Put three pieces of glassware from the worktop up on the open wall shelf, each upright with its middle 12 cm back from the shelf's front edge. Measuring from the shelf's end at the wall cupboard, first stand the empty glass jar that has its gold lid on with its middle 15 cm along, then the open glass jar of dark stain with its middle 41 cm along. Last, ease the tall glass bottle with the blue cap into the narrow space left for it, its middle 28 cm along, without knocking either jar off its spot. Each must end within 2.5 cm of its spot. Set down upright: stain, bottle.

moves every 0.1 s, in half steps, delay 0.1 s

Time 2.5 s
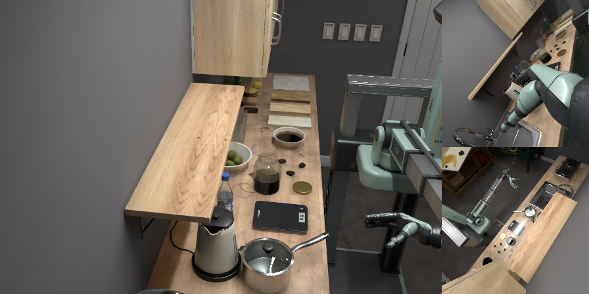C531 R612715487403516479480505598096t515488623i521606624m504606625r487607622e669712495

hold
Rm500498500
Ri498500500m500481499r500489501
Ri496500500m500456485r500458494
Ri495500500m502444462r502436467
Ri496500500m502457456r503447447
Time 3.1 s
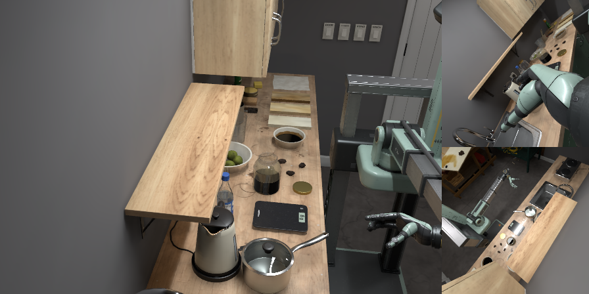C531 R612715487403516479480505598081t515488623i518606624m504563611r488565615e669712495

Rm502480467r502475456
Rr501495477
Rm500498493r500499493
Rm500500495r500500495
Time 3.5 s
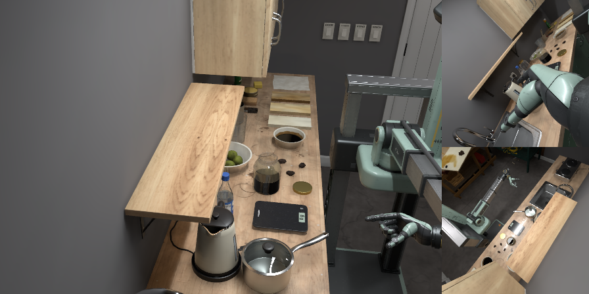C531 R612715487403516479480505598071t515488623i515605624m506543578r490539570e669712495

R493504511r500501496
R482510532502504499500
R467520562504506495500
R455530588506510494500
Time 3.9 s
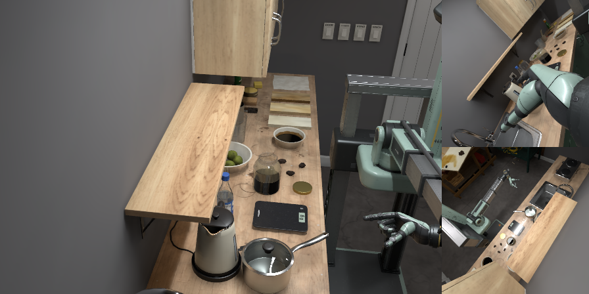C531 R609716491403517481481504598072t515488623i515605624m506543574r490540566e667713498

R445536606505510492500
R441540615505512492500
R437542620505512492500
R436542623506512491500
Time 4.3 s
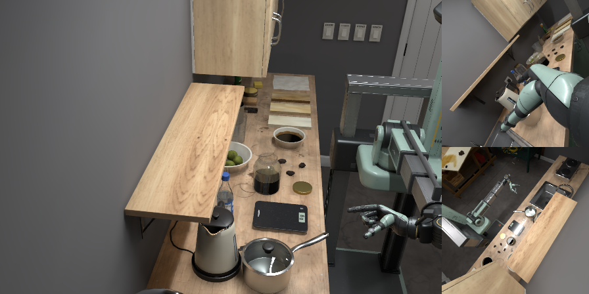C531 R602722506403520486486502599072t515488623i515605624m506543574r490540566e661716509

R436544623505512490500
R436542623504514491500
R436542623504514491500
R436542623502514492500
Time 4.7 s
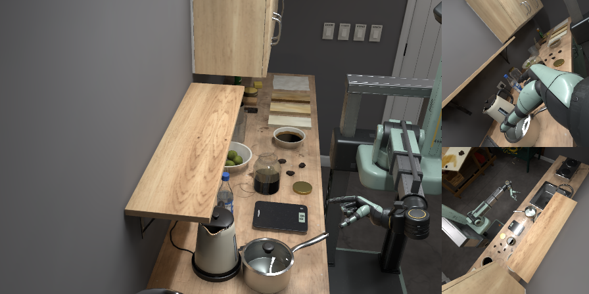C531 R590730529404526494494500600072t515488623i515605624m506543574r490540566e648722528

R436542623501514490500
R436542623501514490500
R435542621501514490500
R433542622501514490500
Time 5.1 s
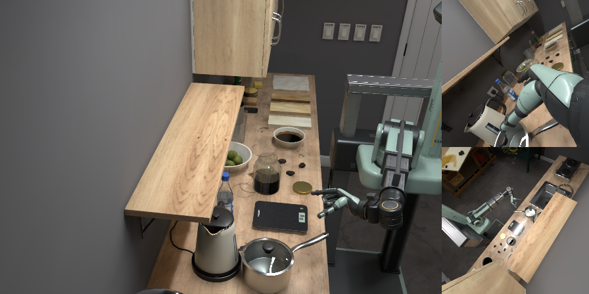C531 R580736547405530501501499600072t515488623i515605624m506543574r490540566e640725540

R433540622501514490500
R433540622501512490500
R432540620501514490500
R432540620501514490500
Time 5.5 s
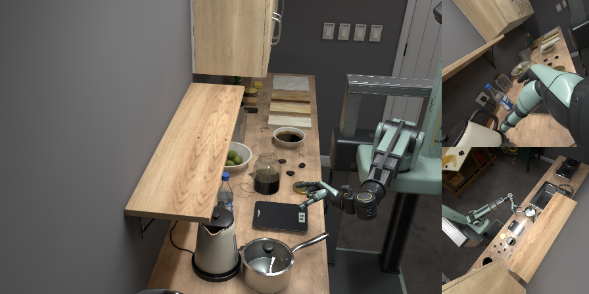C531 R568744569407536509509498600072t515488623i515605624m506543574r490540566e627730558

R430540620499514491500
R430540620498514489500
R427538619498514489500
R426538617498514489500
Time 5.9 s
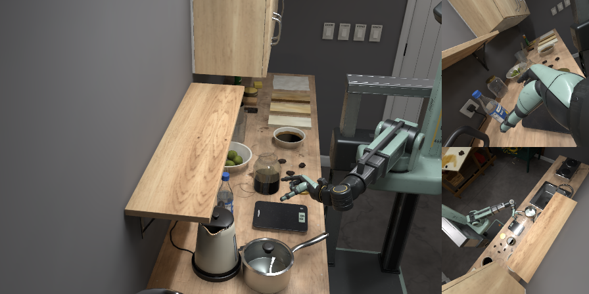C531 R558750587410540515515498599072t515488623i515605624m506543574r490540566e619733569

R422534615498516489500
R419534614498516489500
R417530613497516488500
R414526613497516488500
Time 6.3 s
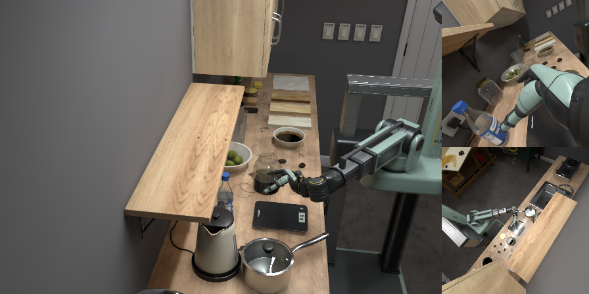C531 R544757608414547523524498597072t515488623i515605624m506543574r490540566e602736585

R407520610494516487500
R401514607493518485500
R396506603492518484500
R391496598492520484500
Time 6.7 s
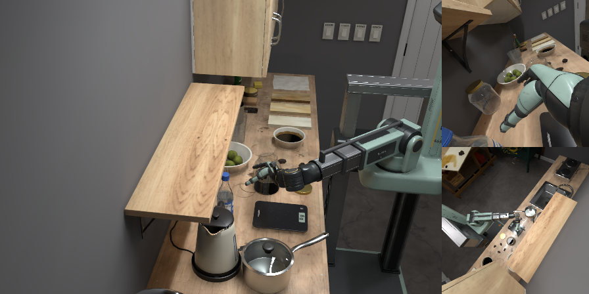C531 R531760624420553528532499595072t515488623i515605624m506543574r490540566e589736594

R385488593491520482500
R382480587491520482500
R379476582490520480500
R379474578489520481500
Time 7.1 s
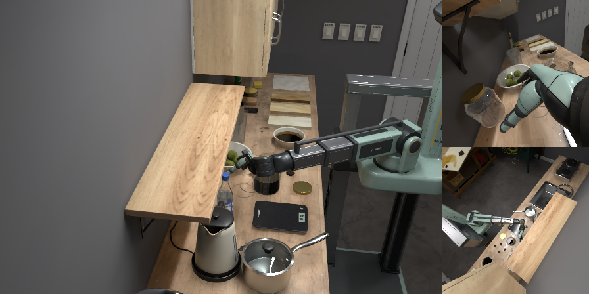C531 R513759639429562533542499591072t515488623i515605624m506543574r490540566e565731604

R385478569491518485500
R400488558493514488500
R429496541496508493500
R460498522
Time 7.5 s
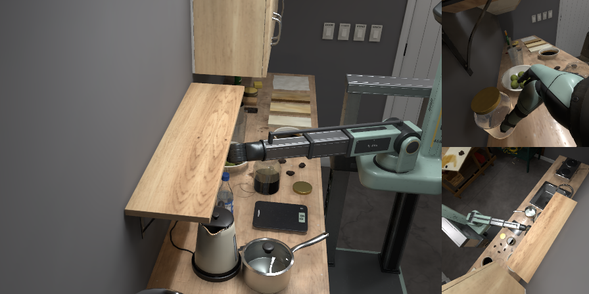C531 R495757650439570536551500586072t515488623i515605624m506543574r490540566e541725612

hold
hold
R500498500
hold
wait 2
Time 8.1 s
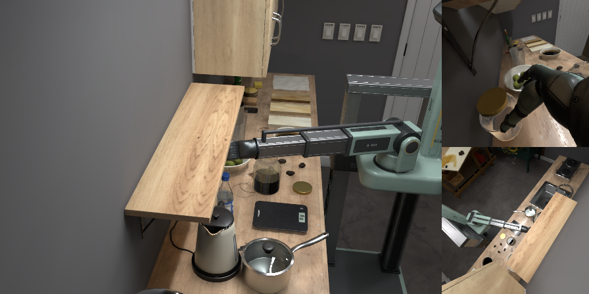C531 R491757652439571536552500586072t515488623i515605624m506543574r490540566e534724615

R502498496
R501496495
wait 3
R500500500
R488504507
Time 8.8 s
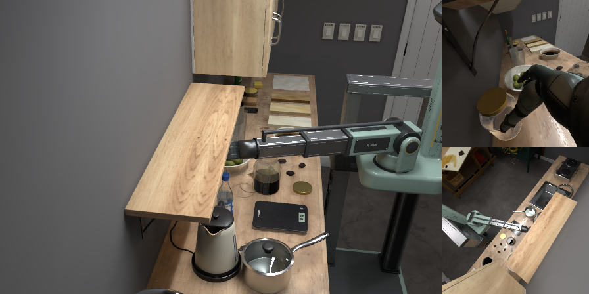C531 R491757652439571536552500586072t515488623i515605624m506543574r490540566e534724614

R476508514
R461514521
R453516526
R449518528
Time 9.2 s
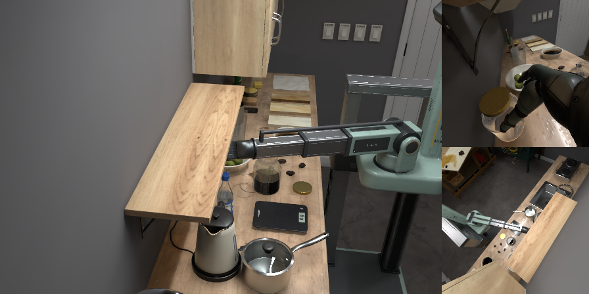C531 R488758654439571537552500586072t515488623i515605624m506543574r490540566e531725616

R449518531
R454516528
R461514524
R475508513
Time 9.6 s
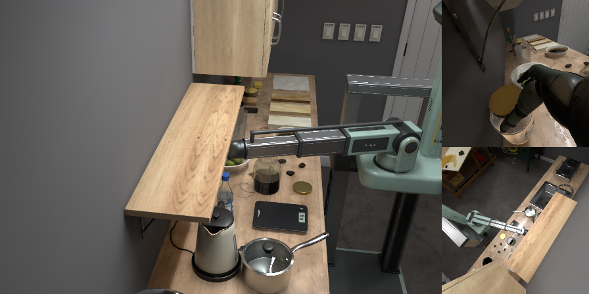C531 R479761659439571537552500586072t515488623i515605624m506543574r490540566e522728621

hold
hold
Rt500502501i500494502
Rt500505501i500490501
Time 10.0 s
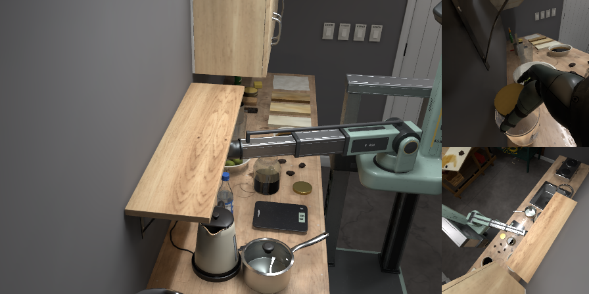C531 R477762661439571536552500586072t515488623i515605624m506543574r490540566e520729621

Rt500508501i500487501
Rt500510501i500489500
Rt500512501i500501500
Rt500506502i500491502
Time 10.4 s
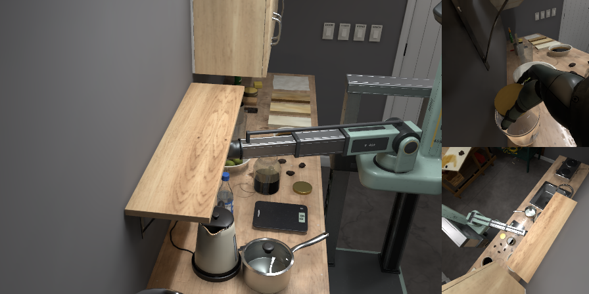C531 R477762661439571536552500586059t515495625i515595625m506543574r490540566e520729622

Rt500517503i501475501m500500497r500501498
R500498500t501532502i503460497r500500497
Rt501538501i503458495m500500497
Ri503460495m500500497r500500497
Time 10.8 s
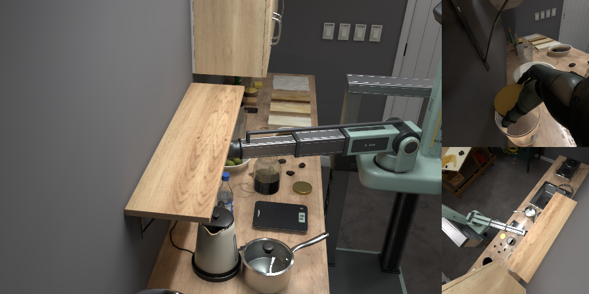C531 R477762661439571537552500586057t515496625i515593626m506543572r490541564e520729622

Rm500500497r500500497
Rt502536500m501500497
Rm501500497r500501497
hold
Ri503460495m500500497r500501497
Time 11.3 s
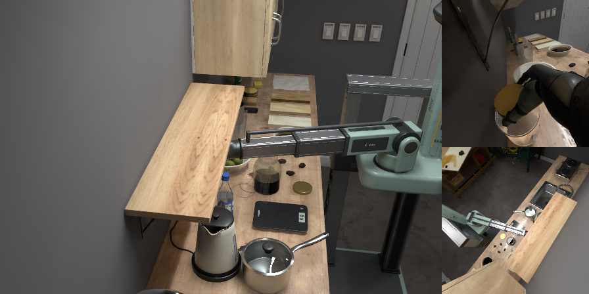C531 R477762661439571536552500586056t514497625i515593626m507544567r490541559e520729622

R499496498
R499490498
R499482498t503537500m500501498r500501498
R499474498
R501472497
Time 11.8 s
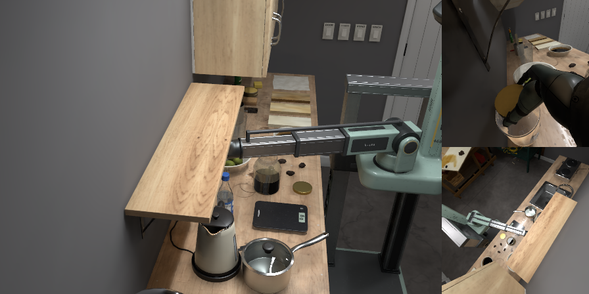C531 R477761661439571536551500586057t512497625i514592626m507544564r490542556e520728622

hold
R505484497
Rt505537501r500501500
hold
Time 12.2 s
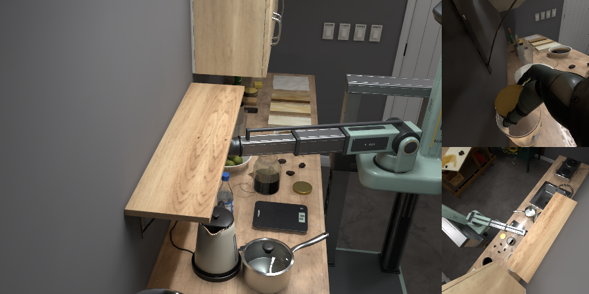C531 R476759661439571536551500586057t512496625i514592626m507545563r490543555e520726622

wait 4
R503492498
hold
hold
hold
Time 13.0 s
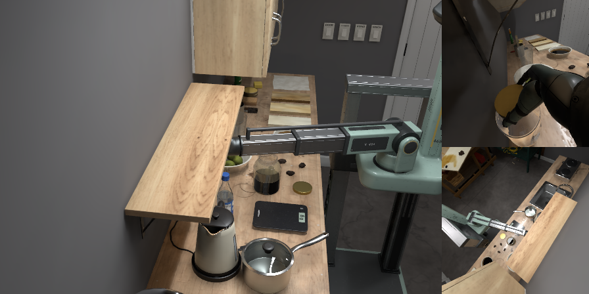C531 R477758661439571536551500586057t513496625i514592626m507545563r490544555e520725622

R516494495500492500500
R528494492500484500500
R542492489500472500500
R553490487500462500500
R562488483501456502500
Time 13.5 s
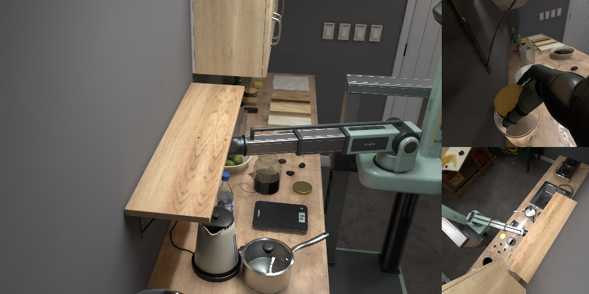C531 R479758660437571532545500589057t513496625i514592626m507545563r490544555e526725622

R572486480501452502500
R579482476499450503500
R581480472498450501500
R583476466500450500500
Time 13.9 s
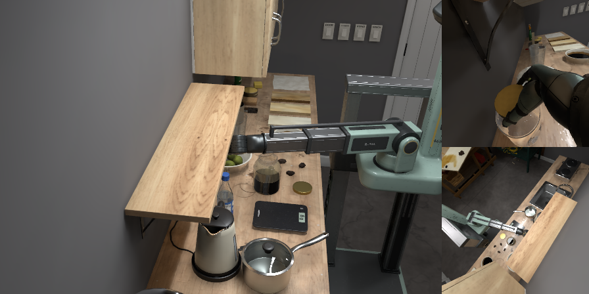C531 R489757657431571515521500598057t513496625i514592626m507545563r490544555e546725626

R584470461500450500500
R584462454500450500500
R587454447500450500500
R589440439498452501500
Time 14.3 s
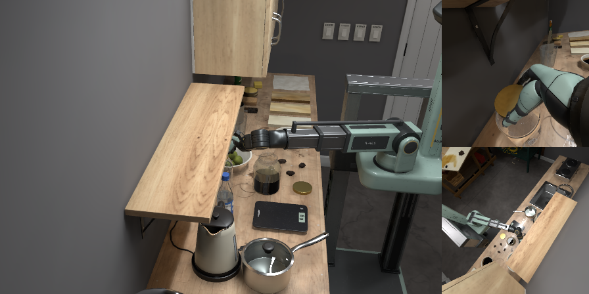C531 R502753651430571495493500600057t513496625i514592626m507545563r490544555e567722630

R592430432499456503500t505537501
R591416431499464503500
R590408432500470500500
R584396438500478500500
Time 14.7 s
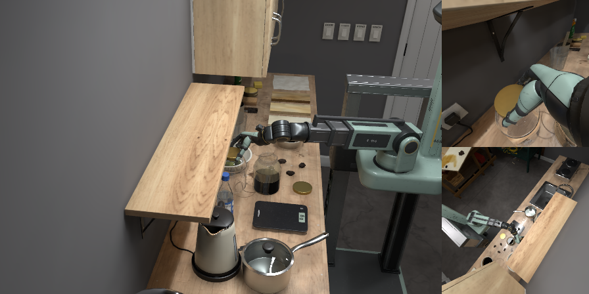C531 R517743640433571478469500595057t514496625i514592626m507545563r490544555e586714630

R578388444500484500500
R568380454
R558372465
R551368476500502500500
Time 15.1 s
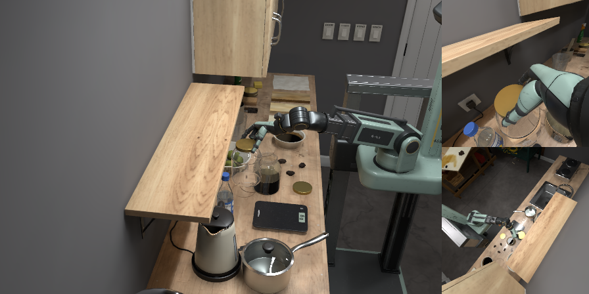C531 R530727631435571472459500591057t514496625i514592626m507545563r490544555e599701627

R547362485498506501500
R545360494498508501500
R543358502500510500500
R541358510500512500500
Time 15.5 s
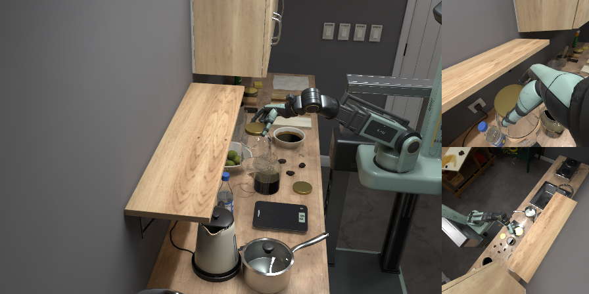C531 R538706628435571472461500592057t515496625i514592626m507545563r490544555e605684624

R536358518500516500500t502537501
R527358526500518500500
R518358534500518500500
R507360543500520500500
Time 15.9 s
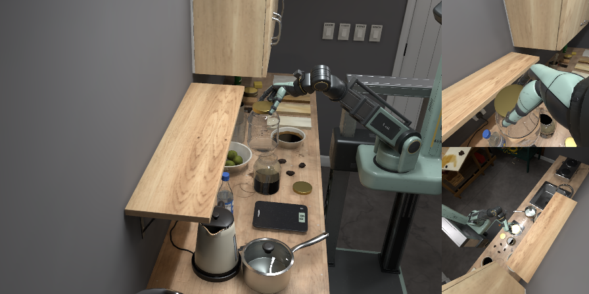C531 R544684631433571477468500595057t514496625i514592626m507545563r490544555e608666623

R493362551500522500500
R478368560500524500500
R462378565500524500500
R444396569500524500500
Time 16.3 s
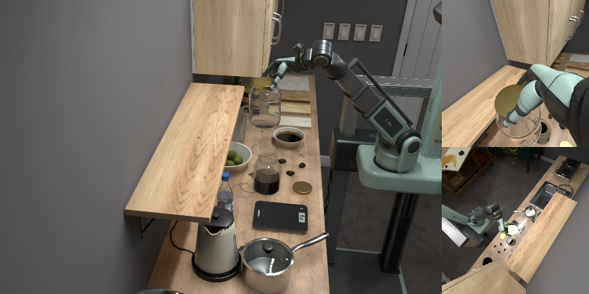C531 R543663639431571485478500598057t513496625i514592626m507545563r490544555e604647625

R427416572500526500500
R410438575501524502500
R394456576501524502500t505536501
R382474576501522502500
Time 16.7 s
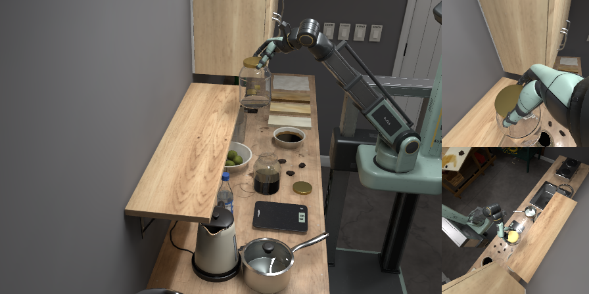C531 R533648651430571494491500600057t513496625i514592626m507545563r490544555e590632630

R375488576500520500500
R375500571501518502500
R380512565501518502500
R396524556501516502500
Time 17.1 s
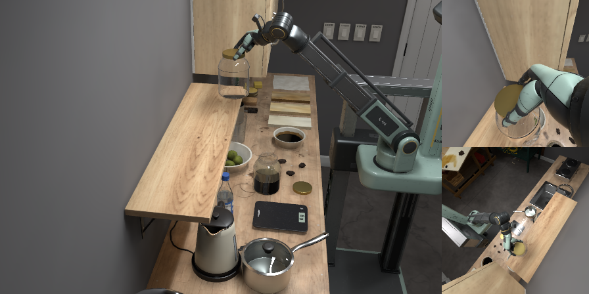C531 R513646663430571502503500600057t514496625i514592626m507545563r490544555e569628637

R413532546501514502500
R437538531
R459540520500506500500
R477532509
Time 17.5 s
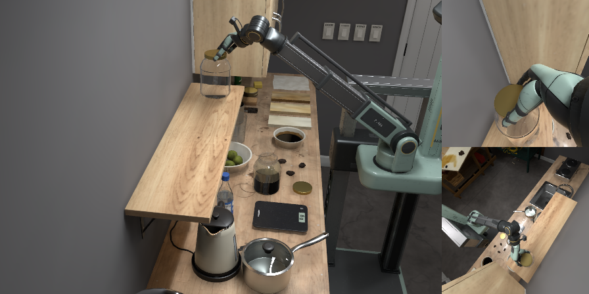C531 R497651672430571507511500599057t514496625i514592626m507545563r490544555e553632642

R492524502
R501512497
hold
hold
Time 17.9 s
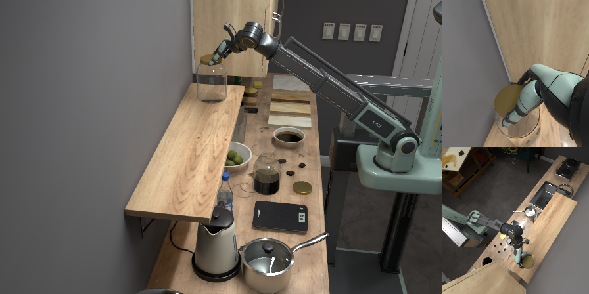C531 R494657674430571508512500599057t514496625i514592626m507545563r490544555e549637643

R502498496
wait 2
R501500497t501518502i502480500
Rt499500500i499500500
Rt500499500i500501500
hold
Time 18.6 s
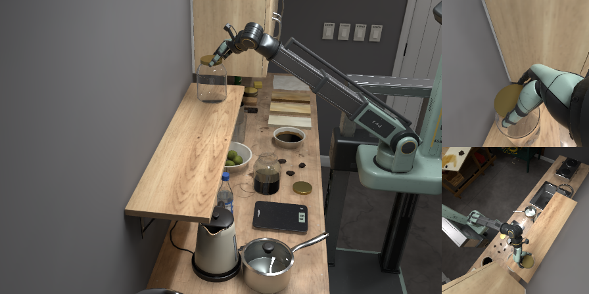C531 R494657674430571508512500599059t514494625i514592626m507545563r490544555e549637643

Rt501501500i500501500
Rt501501500i500501500
Rt501499500i500505500m500500501
Rt502497499i501510498m500499505r500498505
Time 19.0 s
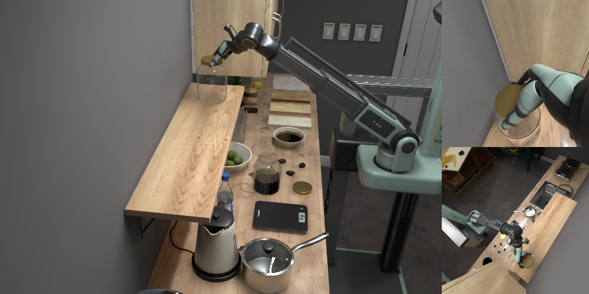C531 R494657674430571508512500599063t513492624i513595625m507545563r490544555e549637643

Rt502496499i501509499m500498507r500499505
Rt502497499m500499507r500499505
Rt500498500i501502500m500500506r500499505
Rr500498505
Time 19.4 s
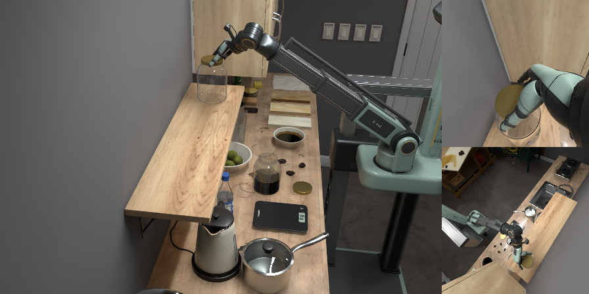C531 R494657674430571508512500599070t516488623i514605624m507543570r490542561e549637643

Rm500501503
Rr500500502
Rt500501500r500500502
hold
Rr500500502
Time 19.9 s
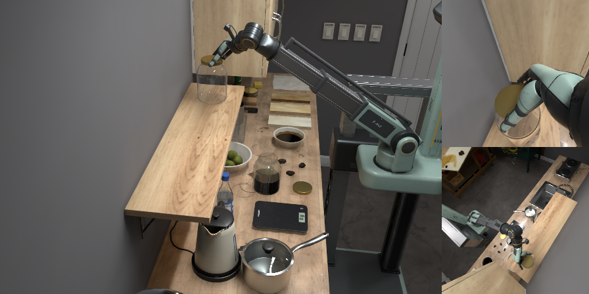C531 R494657674430571508512500599071t515488623i515605624m507544574r490540565e549637643

Rr500500502
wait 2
R520488495t500499500i500501500
R541478491
R565474488
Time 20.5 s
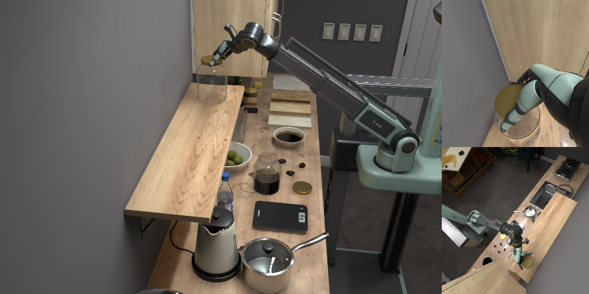C531 R494657674430571508512500599071t515489623i515605624m507544574r490540567e550637643

R583480487499502498500r500500499
R595508487500504496500
R603538485499504491500
R605568484500504488500
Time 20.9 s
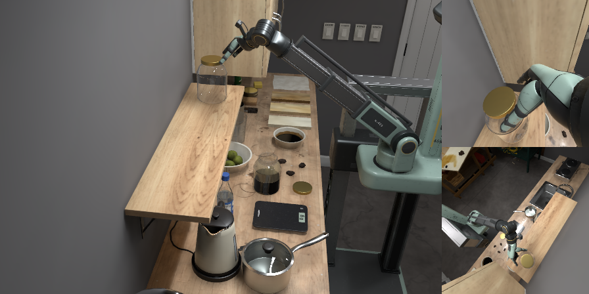C531 R506654672431571508513500599071t515488623i515604624m507544574r490540567e560635641

R601588481498506485500
R594600478498506485500
R589606477498506485500
R584610477498504485500
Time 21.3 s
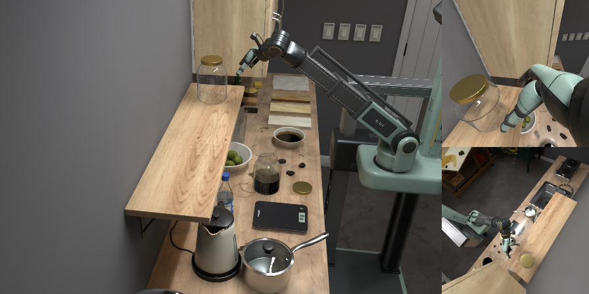C531 R524669670437577510516500599071t515488623i515604624m507544574r490540566e576649638

R582612476498504485500
R578614474498504485500
R575614473496504486500
R573614474496504486500
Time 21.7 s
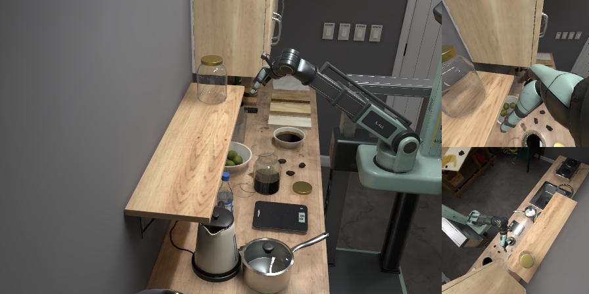C531 R536685667442581511518500598071t515488623i515604624m507544574r490540566e584660636

R573616474496504486500
R573616474498504485500
R573616474496504486500
R571618474496502486500
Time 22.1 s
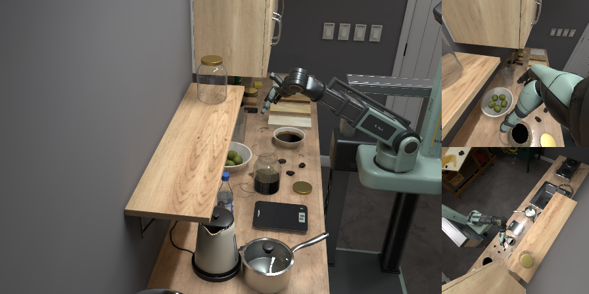C531 R548704663448585511520500598071t515488623i515604624m507544574r490540566e593676634

R571618474496504486500
R569620475496504486500
R567620476496504486500
R563620476496502486500
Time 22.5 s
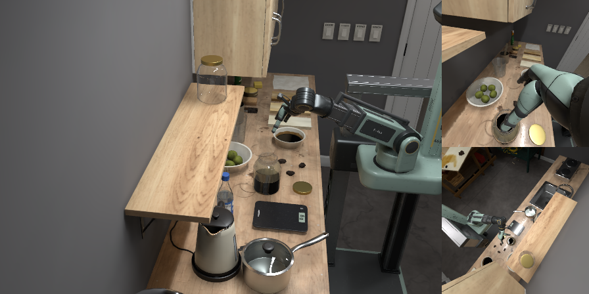C531 R560724659455589510522500598071t515488623i515604624m507544574r490540566e602691631

R553618480496502486500
R531608486497502488500
R508590493
R496560498
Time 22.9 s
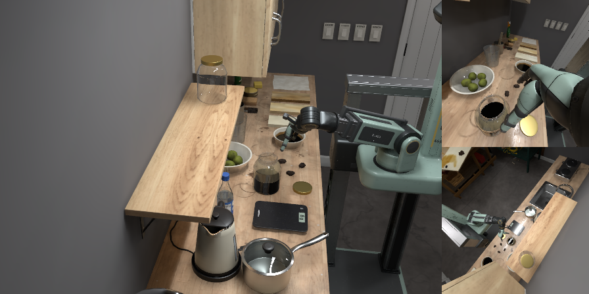C531 R569743656461592509523500597071t515488623i515604624m507544574r490540566e608706630

R495530499
R499510498499500498500
hold
hold
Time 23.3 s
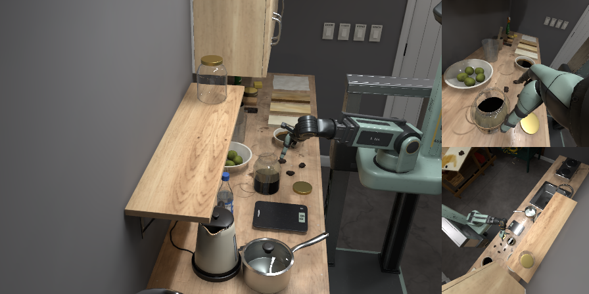C531 R569751656463593509524500597071t515488623i515604624m507544574r490540566e607711630

hold
hold
hold
R496500498
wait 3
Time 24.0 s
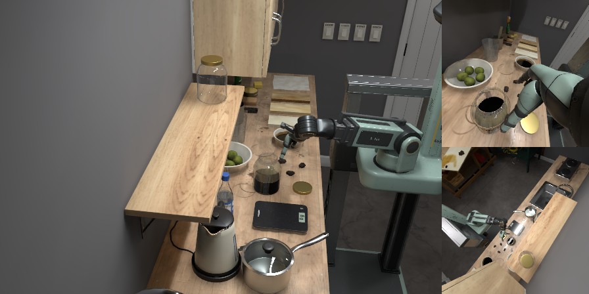C531 R568751656464593509524500597071t515488623i515604624m507544574r490540566e607711630

hold
Rm499499501
Ri503502500m499500512
Ri506502500m498514535
Ri507502500m499537547
Ri506501500m501558538
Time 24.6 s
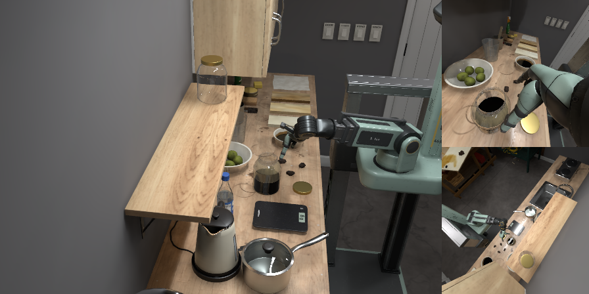C531 R568751656464593509524500597074t515488623i519606624m505548598r490540566e607711630

Ri503500500m502545517
Rm502530502
Rm500512499
Rm500507500
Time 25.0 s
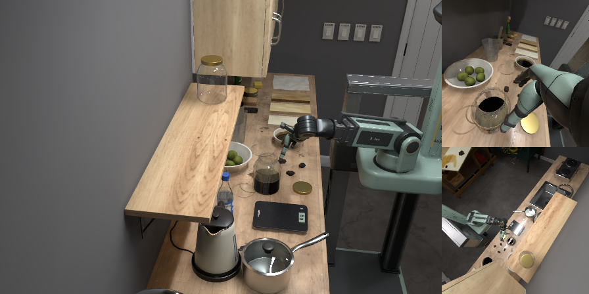C531 R568751656464593509524500597096t515488623i523606624m506599625r490540566e607711630

R493504500t500503501i500497501m500499500
R480514502t500506502i500494502m500495501r500500499
R468524505t500501500i500497501m500499500r500500499
R457532507t500503501i500498501m500498500
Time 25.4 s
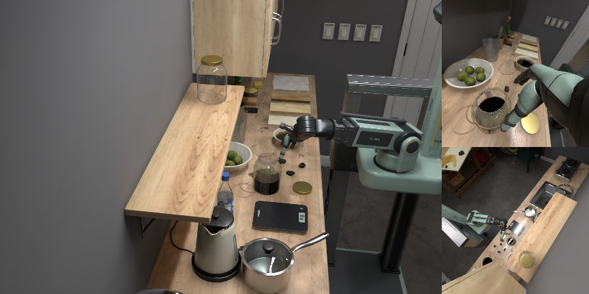C531 R567752656464593509524500597096t515490624i523603625m506603625r490540566e606712630

R451538508t500499500i500501500m500501500r500500501
R448538510r500500501
R451538511
R457532510
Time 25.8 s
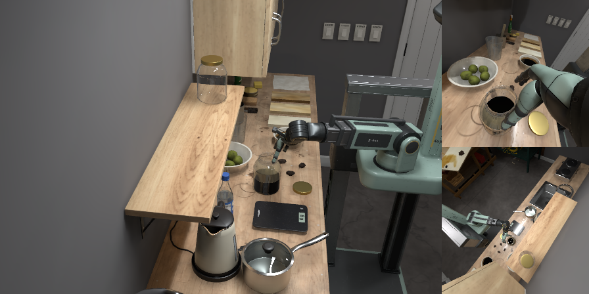C531 R560758658464593509524500597096t515491624i523602625m506603626r490540566e599716631

R468524505
R480514502
hold
hold
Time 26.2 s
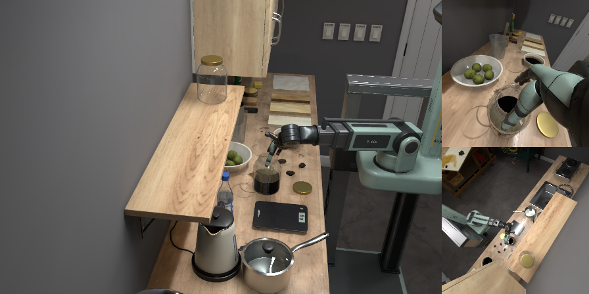C531 R554763659464593509524500597096t515491624i523602625m506603626r490540566e593720632

Rt500504501i500498500m500497500
Rt500508501i500495500m500494500
Rt500511501i500492500m500491500
Rt500510500i501494499m500490500
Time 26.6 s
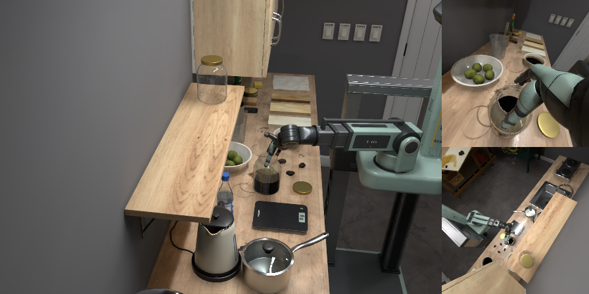C531 R553763659464593509524500597090t515494625i523598627m506601626r490540566e593720632

Rt500508499m500489500
R502498499t500495500i500496499m500496500
Ri500498500m500500499
Rt500495500i500497500m500501500
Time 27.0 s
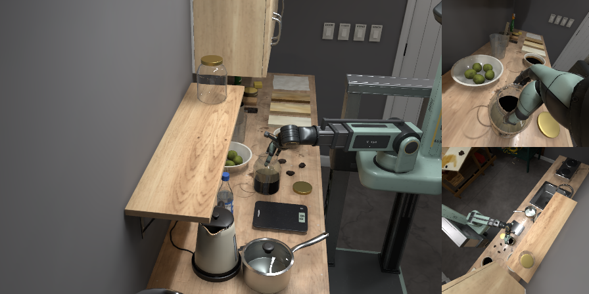C531 R553763659464593509524500597076t515500624i524591626m506591626r490540566e593720632

Ri500497500m500501500
Rt500498499
Rt500512502i499496500m500493499r500500498
Rt501528502i499489500m500486498r500500497
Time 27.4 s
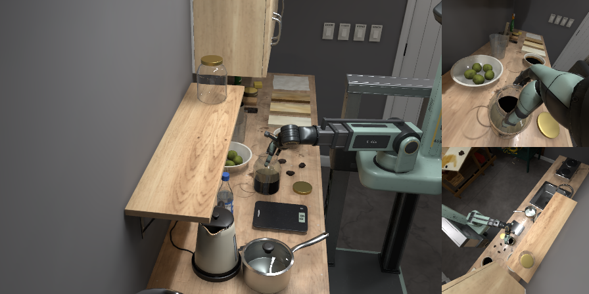C531 R554763660464593509524500597081t515495624i524589626m506592625r490540566e593720632

Rt502540499i499482499m500481497
Ri499482499r500500497
Rt502536497i499480499m500481497r500500497
Rm500480497
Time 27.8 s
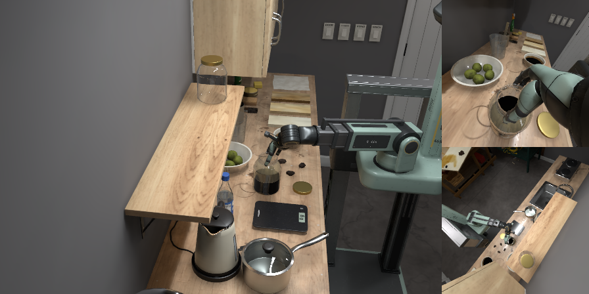C531 R554763659464593509524500597072t515501626i524588626m506589625r490540563e593720632

Rr500500497
hold
Rm499481497r500501497
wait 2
R501492497r500501498
R501486497
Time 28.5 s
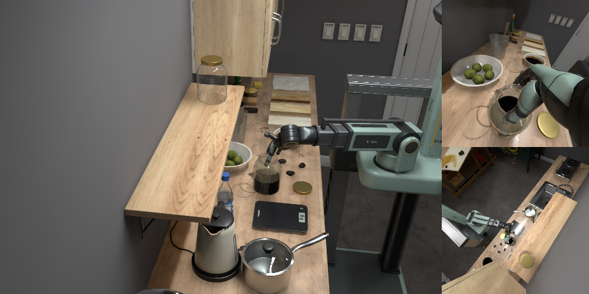C531 R554763660464593509524500597072t515501626i524588626m506588625r490541558e593720632

R501476497
R501470497
R502470499
hold
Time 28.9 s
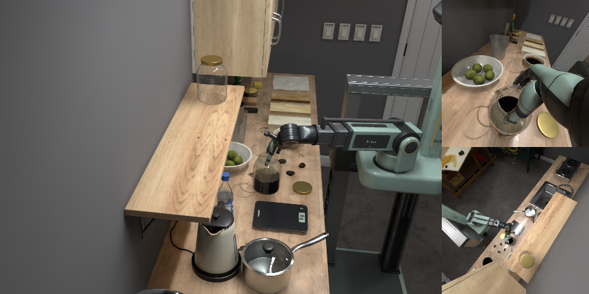C531 R553761659464593509524500597072t513501625i524588626m506588625r490542556e593719632

R503478498
hold
hold
hold
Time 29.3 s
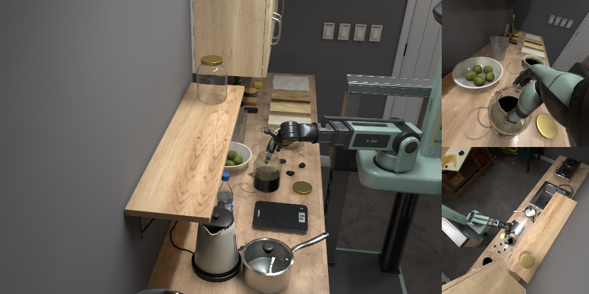C531 R553759659464593509524500597072t513501625i524588626m506588625r490542556e593717632

R501470495t505536497i498481498r500501499
R501446490500498500500
R501414483500496500500
R503392477500492500500
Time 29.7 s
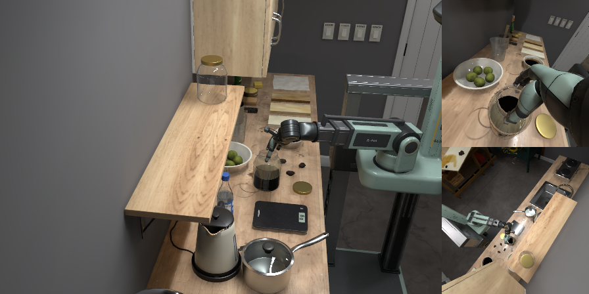C531 R553755659464593509523500597072t514501625i523588626m505588625r490543555e593712631

R502374468500488500500
R501364462500484500500
R499358456500484500500
R498356454501484502500
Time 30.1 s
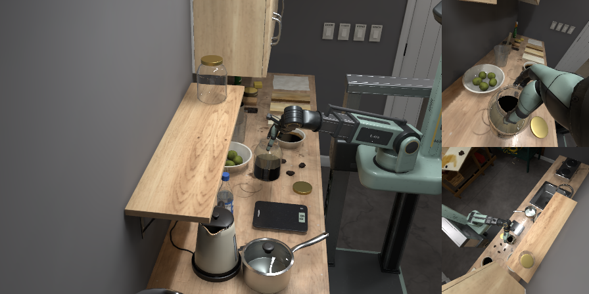C531 R553739655464593507518500598072t514501625i523588626m505588625r490543555e593700629

R495356454499482503500
R494358452498482501500
R494360452500482500500
R494360452500482500500
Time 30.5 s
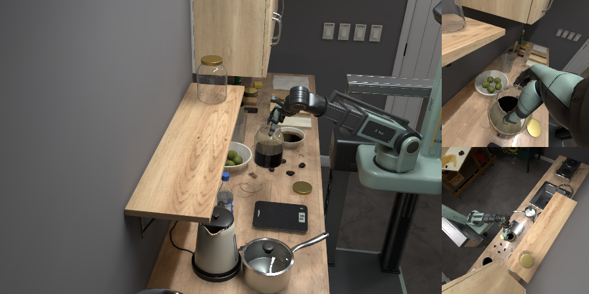C531 R552714647463593502507500600072t514501625i523588626m505588625r490543555e594678623

R495360454500482500500
R494360455500482500500
R490362452500482500500
R485362453501480502500
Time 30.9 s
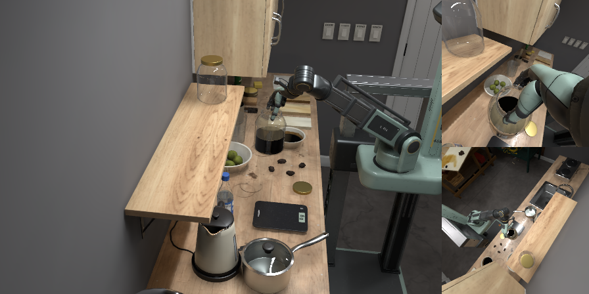C531 R551696640463593499499500600072t514501625i523587626m505588625r490543555e593664619

R479364450501480502500
R473364448498480501500
R462366448498478501500
R452370447498478501500
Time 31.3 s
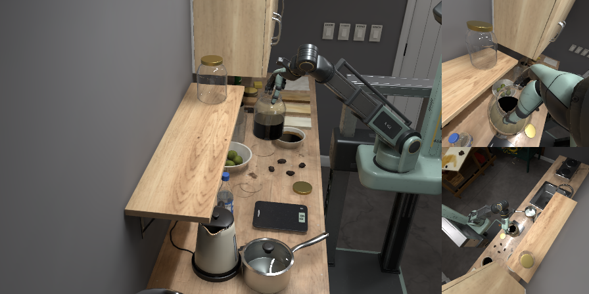C531 R547675632463593496488500599072t514501625i523587626m505588625r490543555e591645614

R438380448500476500500
R426390451500476500500
R411408453500476500500
R397424457499476503500
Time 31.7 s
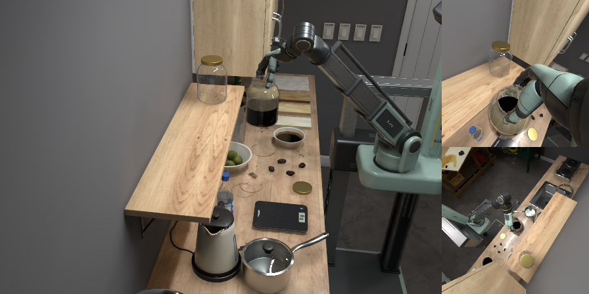C531 R538656624464593491475500597072t514501625i523587626m505588625r490543555e584627609

R383444461499478503500
R372462463499478503500
R364478465500480500500
R360488470498482501500
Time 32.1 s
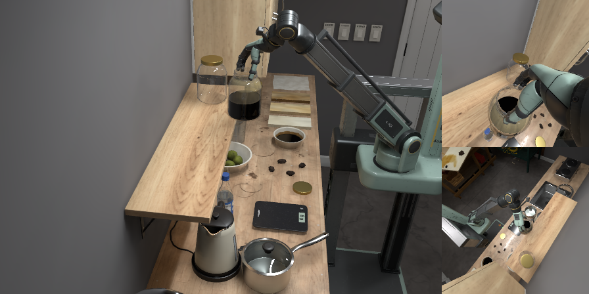C531 R520647617466593486463500593072t514501625i523587626m505588625r490543555e568618606

R362498473499482503500
R372506477499482503500
R388516481499484503500
R409526485499486503500
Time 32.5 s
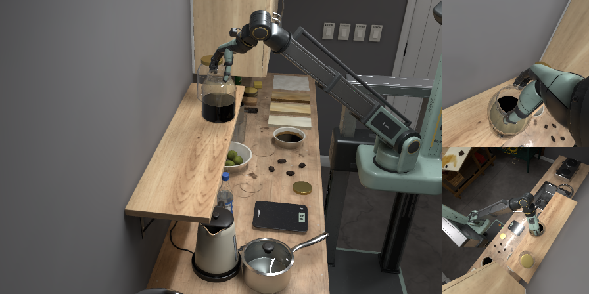C531 R494648612468593482452500588072t514501625i523587626m505588625r490543555e544618604

R434534488
R458534493
R481528495500498500500
R496518498
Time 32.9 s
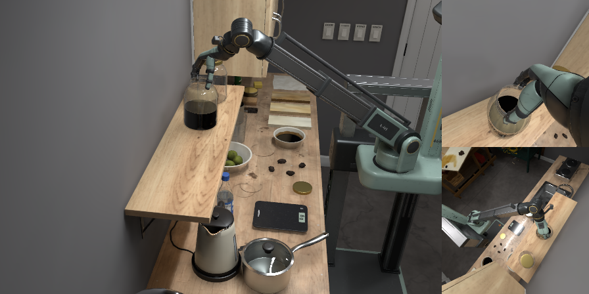C531 R483654610468593481448500586072t515501625i523587626m505588625r490543555e537622604

R504508500
hold
hold
Rt502536498m501482497
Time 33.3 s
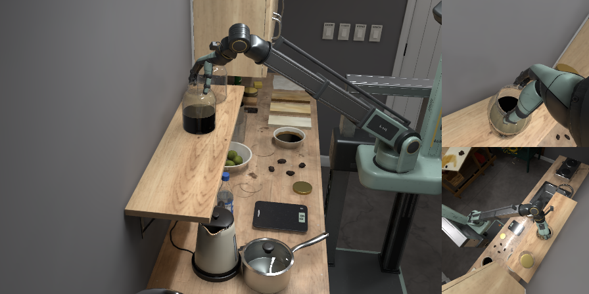C531 R482658610468593481448500585072t515501625i523587626m505588625r490543555e536625604

hold
hold
R503500498t501519501i499491500m500491499
Rt500501500i499500500m499500500
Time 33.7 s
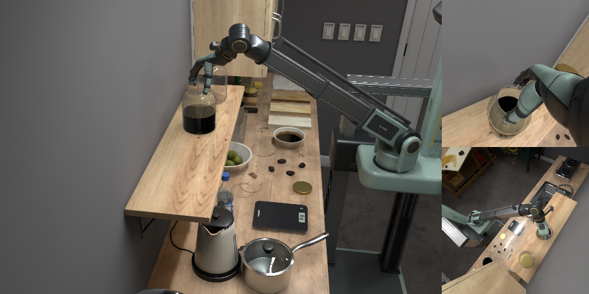C531 R482658610468593481448500585072t515500625i523587626m506588625r490543555e536625604

Rt500499500i500501500m499501500
hold
Rt499500500i500501500m500501500
Ri500501500m500501500
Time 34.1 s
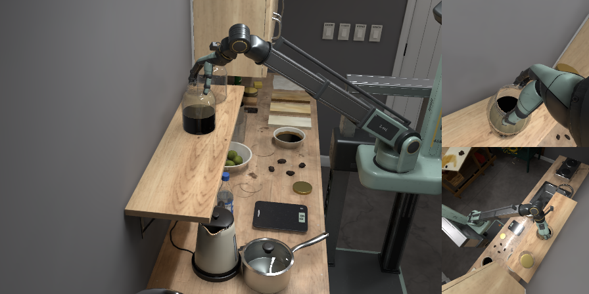C531 R482658610468593481448500585076t516498625i524589626m505589625r490543555e536626604

Rt499496500i500505500m500505500r500500501
Rt499491498i500511500m501511500r500498505
Rt500491498m501511500r500499505
Rt500495499r500499505
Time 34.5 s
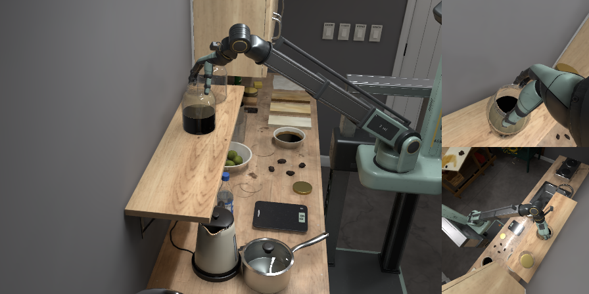C531 R482658610468593480448500585086t515493625i524595626m505594626r490543557e536626604

Rt500499500r500499506
Rt500502501
Rt500503501r500499504
Rt500503501
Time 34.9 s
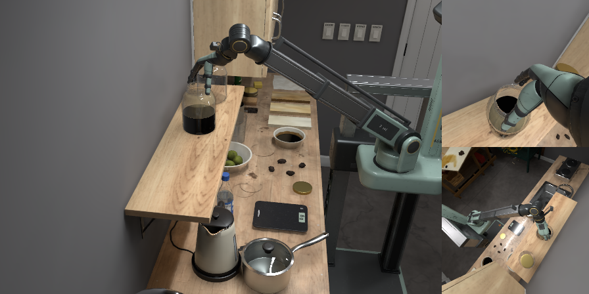C531 R482658610468593480448500585096t515489623i524601626m506601625r490541564e536626604

hold
hold
R516482507t500497499i500504499m500504500
R531466516t500496499i500505499m500505500
R551454523
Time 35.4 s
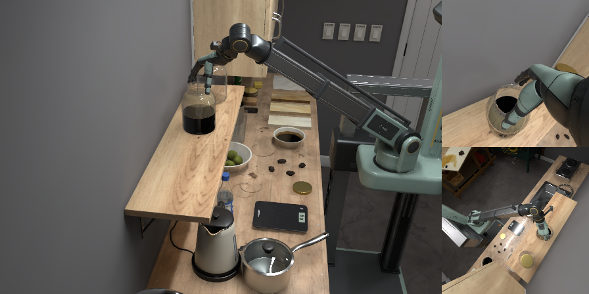C531 R483657610468593480448500585096t515491624i524603625m506603626r490540566e536625604

R567458525500502500500
R588482522499506503500
R605514519499510503500t500503501i500498501m500499500
R616546510499512503500t500506501i500495501m500495500
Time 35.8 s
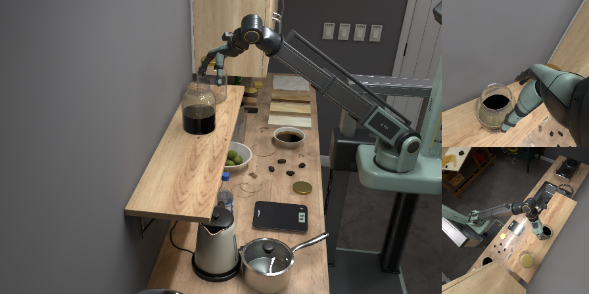C531 R494652614467592481449500586096t515488623i524606624m506606626r490540566e545621608

R618568501499512503500t500509501i500492501m500492500
R614586495499512503500t500511501i500491501m500490500
R606596490499512503500t500511500i500490500m500489500
R597604486498510501500t500511500i500490500m500489500
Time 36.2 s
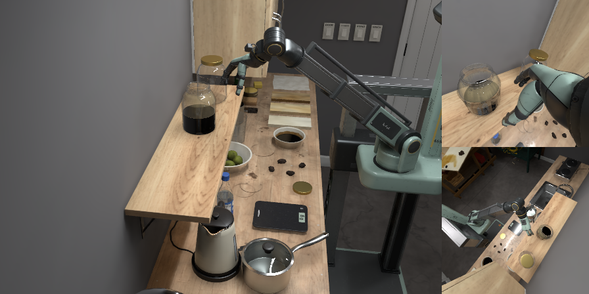C531 R513663616464592482455500589083t515499625i524596626m506597625r490540566e563631608

R588610484498508501500t500510500i500490500m500489500
R578616483498508501500t500505500i500490500m500489500
R570624481499506503500t500505500i500496500m500495500
R555630483499506503500i500497500m500495500
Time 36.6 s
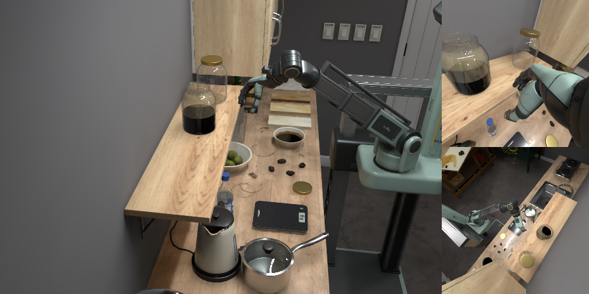C531 R527681613462591483460500592059t515509625i523583626m506583626r490540566e578648606

R542634484499504503500t500503500i500497500
R521638488499502503500t500499500i500500499m500499500
R501638490498500504500t500509499i500496499m500495499r500500499
R480638491497498502500t500501500i500499500m500499500r500500501
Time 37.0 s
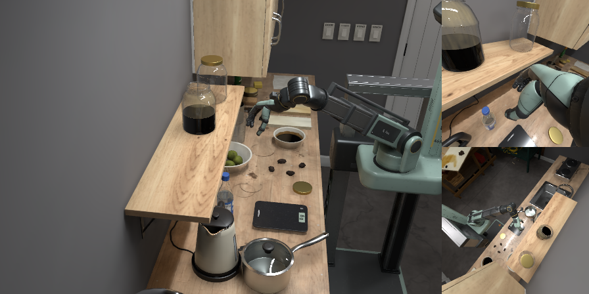C531 R533703611460590484462499592054t515511625i523581625m506580626r490540566e586668604

R465636493498496501500t500503500i500498501m500498500
R451630492498494501500t500498500m500502500r500500501
R444622492499494503500i500499500m500501500
R442604489
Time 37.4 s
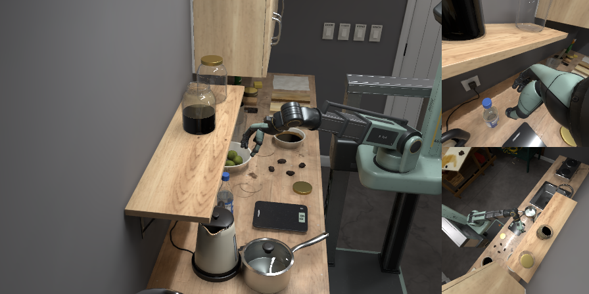C531 R527725610459590482460500591049t515515624i523579626m506579625r490540566e584687605

R446582488
R462552488500498500500
hold
hold
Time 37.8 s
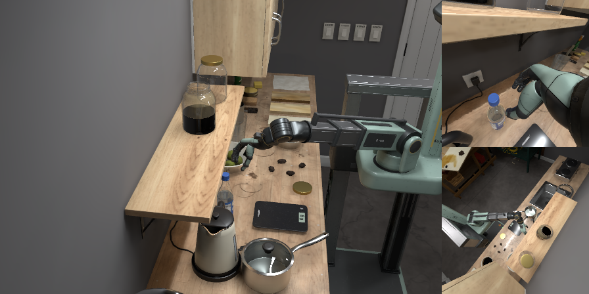C531 R518738608459589481458500591050t515514624i523579625m506579625r490540566e576700604

hold
hold
R484510493
R468520486
R453530477
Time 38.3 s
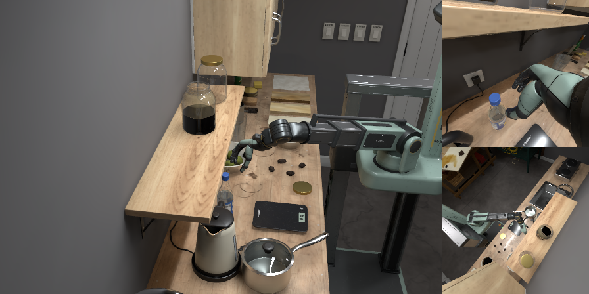C531 R518739608459589481458500591050t515514624i523579625m506579625r490540566e576701604

R447534474
R450534474
R456532477
R470520485
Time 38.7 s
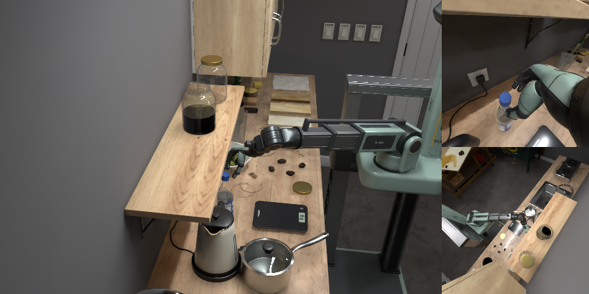C531 R510744605459589481458500591050t515514624i523579625m506579625r490540566e568705600

R485510490
hold
Rt500502500i500498500m500498500
Rt500505500i500495500m500495500
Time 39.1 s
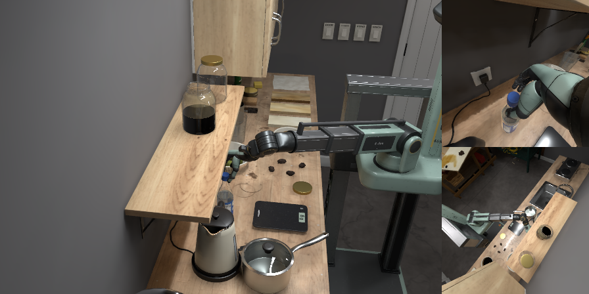C531 R506747603459589481458500591050t515514624i523579625m506579625r490540566e564707598

Rt500509500i500491500m500492500
Rt500511500i500489500m500490500
Rt500511500i500489500m500489500
Rt500510500i500495500m500493500
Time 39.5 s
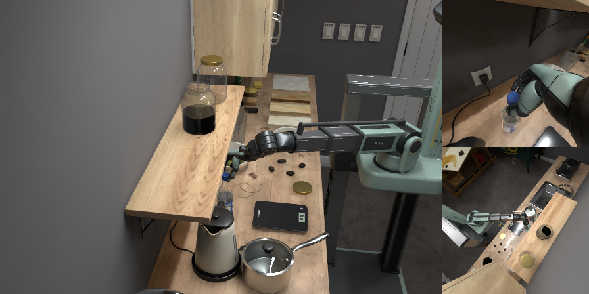C531 R506747603459589481458500591034t515522624i523571626m506572625r490540566e564707598

Rt500497500i500497500m500495500
Rt501506498i500496498m500497498r500500499
Rt502521494i499489497m500491496r500500497
Rt504535487i498484494m499486493
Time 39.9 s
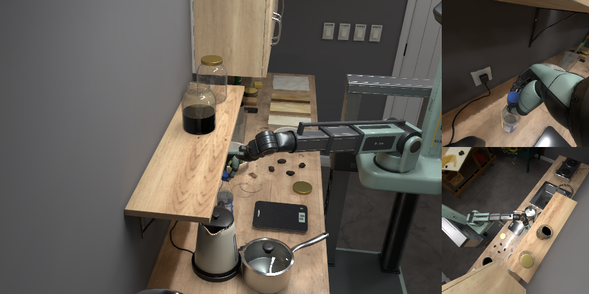C531 R506747603459589481458500591026t515524624i524565625m506565625r490540566e564707598

Rt504537485i497483494m499485493r500500497
Ri497482494m499483493r500500497
hold
Rr500500497
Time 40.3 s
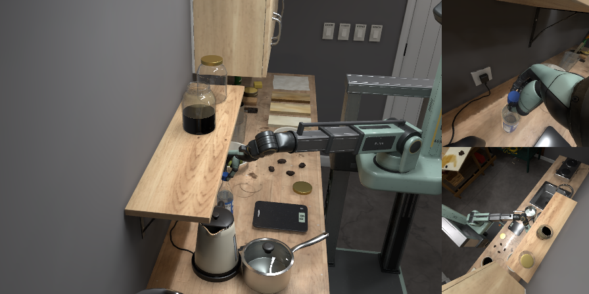C531 R506747603459589481458500591023t515527624i524565625m505565625r490540563e564707598

Ri497481493r500500497
hold
Rt504534486r500501497
R499496498
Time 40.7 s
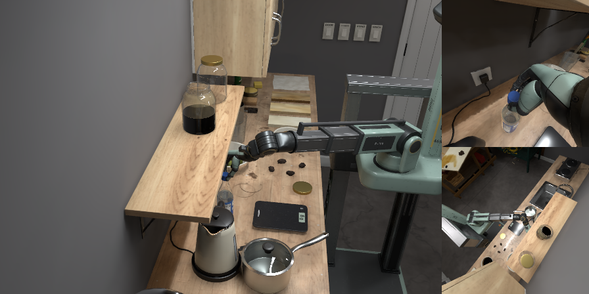C531 R506747603459589481458500591023t515527624i523565625m505565625r490540559e564707598

R499490498
R502482499r500501499
R502474499
R502470499
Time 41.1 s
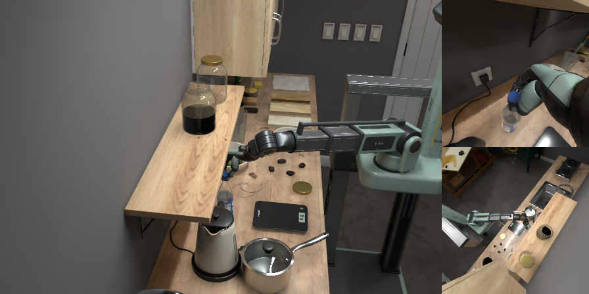C531 R506746603459589481458500591023t514527624i523565625m505565625r490542557e564707598

hold
R504482500
hold
hold
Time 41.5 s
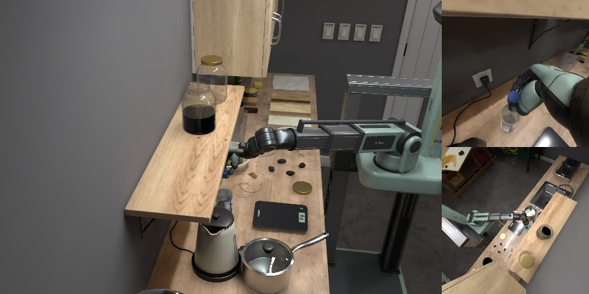C531 R506743603459589481458500591023t514527624i523565625m505565625r490542556e564704598

hold
R502492499
hold
hold
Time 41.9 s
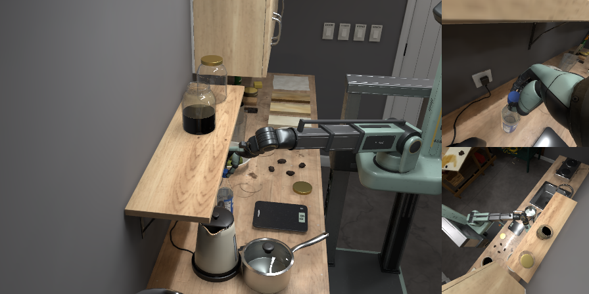C531 R506743603459589481458500591023t514527624i523565625m505565625r490542556e564704598

hold
hold
R520478502500502500500
R541462506500504500500
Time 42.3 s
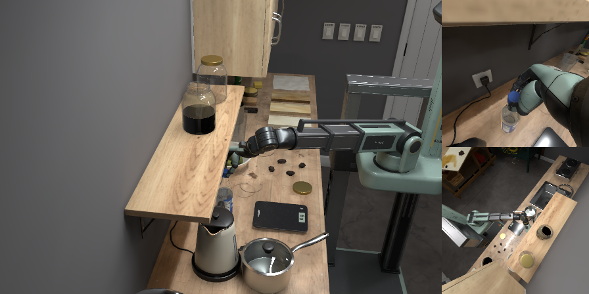C531 R506743603459589481458500591023t514527624i523565625m505565625r490542556e564704598

R559438509500508500500
R573422512500510500500
R585404514500512500500t504533486r500501499
R595392518500512500500
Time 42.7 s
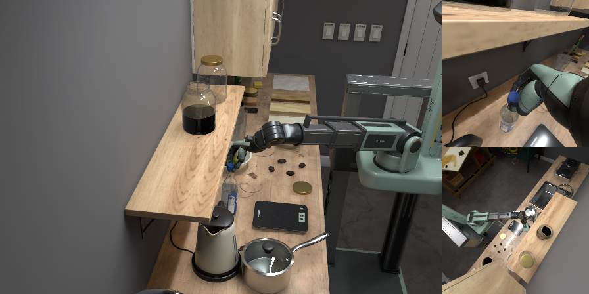C531 R513735604459589482461500592023t514527624i523565625m505565625r490542556e570698599

R592380521500512500500
R583374522500512500500
R567368525500510500500
R552364527500508500500
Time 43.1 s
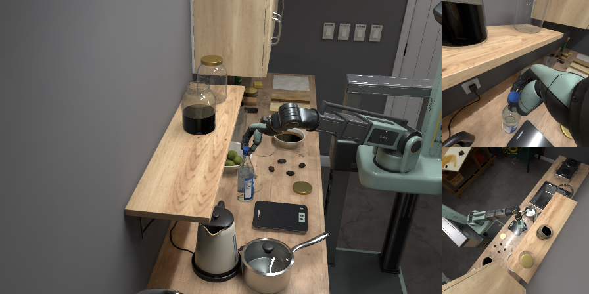C531 R528718608457589485467500594023t514527624i523565625m505565625r490543555e582684600

R536358529
R526356531500504500500
R519354531500504500500t505532487
R514354531
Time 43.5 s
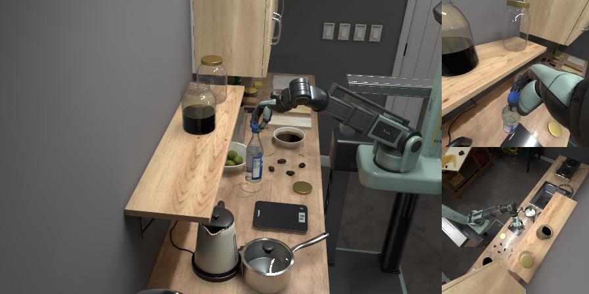C531 R535697612457589486471500596023t514527624i523565625m505565625r490543555e587665603

R514354531
R516354530501502502500
R513354534
R508356537
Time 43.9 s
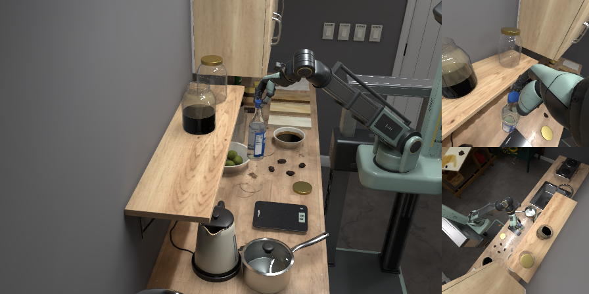C531 R537671618456589487472500596023t514527624i523565625m505565625r490543555e588640608

R495358543
R480360547
R462370553
R448382557500498500500
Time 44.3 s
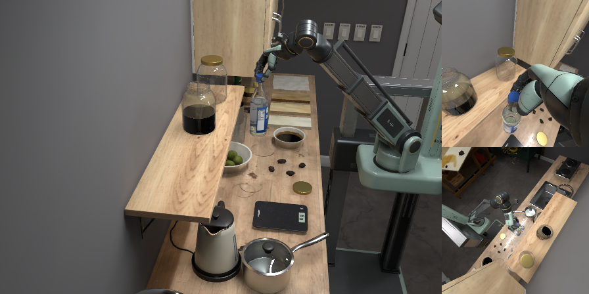C531 R535649626456589487472500596023t514527624i523565625m505565625r490543555e584620614

R434408556500496500500
R423434551
R420462541501496502500
R420478534
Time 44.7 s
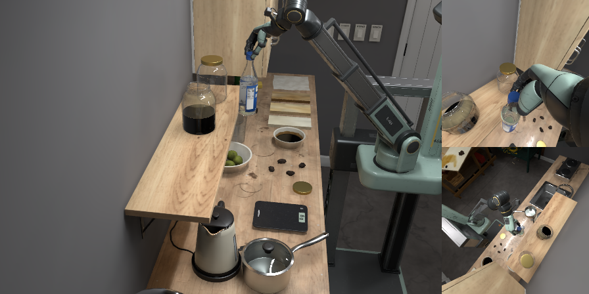C531 R526636634457589486471501596023t514527624i523565625m505565625r490543555e576610620

R422488526
R423492519
R421496513
R421500508
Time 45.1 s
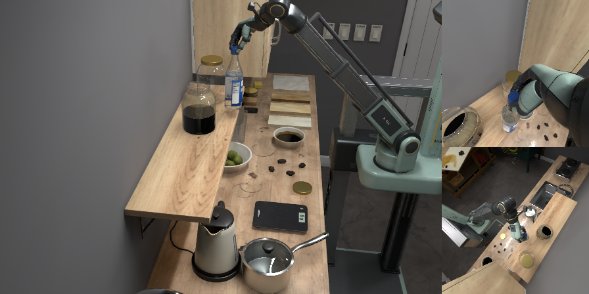C531 R513634639457589486470500595023t514527624i523565625m505565625r490543555e564608624

R421500508
R426500509
R432504511
R440506508
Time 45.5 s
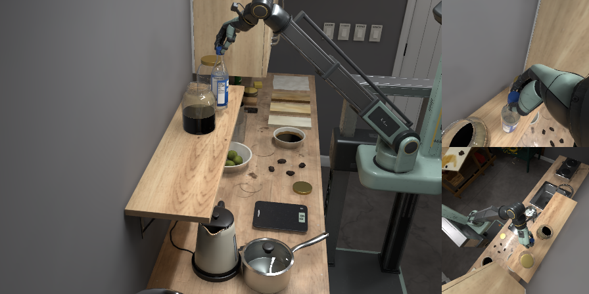C531 R498635641457589486470500595023t514527624i523565625m505565625r490543555e549608626

R453516507
R465522505
R480524502
R491520501500500500500
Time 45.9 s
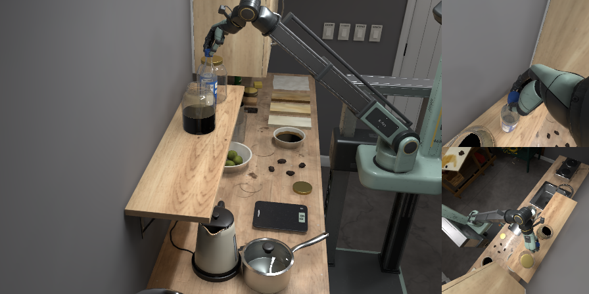C531 R490639642457589486470500595023t514527624i523565625m505565625r490543555e542611627

hold
hold
R505496497
hold
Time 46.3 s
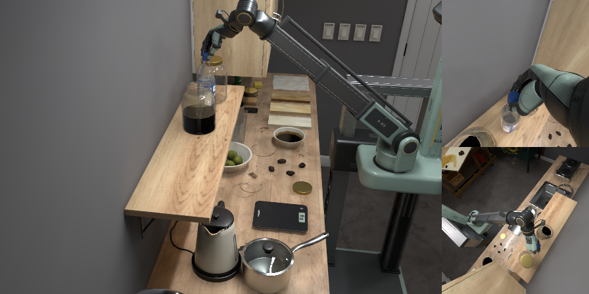C531 R489641642457589486470500595023t514527624i523565625m505565625r490543555e542613627

hold
hold
R501500497t503517495i499490497m501491496
Rt499500500i500499500m500499500
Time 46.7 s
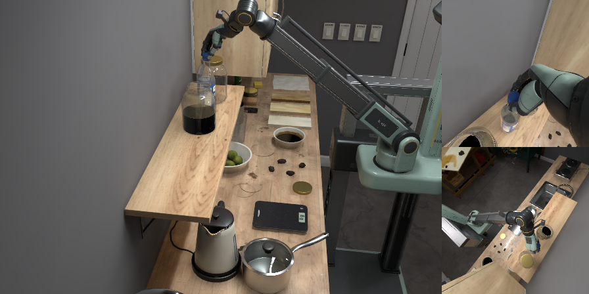C531 R489642642457589486470500595023t514527624i523565625m505565625r490543555e542613627

Rt500499500i500501500m500501500
hold
Rt500501500i500501500m500502500
Rt500500499i500501500
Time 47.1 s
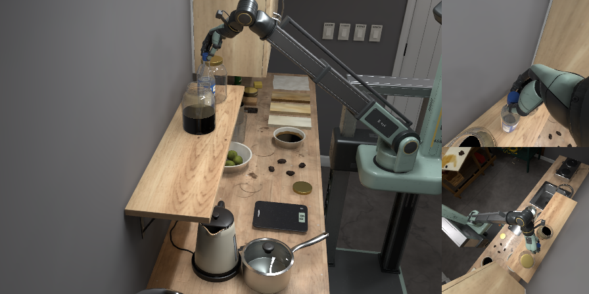C531 R489642642457589486470500595027t515524624i524566626m505567625r490543555e542613627

Rt500496500i499505500m499505500
Rt500493500i499510500m500508500r500498505
Rt500491500i500511499m501510500r500497506
Rt500494500i501507500m501506500r500498508
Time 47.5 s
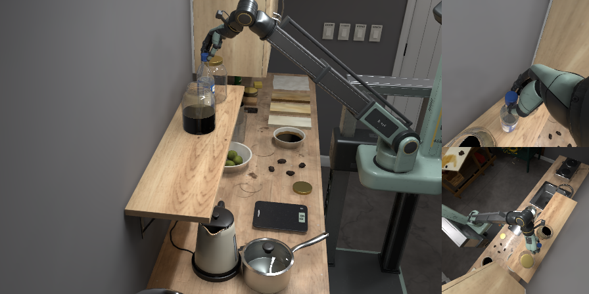C531 R489642642457589486470500595038t515520624i523573626m505573625r490542558e542613627

Rt500498500i501502500m501503500r500499506
hold
Rr500500502
Rr500500501
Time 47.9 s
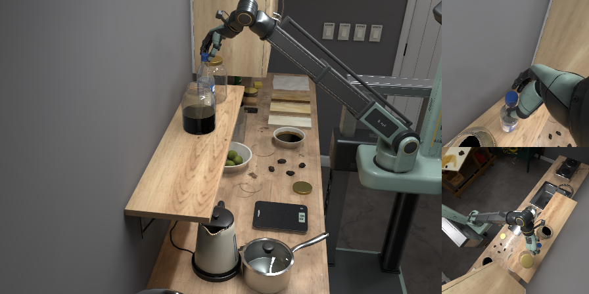C531 R489642642457589486470500595046t514516624i524577626m506577625r490540565e542613627

hold
hold
hold
R502498496
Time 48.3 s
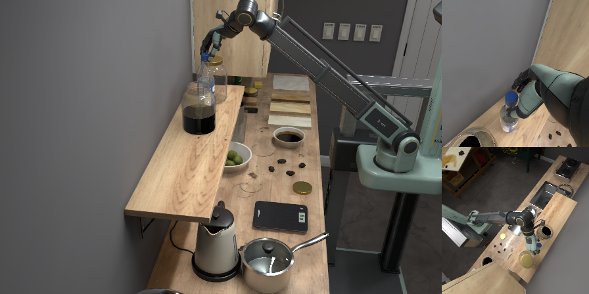C531 R489642642457589486470500595046t514516624i524577626m506577625r490540566e542613627

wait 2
R522486501t501497500i500503500m500503500
R543474505t501493500i500507500m500507500
R572464503t500490500i500510500m500510500
R592462501t500491500i500509500m500509500
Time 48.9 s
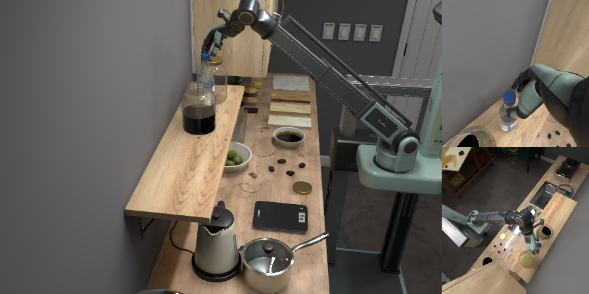C531 R491640643457589486470500595051t515514624i524580626m506580626r490540566e544612627

R606468494t500494500i500506500
R611476491
R604486486
R588494487
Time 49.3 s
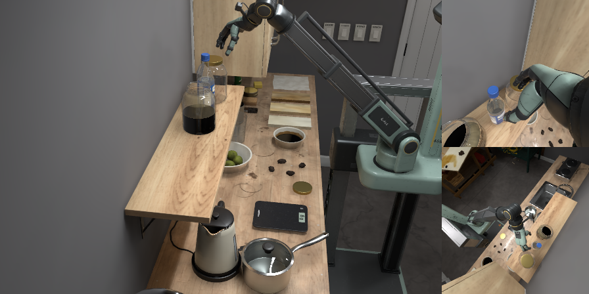C531 R509635643456589486470500595069t515505624i524589626m506589625r490540566e562608627

R558498488
hold
hold
hold
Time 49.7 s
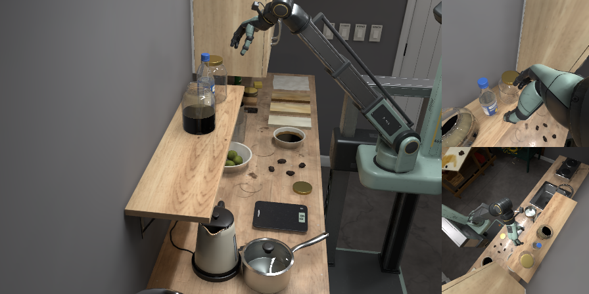C531 R518635641456589486470500595069t515505624i524589626m506589625r490540566e569609627

hold
hold
hold
hold
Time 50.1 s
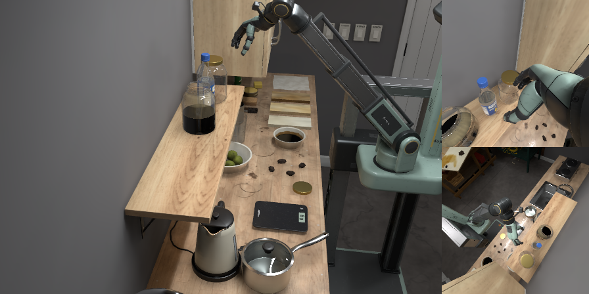C531 R518635641457589486470500595069t515505624i524589626m506589625r490540566e569609627

hold
hold
hold
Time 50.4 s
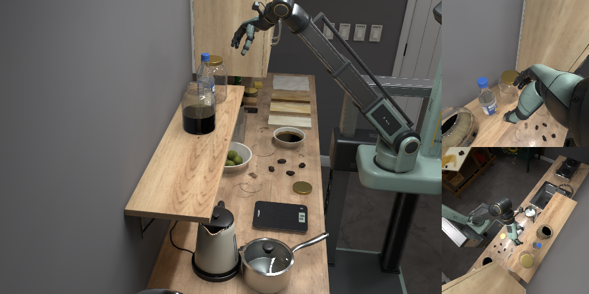C531 R518635641457589486470500595069t515505624i524589626m506589625r490540566e569609627

hold
hold
hold
hold
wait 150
done
